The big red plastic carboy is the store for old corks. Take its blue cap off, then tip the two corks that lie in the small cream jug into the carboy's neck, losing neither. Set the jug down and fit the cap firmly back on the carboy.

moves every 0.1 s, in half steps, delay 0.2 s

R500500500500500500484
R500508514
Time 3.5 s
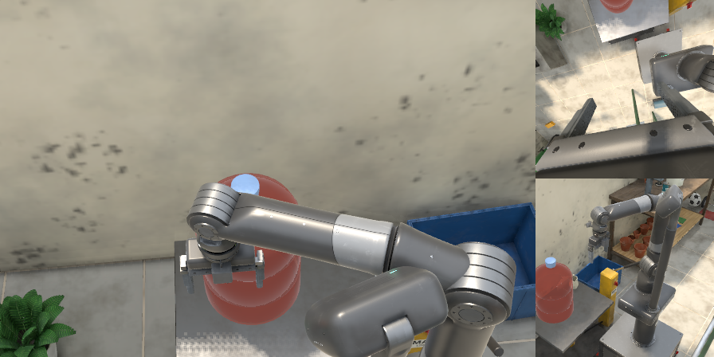C553 R468802415500600500600500509110e564749387

R502520536
R503538567500502500500
R502554591500504500500
R504566611500506500500
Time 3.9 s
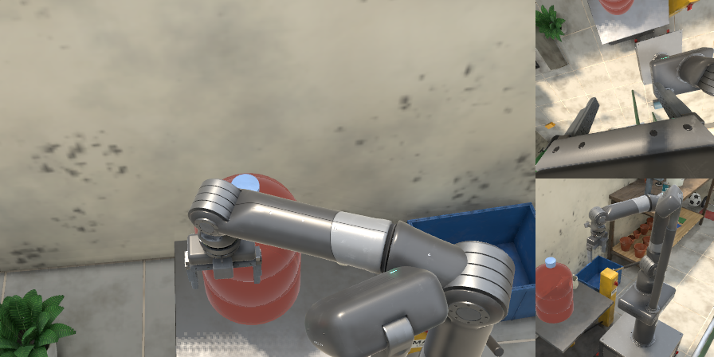C553 R468804420500600500600500509095e564749387

R503568619500506500500
R505570621500506500500
R505572623502506500500
R505572621502506500500
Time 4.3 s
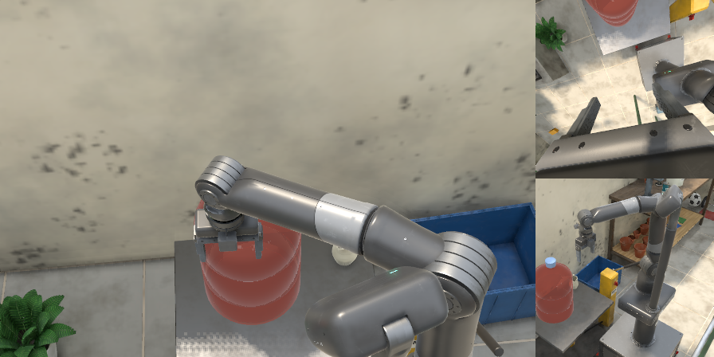C553 R469819445500600499600500505094e554750393

R503570621502506500500
R503570623500506500500
R505570623500508500500
R505572623502508500500
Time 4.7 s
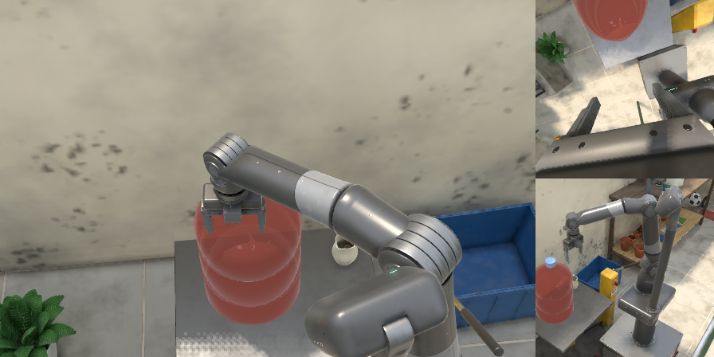C553 R469832466500600500600500501094e545752401

R505570621502506500500e436534567
R503572623502506500500
R503570623502506502500
R503568619
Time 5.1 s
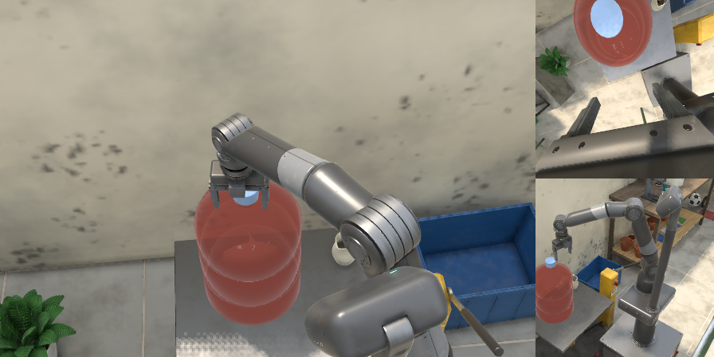C553 R470848494500600499600499496094e529760419

R504564609502504500500
R500552589
R501538564
R500520536
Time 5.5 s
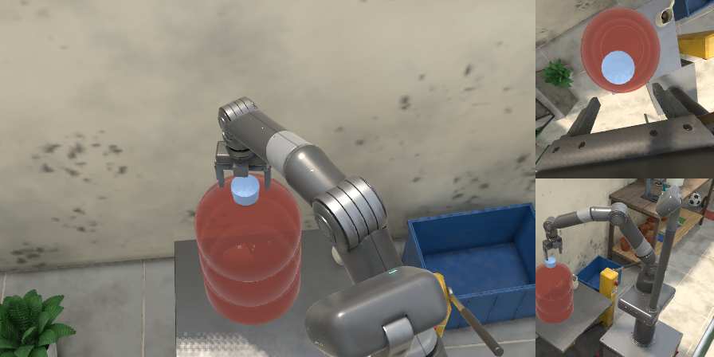C553 R471861516501600500600499492094e520770435

R500508516
hold
hold
hold
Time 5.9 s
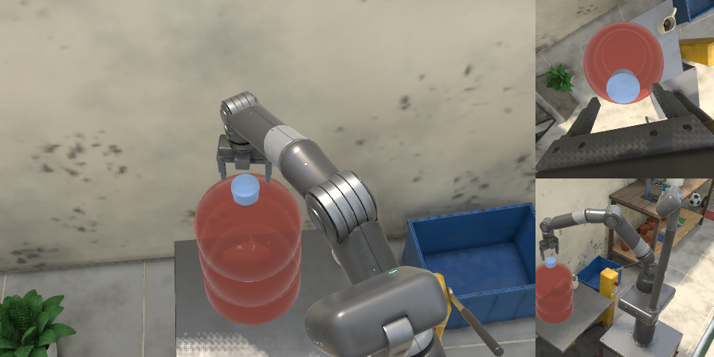C553 R471864521500600500600500492094e519773439

R496516498
R494534499
R494550499
R498550500500500500460
R500546500500500500460
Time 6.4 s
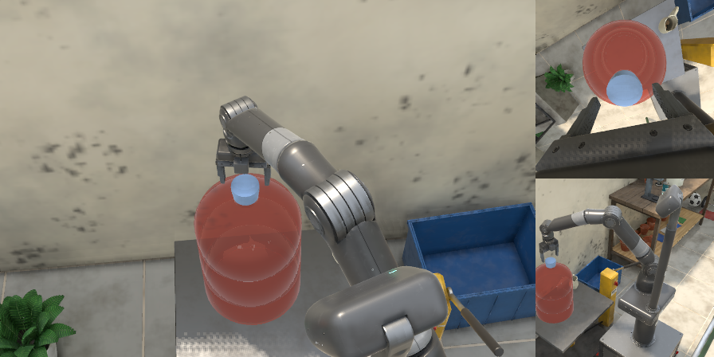C553 R471870521500600500600500493094e517774440

R500532500500500500460
R500516500500500500460
R500506500500500500460
R500500500500500500460
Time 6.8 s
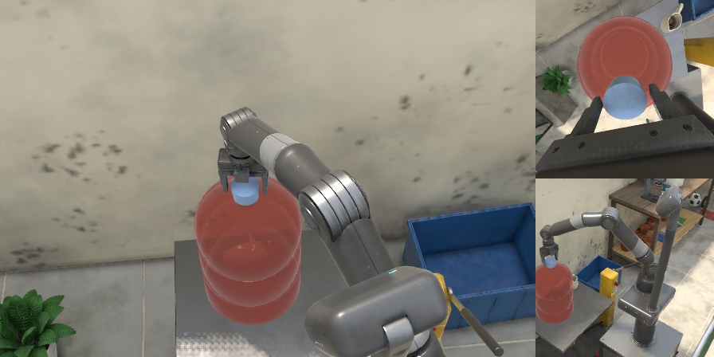C553 R470877521500600500600500492075e516776442

R500500500500500500490
R500500500500500500490
R500500500500500502490
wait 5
R500496500
R500494500500500500500
R500492500500500498500
R500492500501500494500
R502492500499500492500
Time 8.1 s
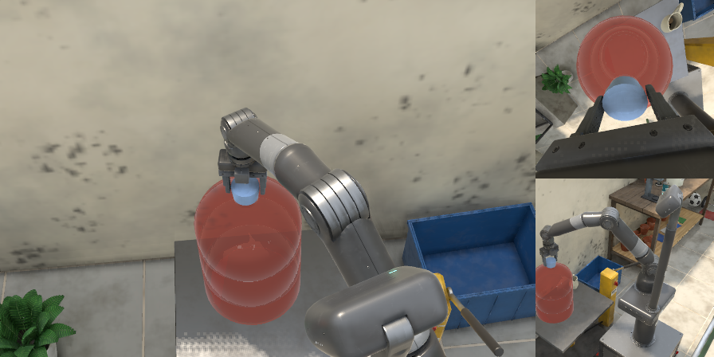C553 R471877521500600500600500492072e516777442

hold
R498498500499500506500
R496494500502500516500
R500492500501502510500
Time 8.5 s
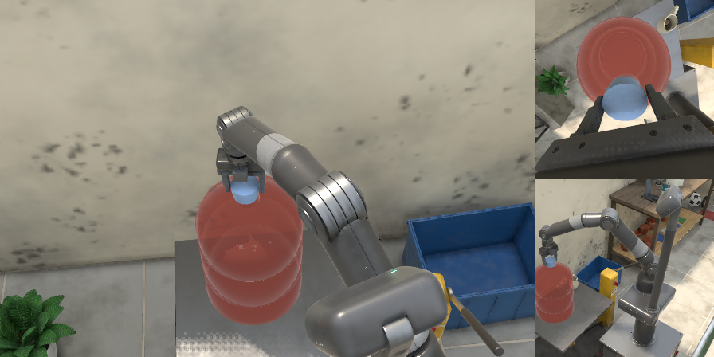C553 R471876521504600500600496493072e515777441

R500488500500500498500
R500478500
R500464500
R500456500
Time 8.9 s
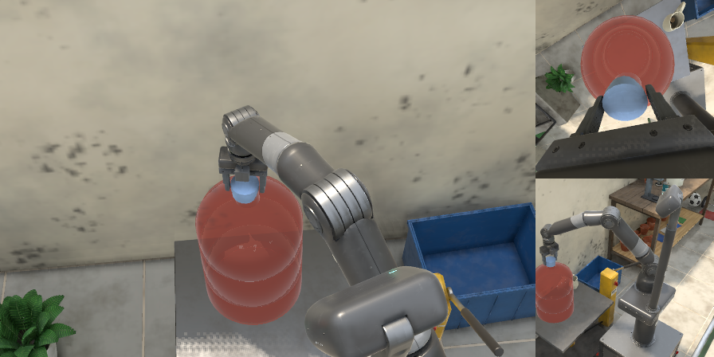C553 R470874521500600500600500492072e517775441

R500460500
R500474500
hold
hold
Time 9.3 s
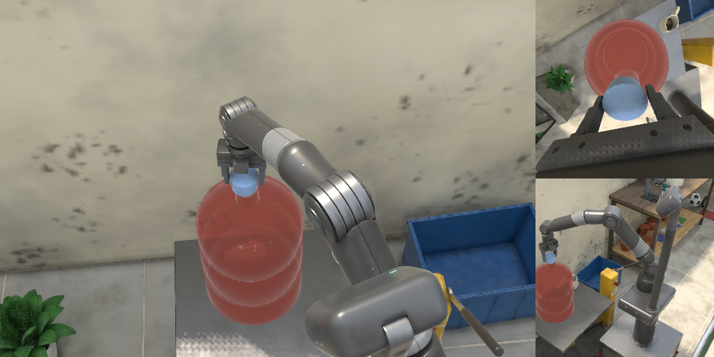C553 R470866521500600500600500492072e518774439

hold
hold
R523500492
R550500487500502500500
R583498481500504500500
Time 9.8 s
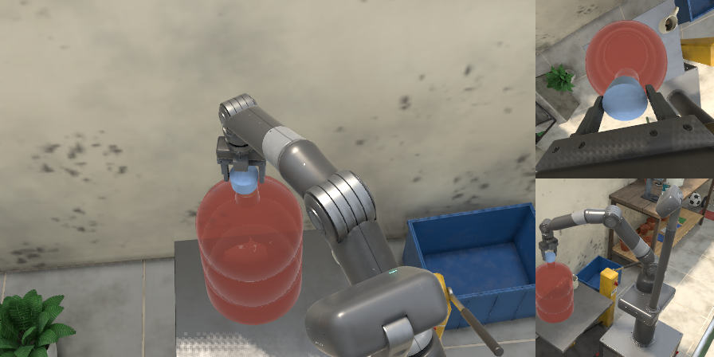C553 R472866521500600500600500492072e519773439

R603500477500506500500
R622502471500508500500
R626508470498510500500
R626520470498512500500
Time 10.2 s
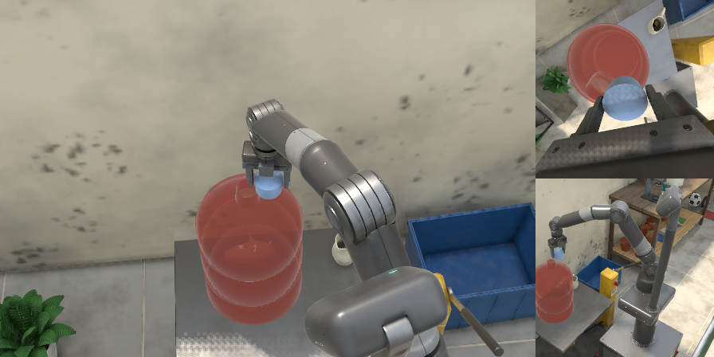C553 R491866516500600501599501489072e529765433

R624534471498512500500
R614554472500512498500e527488489
R601574477500512498500
R583594481500514498500
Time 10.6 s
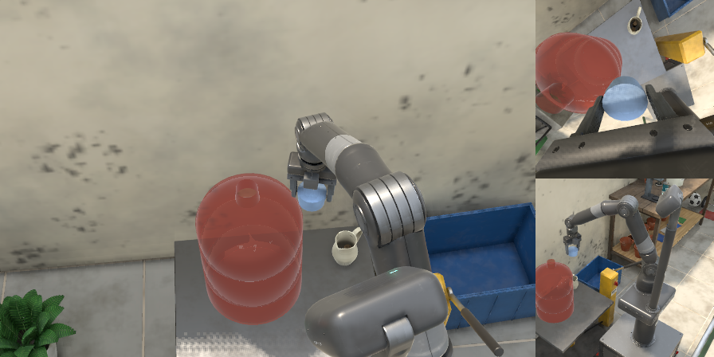C553 R516873510499600500598501480072e539760428

R568610485500514500500
R545620489500514500500
R529626493500514500500
R512630497500514500500
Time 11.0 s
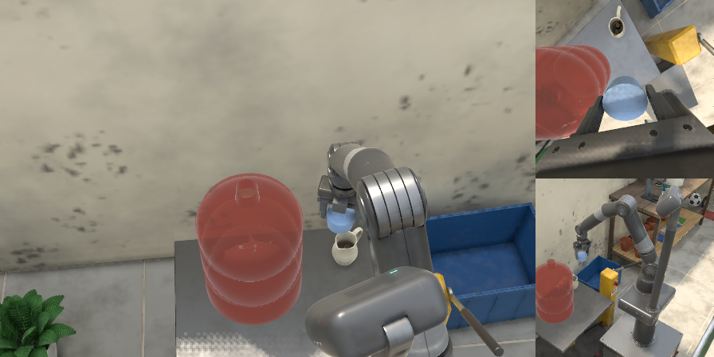C553 R529891507500600500596500473072e539762433

R506632499500512500500
R500630500502512500500
R500630500502512500500
R500630500502512500500
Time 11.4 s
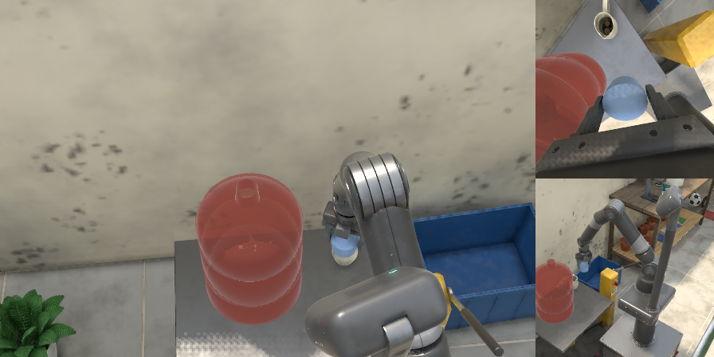C553 R532917507500600499593500464072e535773449

R500630500500512500500
R500630500500510500500
R498632500502508500500
R500632500502506500500
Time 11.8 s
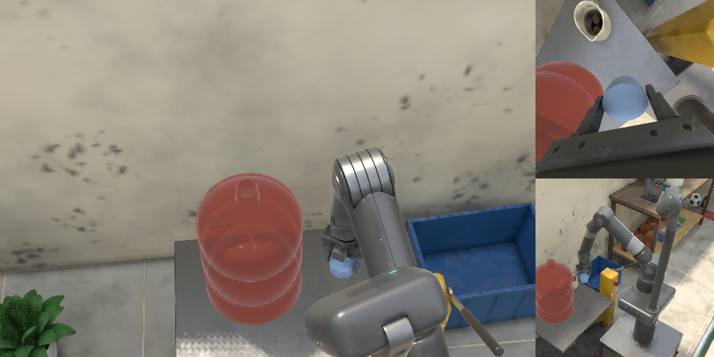C553 R531947507500600499589499455072e531795470

R500630500
R500622500
R500610500
R500586500
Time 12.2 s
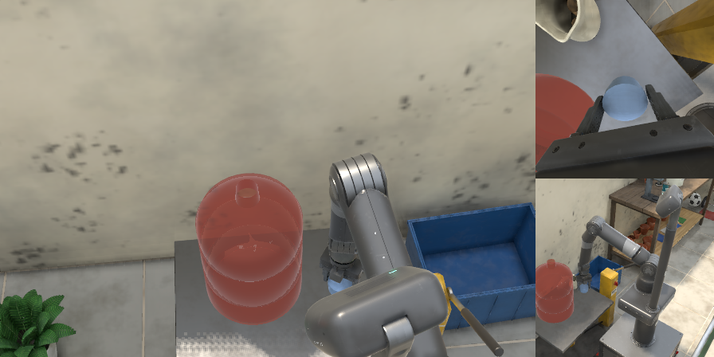C553 R532974506500600500588499453072e532817482

R500562500
R498538502
R500524500500502500521
R500512500
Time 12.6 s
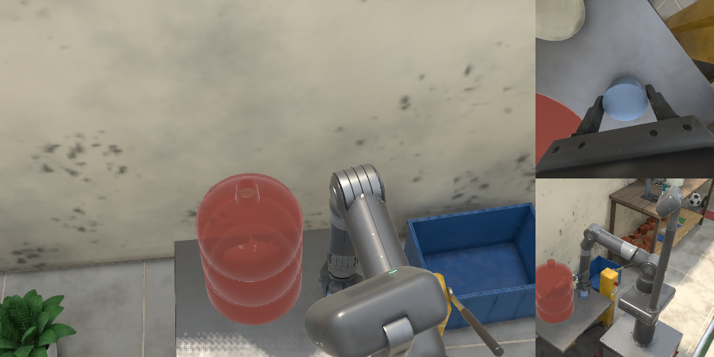C553 R531988506500600500588500453072e533830487

R500504500
hold
hold
hold
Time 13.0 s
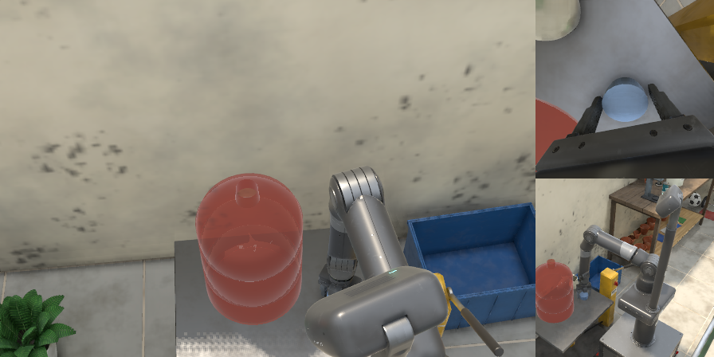C553 R531990507500600500588500452090e533832487

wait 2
R500474500
R500444500498500502500
R498408498491502507500
R496390496480506514500
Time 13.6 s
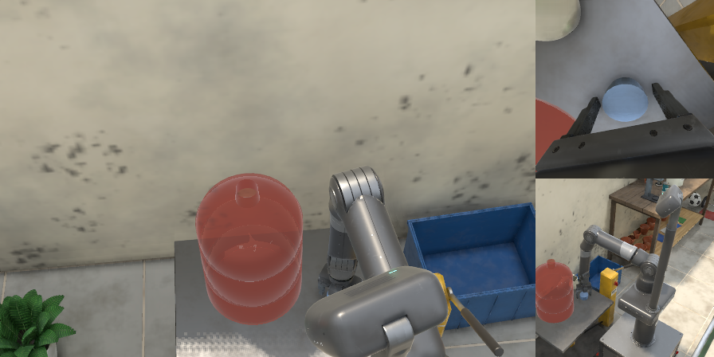C553 R531988506500600500588500452093e533831487

R498388504469510523500
R498400514461512528500
R504424539457514529500e571494510
R505444561454514531500e566536525
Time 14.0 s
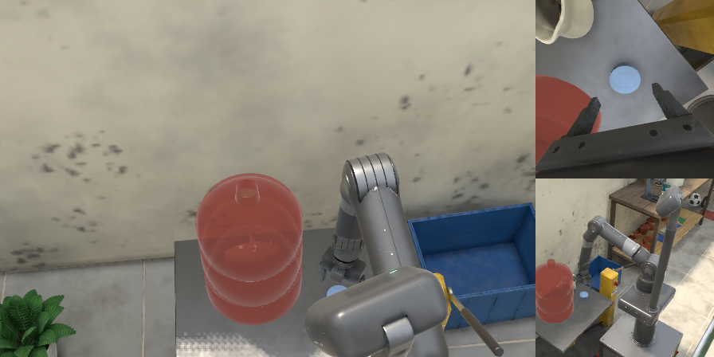C553 R531966507489598486585502448093e545812483

R513468580452516533500
R516482590452516535500
R518492596454516533500
R518494596461514530500
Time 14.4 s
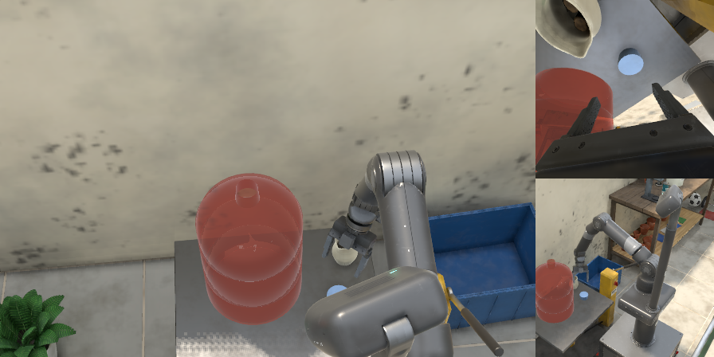C553 R532955519466585459579502438093e558825489

R516496578474510521500
R512500556485504512500
R507500529493502505500
hold
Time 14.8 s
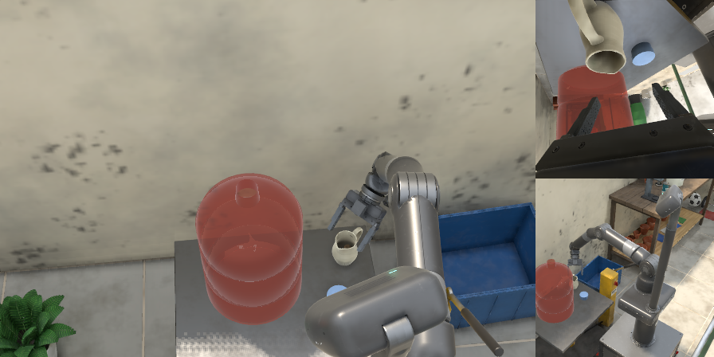C553 R536954537449566445573500432093e566850494

hold
hold
hold
R498522502500498500500
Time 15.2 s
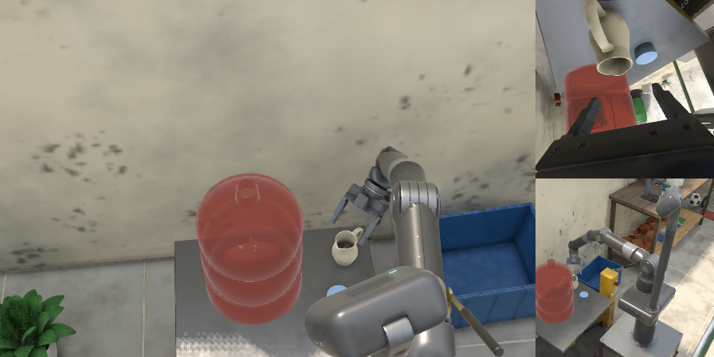C553 R536954539448564444573500432093e567853494

R496546504500494500500
R496570504
R498574504500496500460
R498566500500498500460
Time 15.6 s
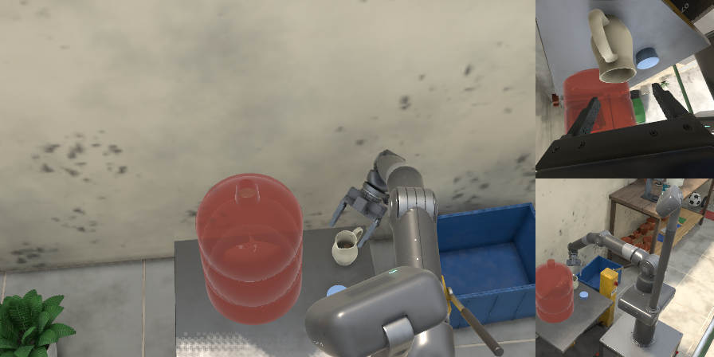C553 R536962540449564442575500434093e566863493

R498546500502500500460
R500522502
R502508500500500500460
R500500500500500500460
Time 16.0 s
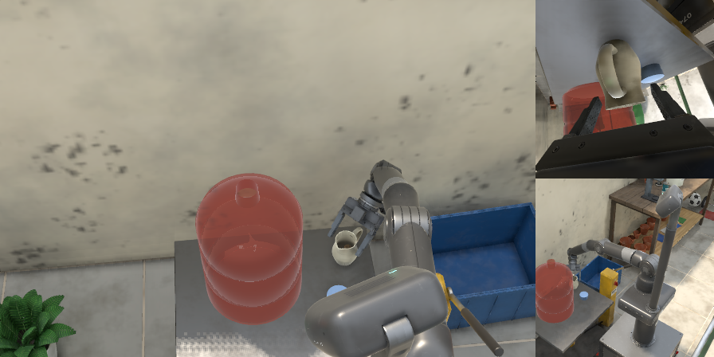C553 R536972540450564442575500434079e565876492

R500500500500500500460
R500498500500500500460
R500498500500500500490
R500498500500500500490
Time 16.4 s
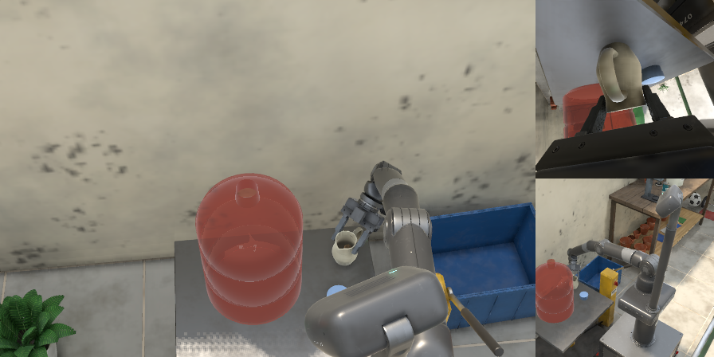C553 R536972540450564442575500434062e565876492

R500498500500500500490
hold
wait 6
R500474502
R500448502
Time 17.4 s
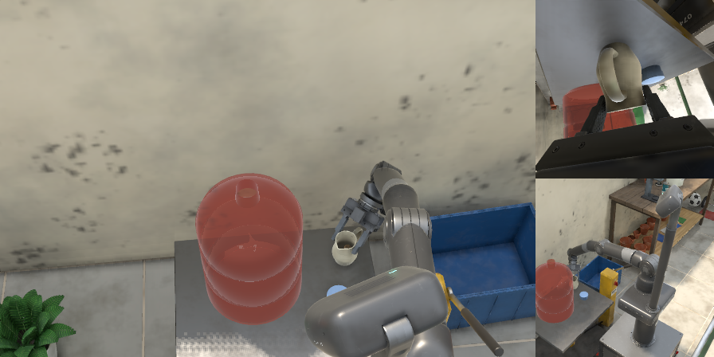C553 R536972540450564442575500434062e565876492

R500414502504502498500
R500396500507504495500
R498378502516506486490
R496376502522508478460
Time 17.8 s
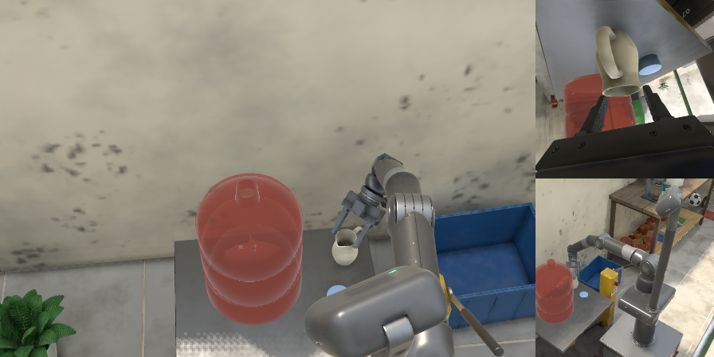C553 R535957540450566445574501433063e566856494

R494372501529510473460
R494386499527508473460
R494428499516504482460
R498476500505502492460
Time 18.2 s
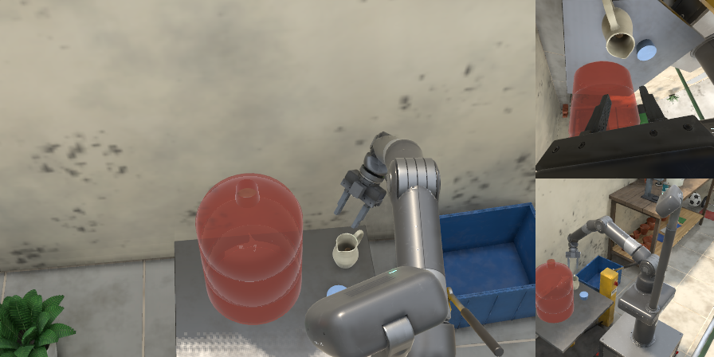C553 R534936540457581459571501429052e562827490

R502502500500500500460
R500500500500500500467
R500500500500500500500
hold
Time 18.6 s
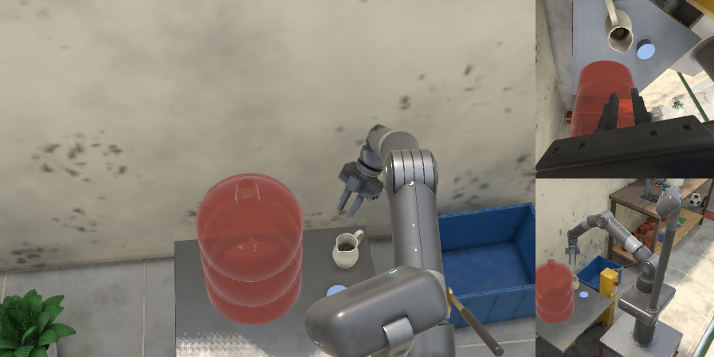C553 R534930540461585463570500428015e559814486

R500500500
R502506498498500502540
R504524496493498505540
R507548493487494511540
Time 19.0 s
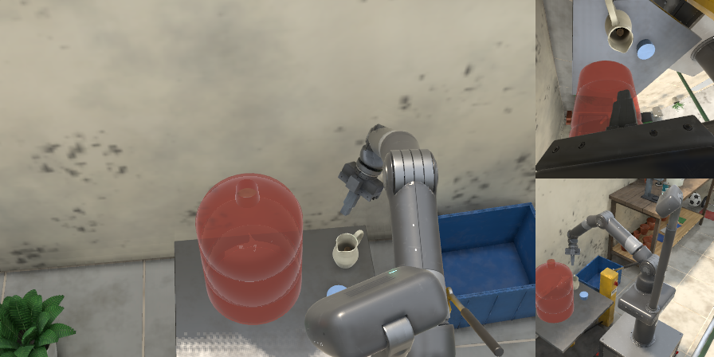C553 R534930540461584463570500428000e559815486

R511568491482492518540
R513580489478490520540
R513582487478490520540
R507570489482492518540
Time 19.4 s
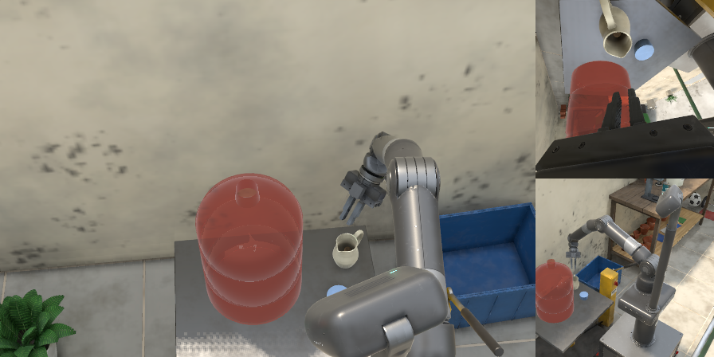C553 R536942538455575451573500432024e564832491

R509552493486496515540
R504530496491496509540
R500514498496498504540
R500502500500500500534
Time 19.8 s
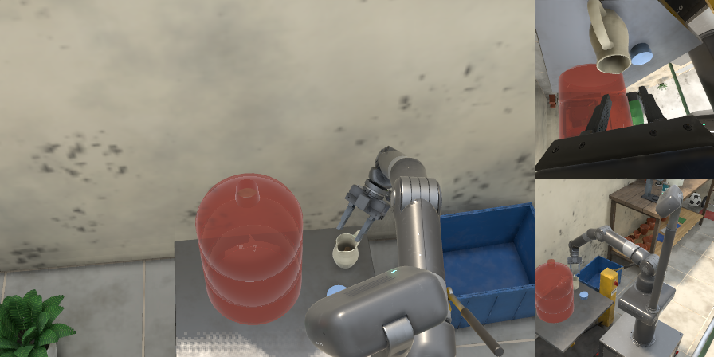C553 R538954537451564442576500435060e567851494

hold
R500498500500500500500
R500500500
hold
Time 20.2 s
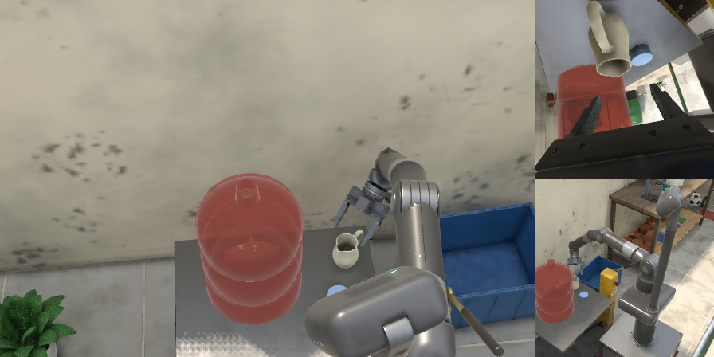C553 R538954537451564442576500435094e567852494

hold
R496522502500502500500
R492546503
R490570501500502500500
R494574503500502500460
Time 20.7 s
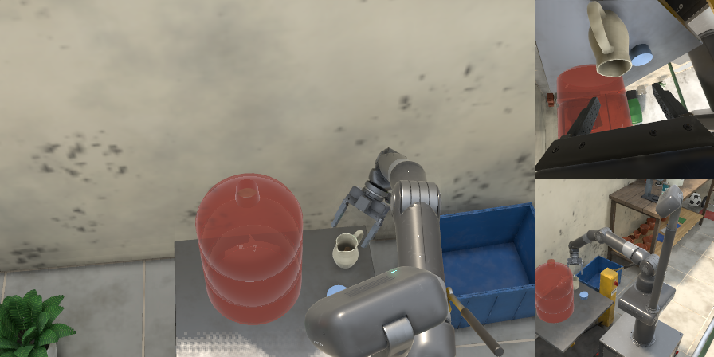C553 R537957537450564442576500435094e567857494

R496566502500502500460
R498546500500502500460
R500522500
R500508500502500500460
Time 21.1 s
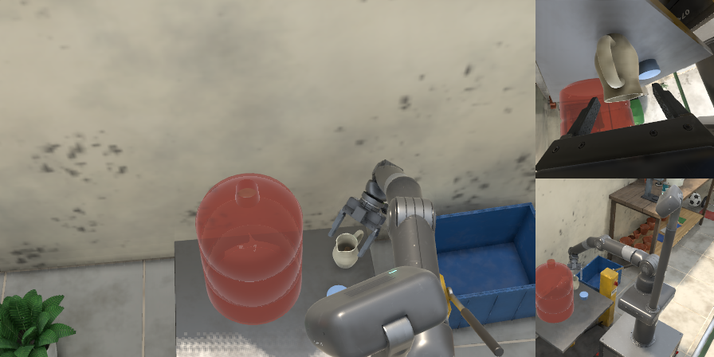C553 R536970537449564442575500434094e566871492

R500500500502500500460
R500498500500500500460
R500498500500500500460
R500498500500500500490
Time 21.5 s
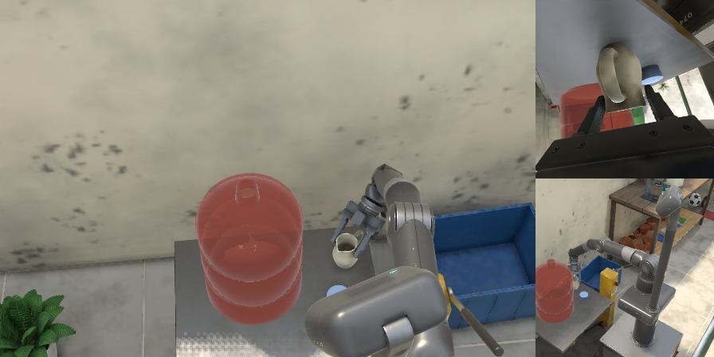C553 R536972537449564443575500434062e566872492

R500498500500500500490
R500498500500500500490
hold
hold
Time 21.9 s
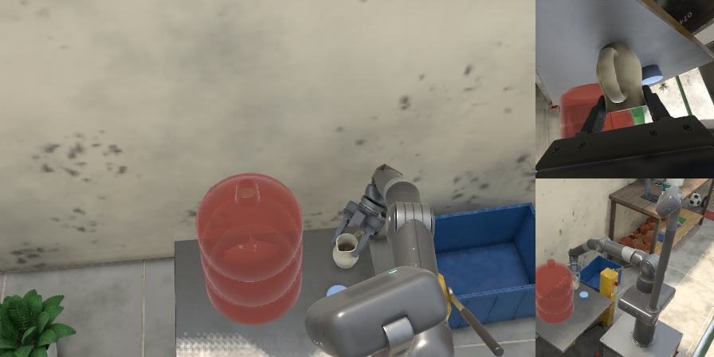C553 R536972537449564443575500434062e566872492

R500476502
R500450502
R500416502502502496500
R500396500507504493500
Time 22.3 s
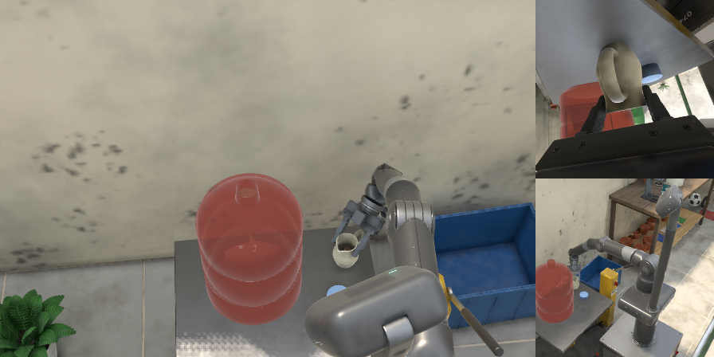C553 R536968537449564443575500434062e566867493

R498378504516506486500
R496372504522508480500
R492370501527508475500
R492372501529508471500
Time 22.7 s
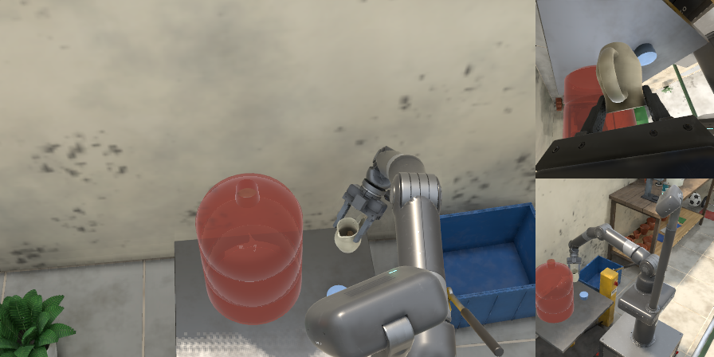C553 R535946538453574451572500431062e565835492

R490376501532510467500
R486378500532510465500
R480380498532510463500
R476382495532510461500
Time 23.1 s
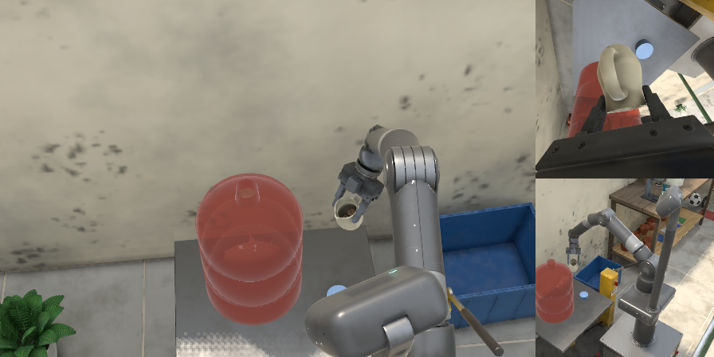C553 R533921538468591472567501426062e555801479

R470384495535510460500
R467386492533510459500
R459388491533510459500
R453390491531510457500
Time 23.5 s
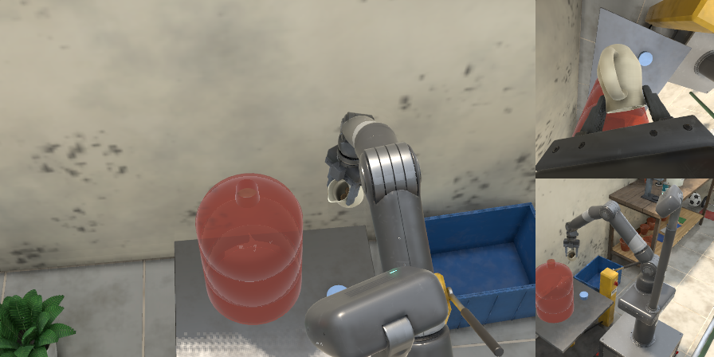C553 R528898536493600496562501421062e539780458

R441396487531510457500
R431402484529510457500
R419410483529510457500
R409420482527510457500e399516429
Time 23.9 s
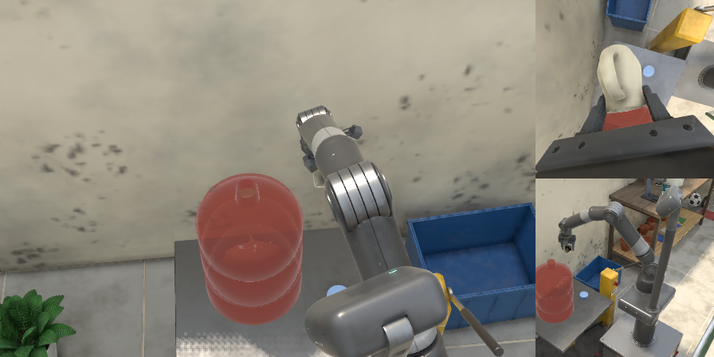C553 R519880534518597514557501418062e527772443

R398440479525510458500
R390458476522508462500
R392478478520506468500
R403492481515504473500
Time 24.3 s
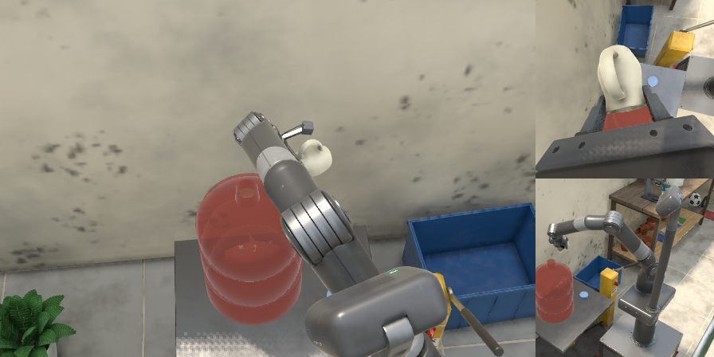C553 R497865529548583529550501414062e503776427

R429502486510502481500
R451506489507500489500
R477504493505500494500
R490502497
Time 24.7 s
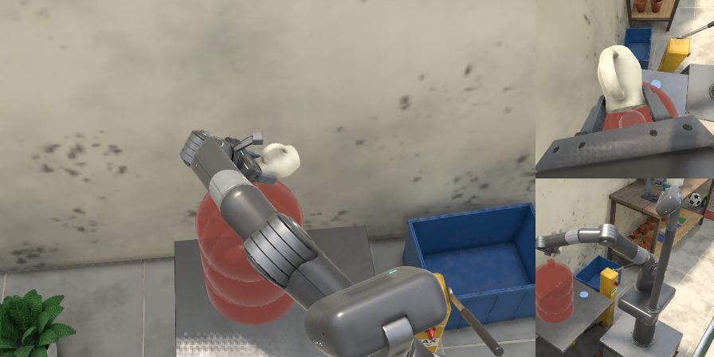C553 R483864526559573534549501413062e493784424

hold
hold
hold
R498498500507500487500
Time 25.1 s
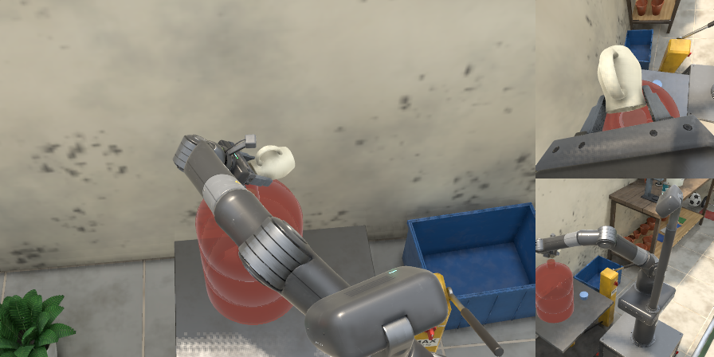C553 R481865526560572534549501413062e490786423

R496496500513500475500
R490498499515498471500
R494496499515500473500
R494498497513500477500
R496498496510500481500
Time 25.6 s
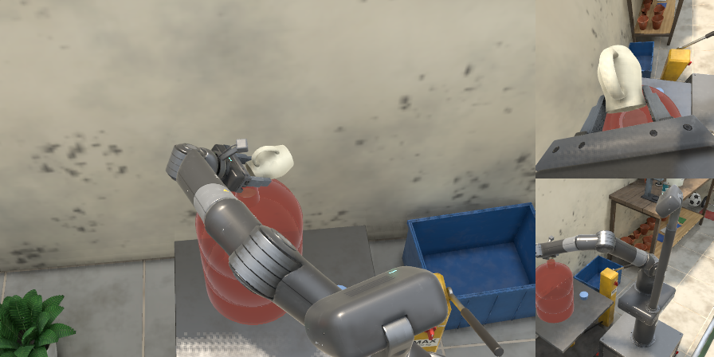C553 R480864526569560540549501413062e483793420

R496498498510500485500
R496498498507500489500
R498498498505500490500
R498496498505500492500
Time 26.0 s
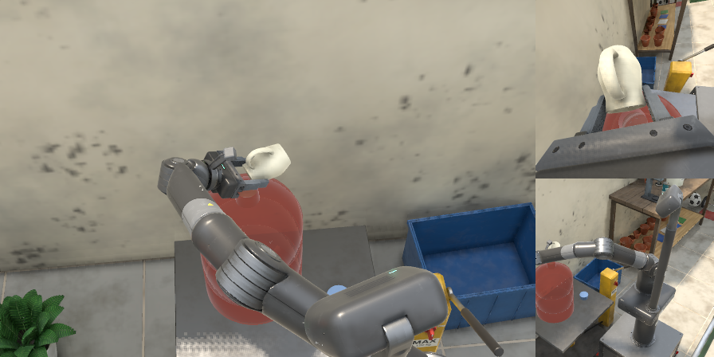C553 R479864525576548544549501413062e479798418

R498498500505500492500
R498496500505500492500
R498498498503500492500
R498498498503500492500
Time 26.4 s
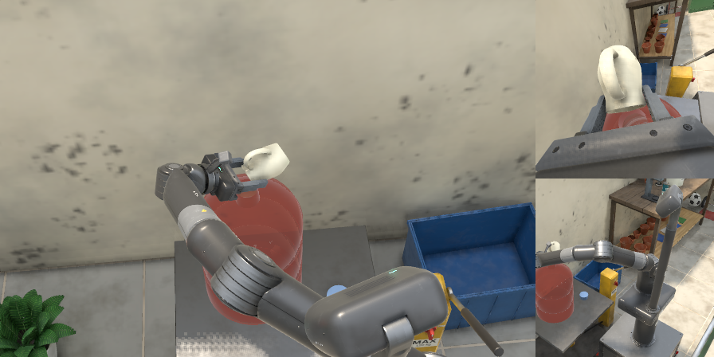C553 R479864525578543545549501413062e477800417

R498498500505500492500
R498498500505500492500
R498498498505500492500
R498498498505500492500
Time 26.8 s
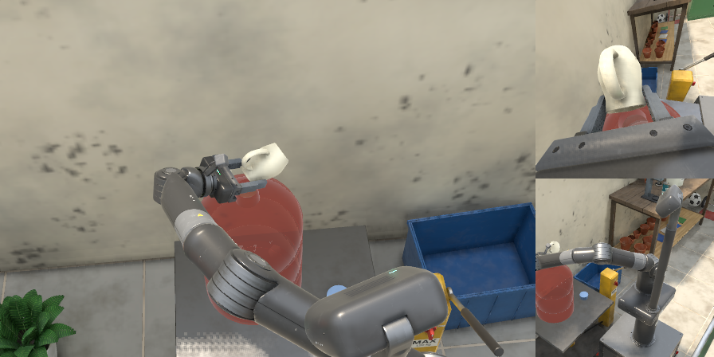C553 R478864525580538546549501413062e475803417

R496498498505500492500
R498498500505500492500
R498498500503500492500
R500498500503500492500
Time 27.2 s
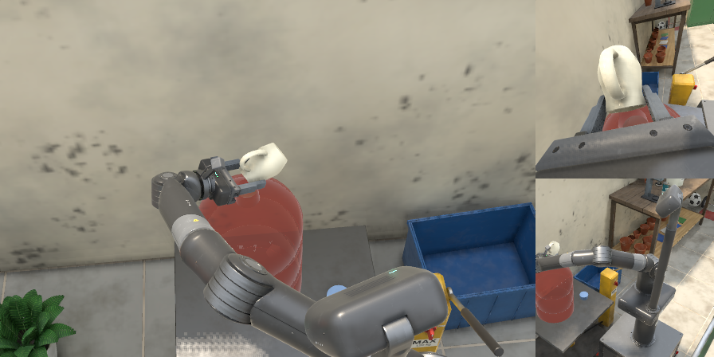C553 R478864525582533547549501413062e473805416

R498498498505500492500
R498498498505500492500
R498498498505500492500
R498498500505500492500
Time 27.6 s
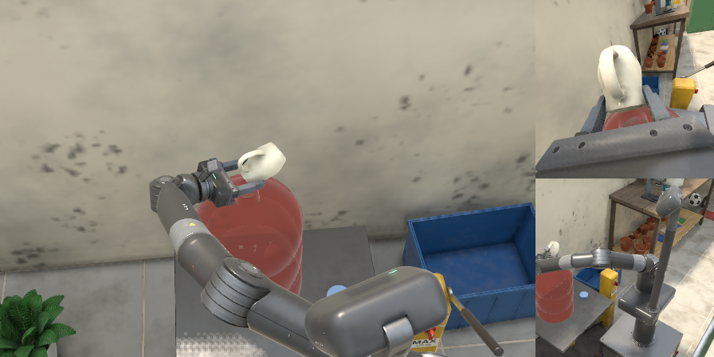C553 R477864524584527548549501413062e472808415

R498500498505500492500
R498498498503500492500
R498498498503500492500
R498498500505500492500
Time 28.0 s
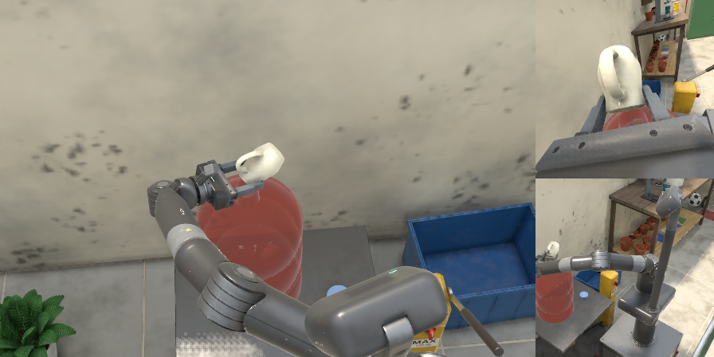C553 R477864524585522548549501413062e470811415

R498498500505500492500
R498498498505500492500
R498498498505500492500
R498500500505500492500
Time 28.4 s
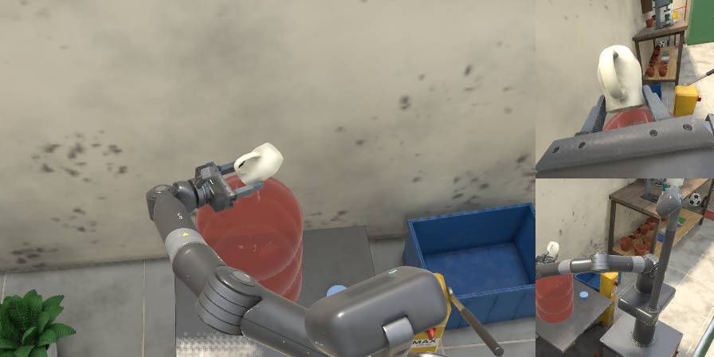C553 R477864524586517549549501413062e469813414

R498498500503500492500
R498498498503500492500
R498498498505500492500
R498500500505500492500
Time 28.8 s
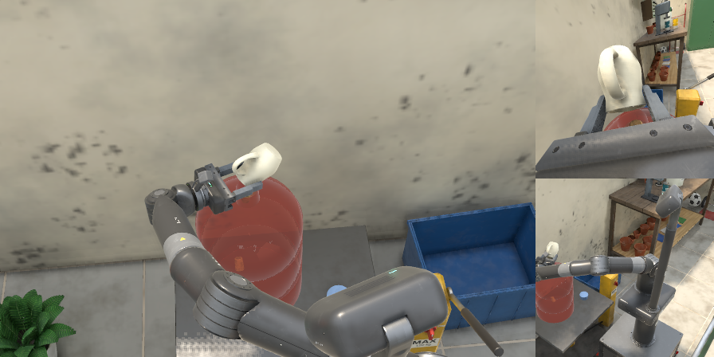C553 R476864524586512549549501413062e468816414

R498498500505500492500
R498498500505500492500
R500498498503500494500
hold
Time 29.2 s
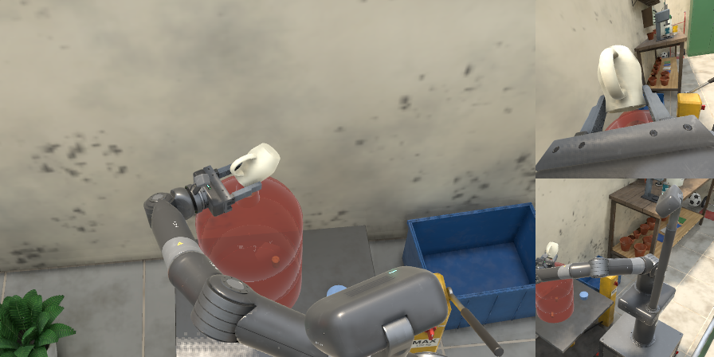C553 R476864524587506549549501413062e466819413

hold
hold
hold
hold
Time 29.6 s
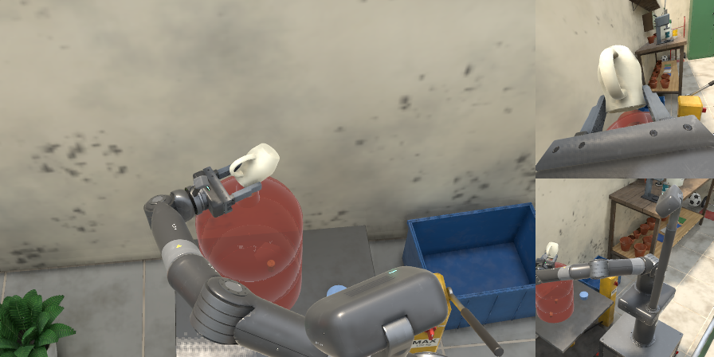C553 R476864523587503549549500413062e466820413

hold
hold
R504496502495500511500
R508492505487500525500
R515486510478500540500
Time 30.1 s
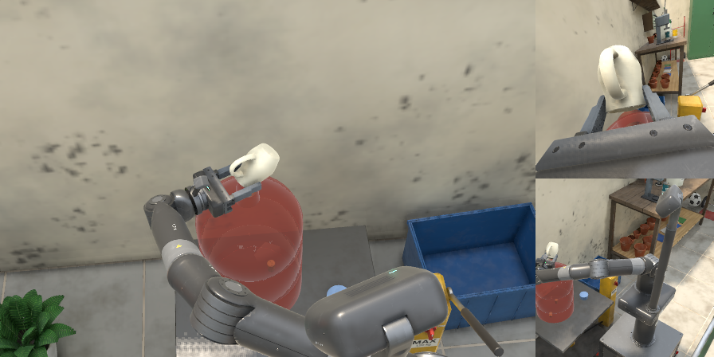C553 R476864523587504549549500413062e466818413

R519486510470500551500
R525486513465500561500
R531488513465500563500
R556486518470500555500
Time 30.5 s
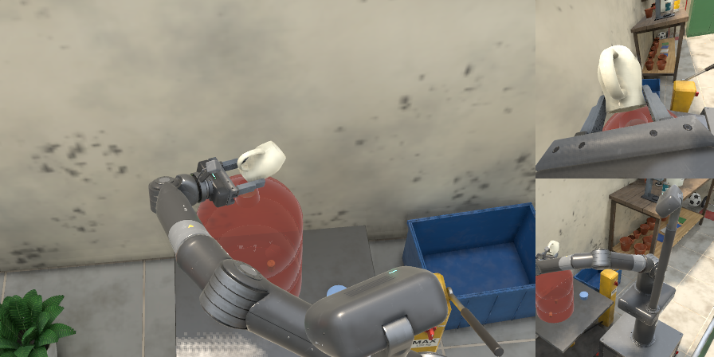C553 R479862525581537546549501413062e478799417

R584486523475498544500
R608500526480496538500
R616518525480494536500
R614542523478492536500
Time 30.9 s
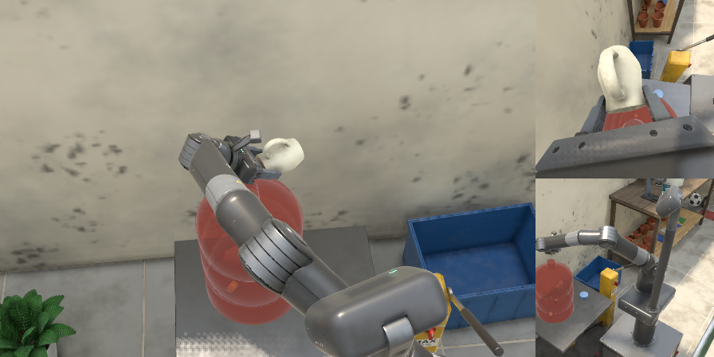C553 R492860529560572535550501413062e498779424

R604562521476492538500
R590580520474492539500
R580592519473490541500
R567602515471488541500
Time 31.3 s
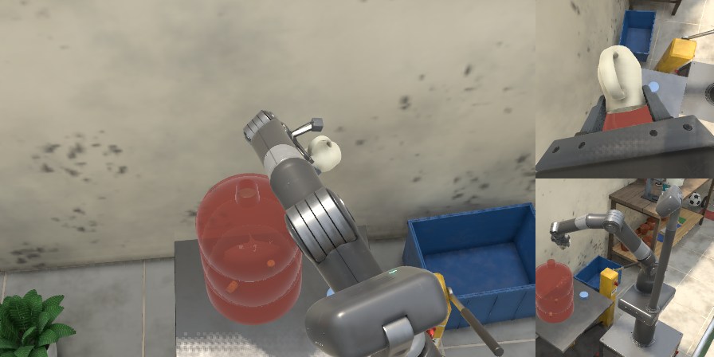C553 R514870534537590525554501416062e516772434

R557608512469490543500
R545612511467490543500
R539614508467490543500
R532618505465488540500
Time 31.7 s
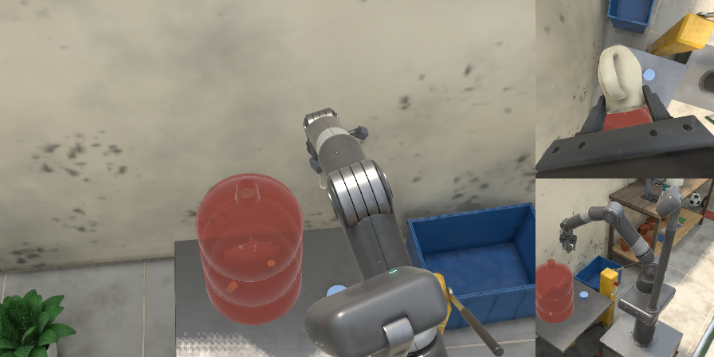C553 R527891537507600506560501420062e534777453

R528620505465488540500
R522624504466488538500
R518624502466490538500
R512626499466490535500
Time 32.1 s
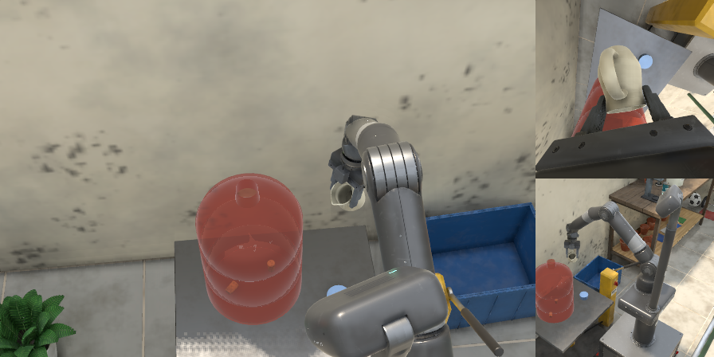C553 R533914538479596483566501425062e551795475

R510628499466490533500
R504630496469490529500
R506630497473490527500
R502624496480492520500
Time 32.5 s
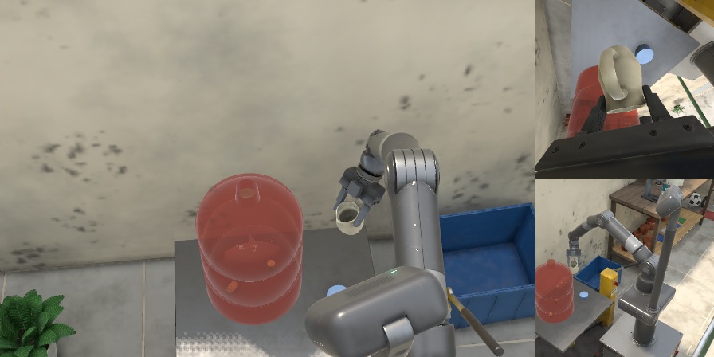C553 R536940538460582459572500430062e563827490

R502616496487494513500
R500590498
R500564500
R500538502500500500500
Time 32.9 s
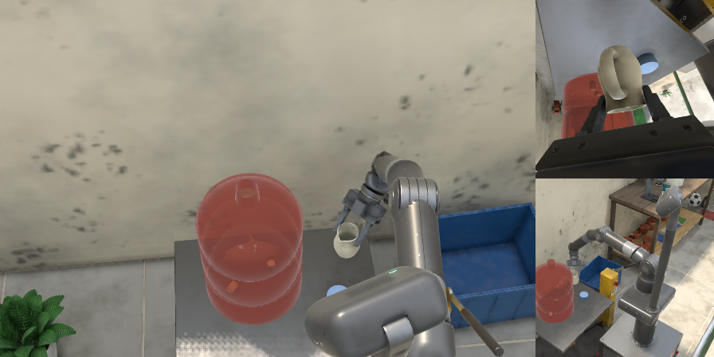C553 R536964538453570447575500434062e566858494

R500526498500500500532
R500514500500500500500
hold
hold
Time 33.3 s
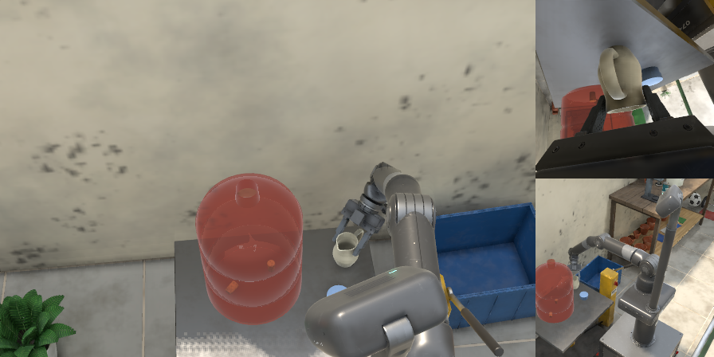C553 R536972538452570447575501434062e566865493

hold
hold
hold
hold
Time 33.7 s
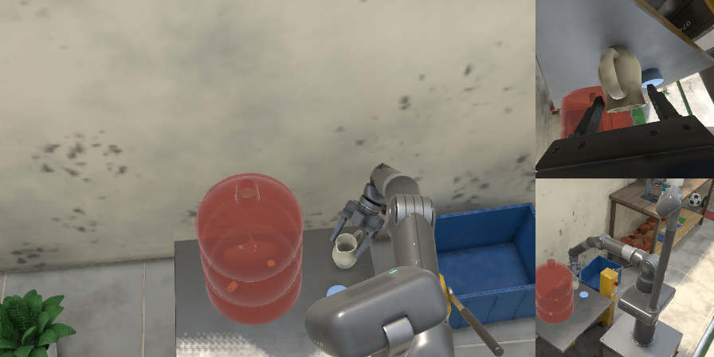C553 R536972538453570446575500434086e566865493

hold
hold
R500474500
R500446498
R500420496504498496500
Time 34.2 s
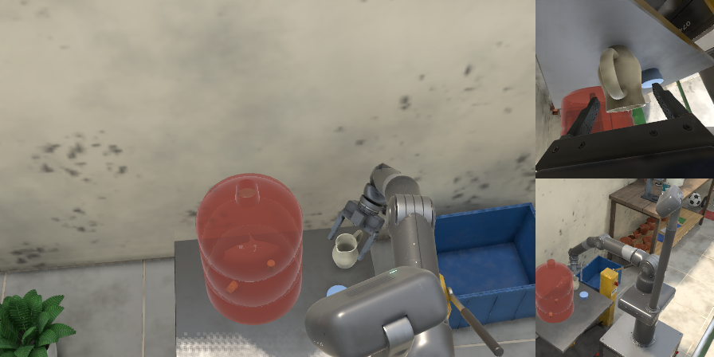C553 R536972538453570446575500434094e566865493

R498418484511496493500
R494436465520494486500
R490464443526492481500
R488490424535488474500
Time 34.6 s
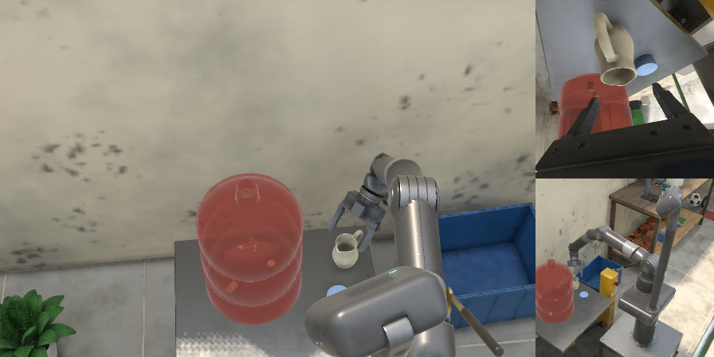C553 R536956535457576451576502435094e564840493

R487504416544486469500
R487526412548484465500
R491546419548484465500
R491568433544484469500
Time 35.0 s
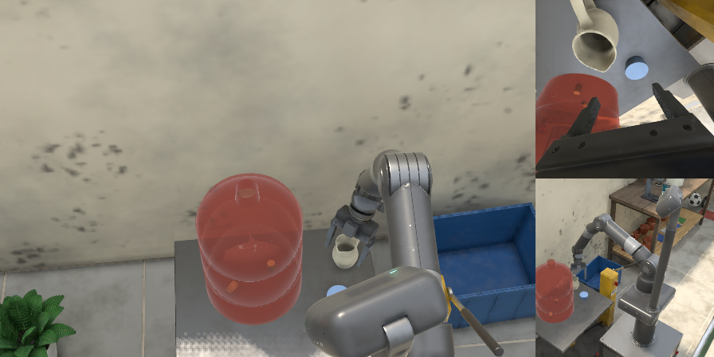C553 R533957519478594473582503443094e553815485

R495578451539486472500
R496572467526490479500
R498552482515496488500
R499528494507498495500
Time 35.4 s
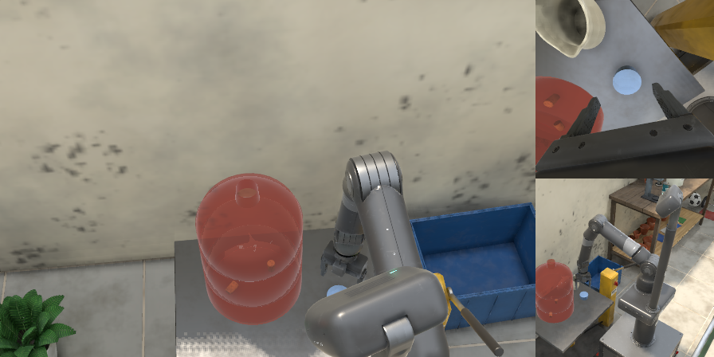C553 R532971507498600497588500452094e536815483

R500510498
hold
hold
hold
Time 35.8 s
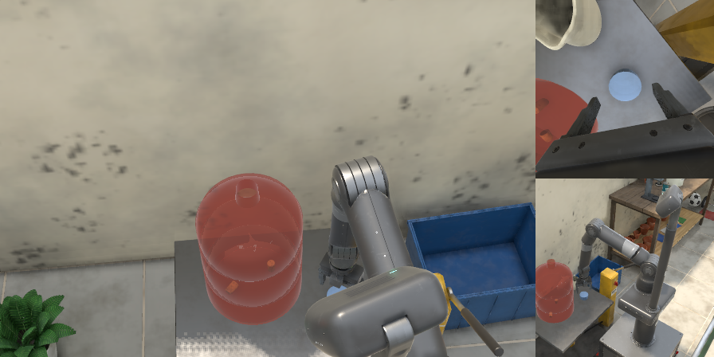C553 R532975507500600500588500453094e533818483

hold
hold
R500502500
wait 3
R498518500
R498540498
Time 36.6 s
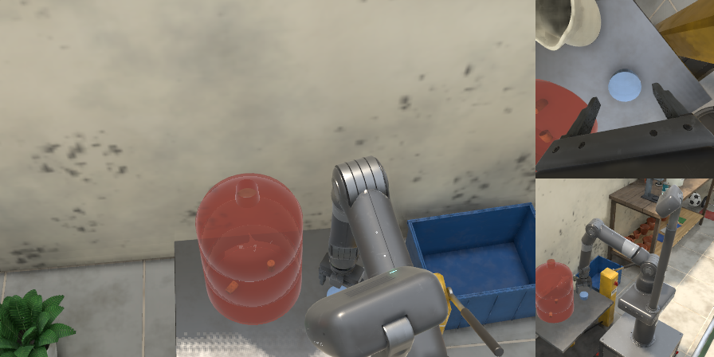C553 R532975507500600500588500453094e533819483

R500558498
R500560498500500500460
R500552498502500500460
R500538498502500500460
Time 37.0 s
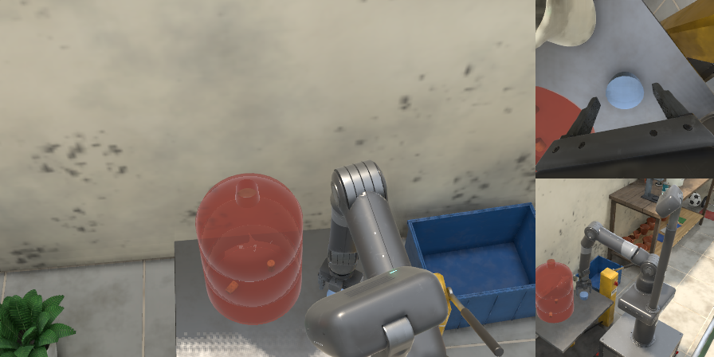C553 R531985506500600500588500453094e533828486

R500520502
R500506500
R500498500500500500460
R502498500500500500460
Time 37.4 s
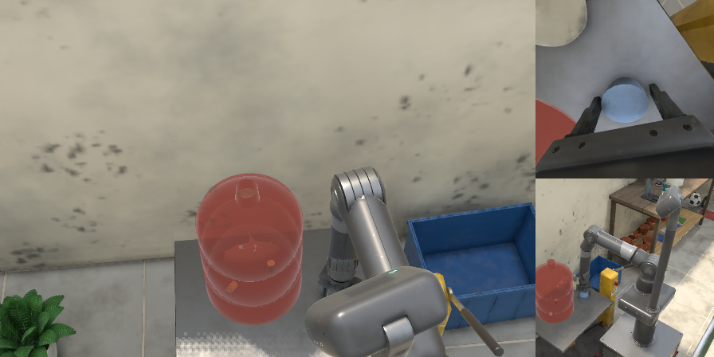C553 R531990506500600500588500453080e534833487

R500500500500500500490
R500500500500500500490
R500500500500500500490
hold
hold
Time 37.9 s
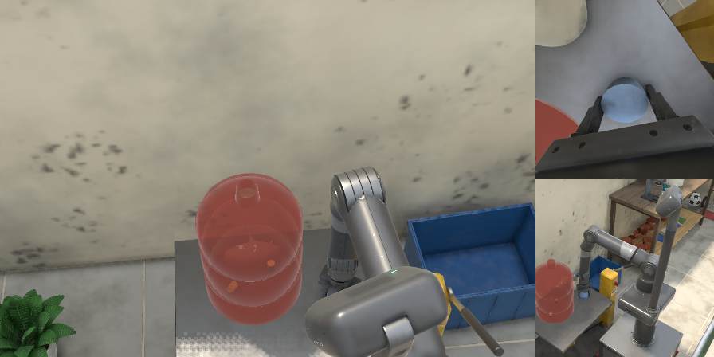C553 R531990506500600500588500453072e534832487

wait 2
R500474500
R500446500
R500410500
R500390500
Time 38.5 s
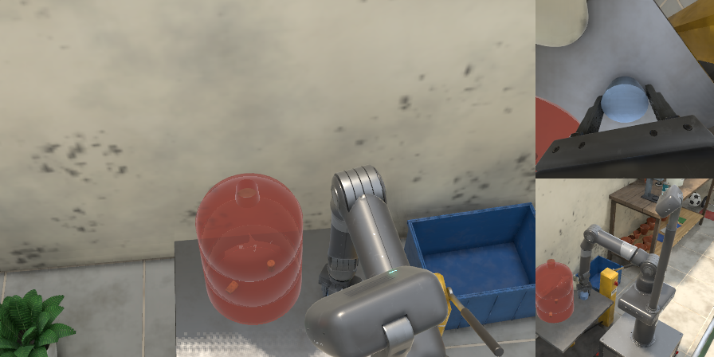C553 R531985506500600501588500453072e534828486

R500372500
R498366500498498500500
R500364500498494500500
R500364500498492500500
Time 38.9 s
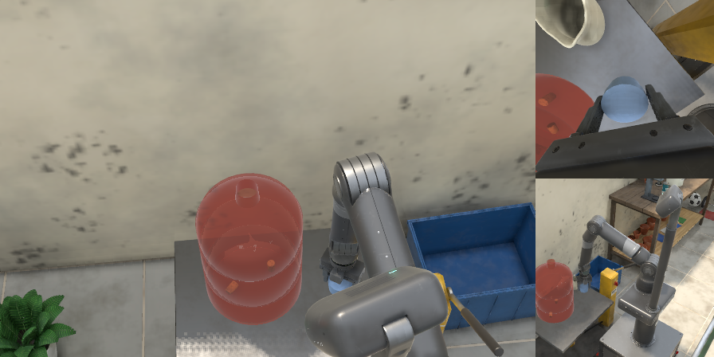C553 R531961506500600501588501453072e534806477

R500364498498490500500
R498362500498490500500
R500362502500488500500
R500364500500488500500
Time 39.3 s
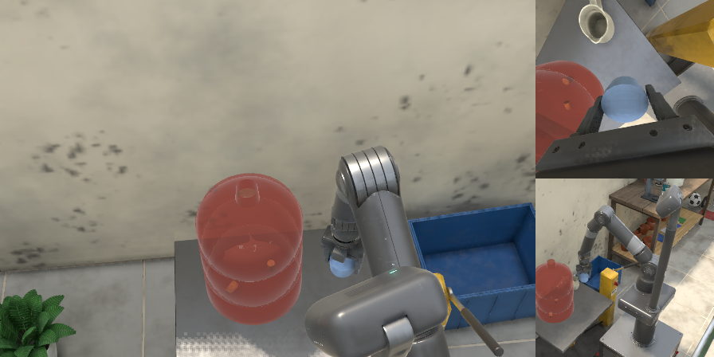C553 R531937506500600500591500458072e534789466

R500364500498488500500
R500364500498486500500
R500364502500486500500
R496364502500486500500
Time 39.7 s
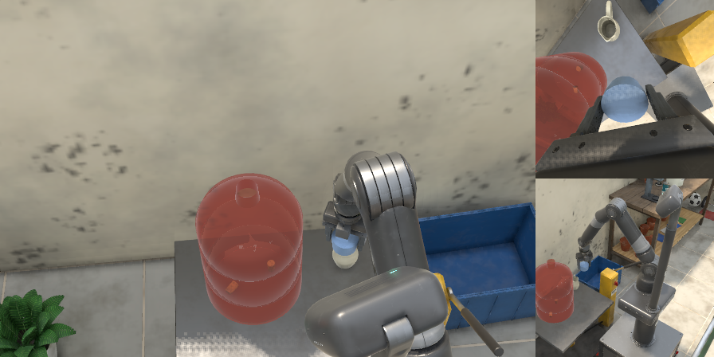C553 R531906506499600500594501467072e539768444

R485366504498486498500
R469370509498486498500
R442384516500486500500
R417402521500488500500
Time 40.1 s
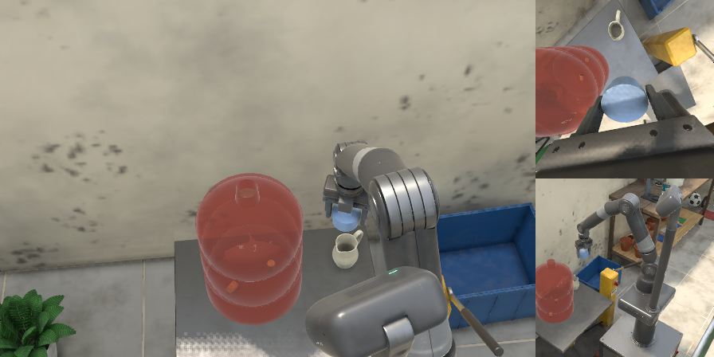C553 R529879507500600500597500476072e544759428

R391432524500488500500
R376456529500488500500
R370480530500488500500
R368494532500490500500e435536539
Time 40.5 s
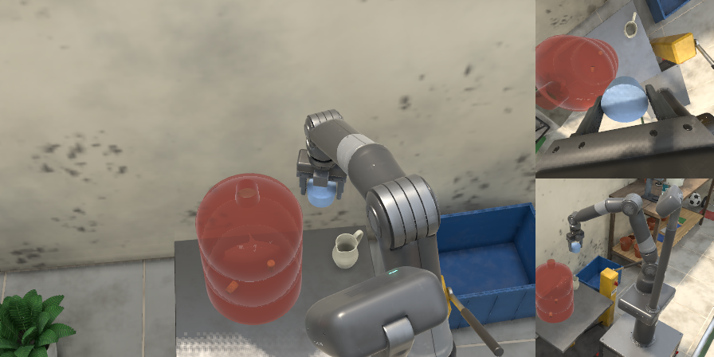C553 R512864511500600500599500484072e542758426

R370500530500490502500e431540541
R374502528500492502500
R397506525
R422514518
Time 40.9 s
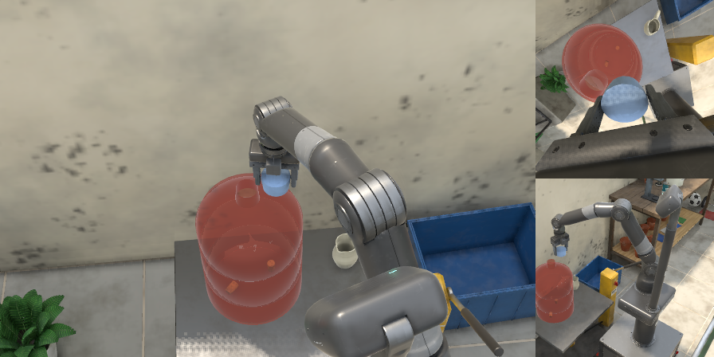C553 R486862517500600500600500491072e530765433

R455524511
R477532506
R494524501
hold
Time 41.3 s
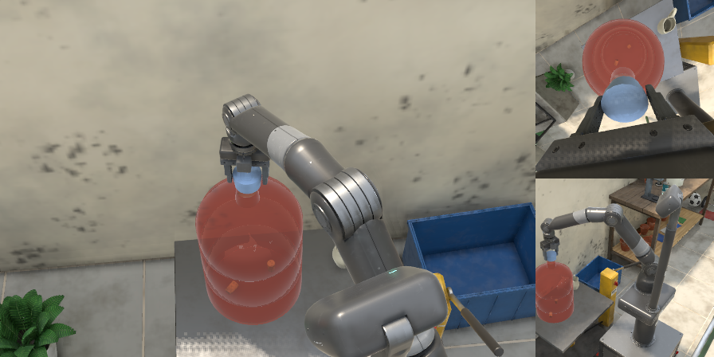C553 R472867520500600500600500492072e520773440

hold
hold
hold
R500506502
R500516504
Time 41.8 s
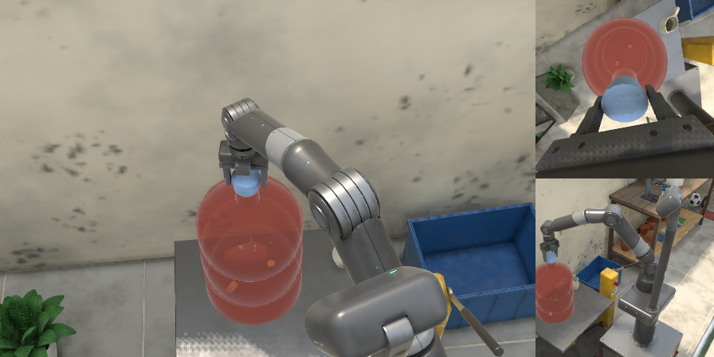C553 R471868520500600500600500492072e520773440

R500526502
R502528500
R500528500
R500528502
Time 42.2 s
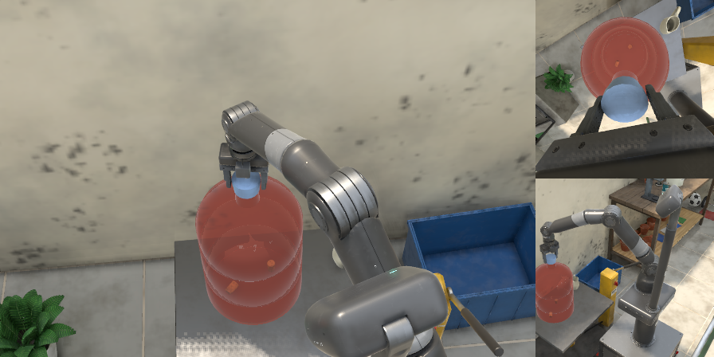C553 R471873520500600500600500492072e519774441

R500526500
R502522500
R500518500
R500516500
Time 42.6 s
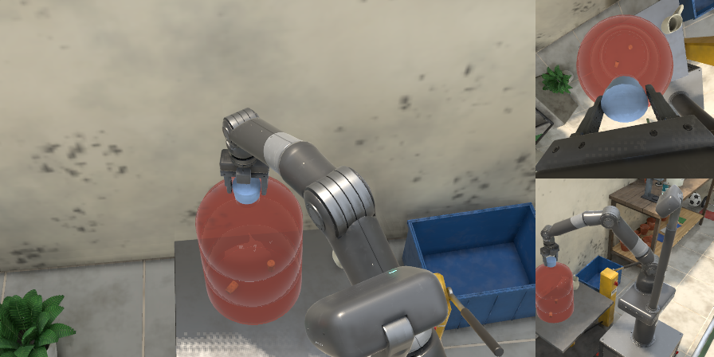C553 R471878521500600500600500492072e518776443

R500518500
hold
hold
R500510500
R500504500
R500500500
R500496500
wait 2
R500498500
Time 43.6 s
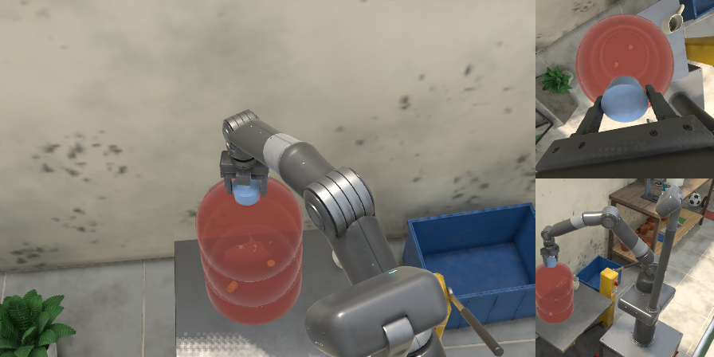C553 R471878521500600500600500492072e518776443

R500500500500500500521
hold
hold
hold
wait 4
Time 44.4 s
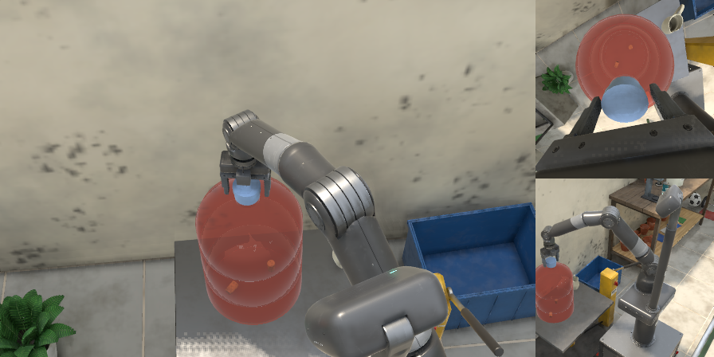C553 R471878521500600500600500492093e518776443

R500496500
R502478500
R502452500
R500418500
R500398500
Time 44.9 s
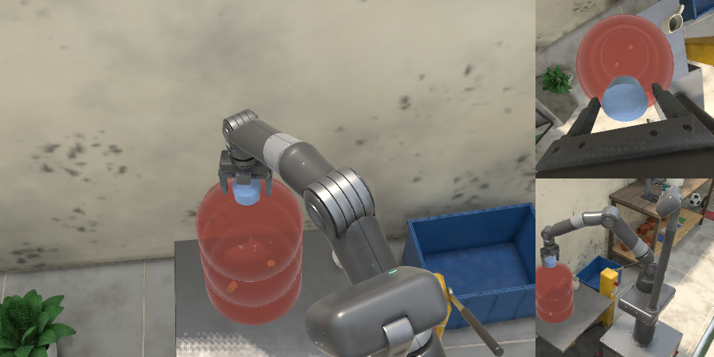C553 R472875521500600500600500492093e519775442

R500390500
R500398500
R500420500
R500446500
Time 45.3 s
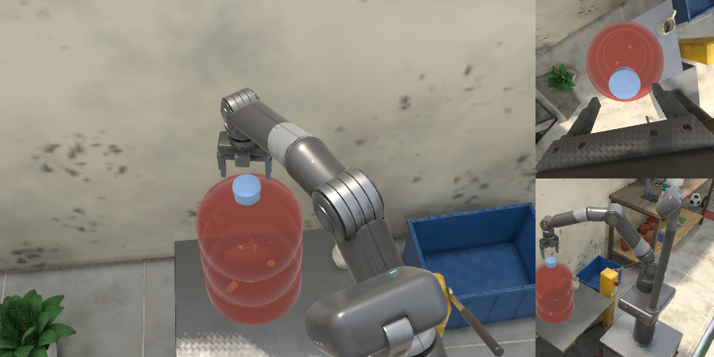C553 R472858521500600500600500492093e522771438

R500472500
hold
hold
hold
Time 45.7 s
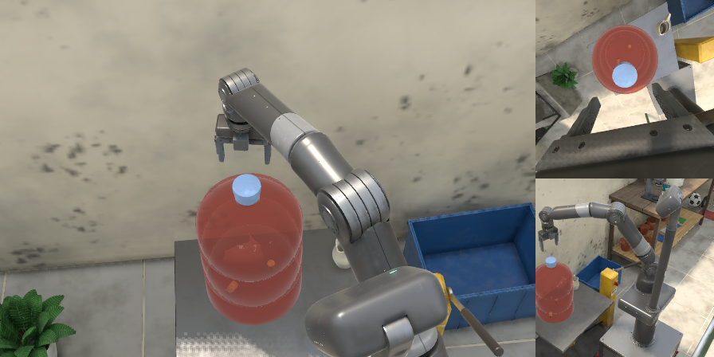C553 R471846521500600500600500492093e524769436

hold
hold
hold
hold
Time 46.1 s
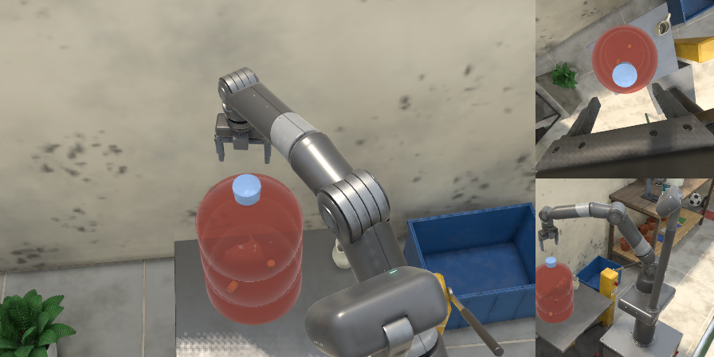C553 R471846521500600500600500492093e524769436

hold
hold
hold
hold
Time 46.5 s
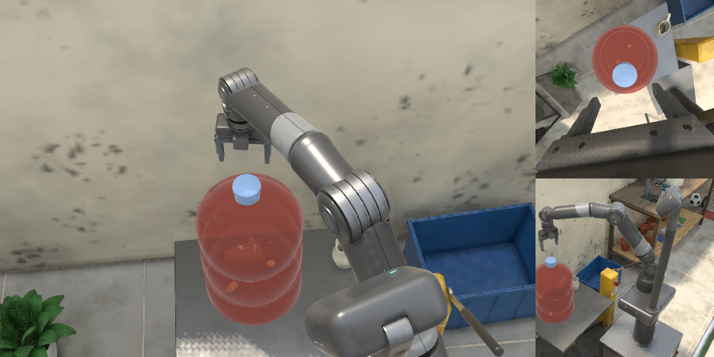C553 R471846521500600500600500492093e524769436

done
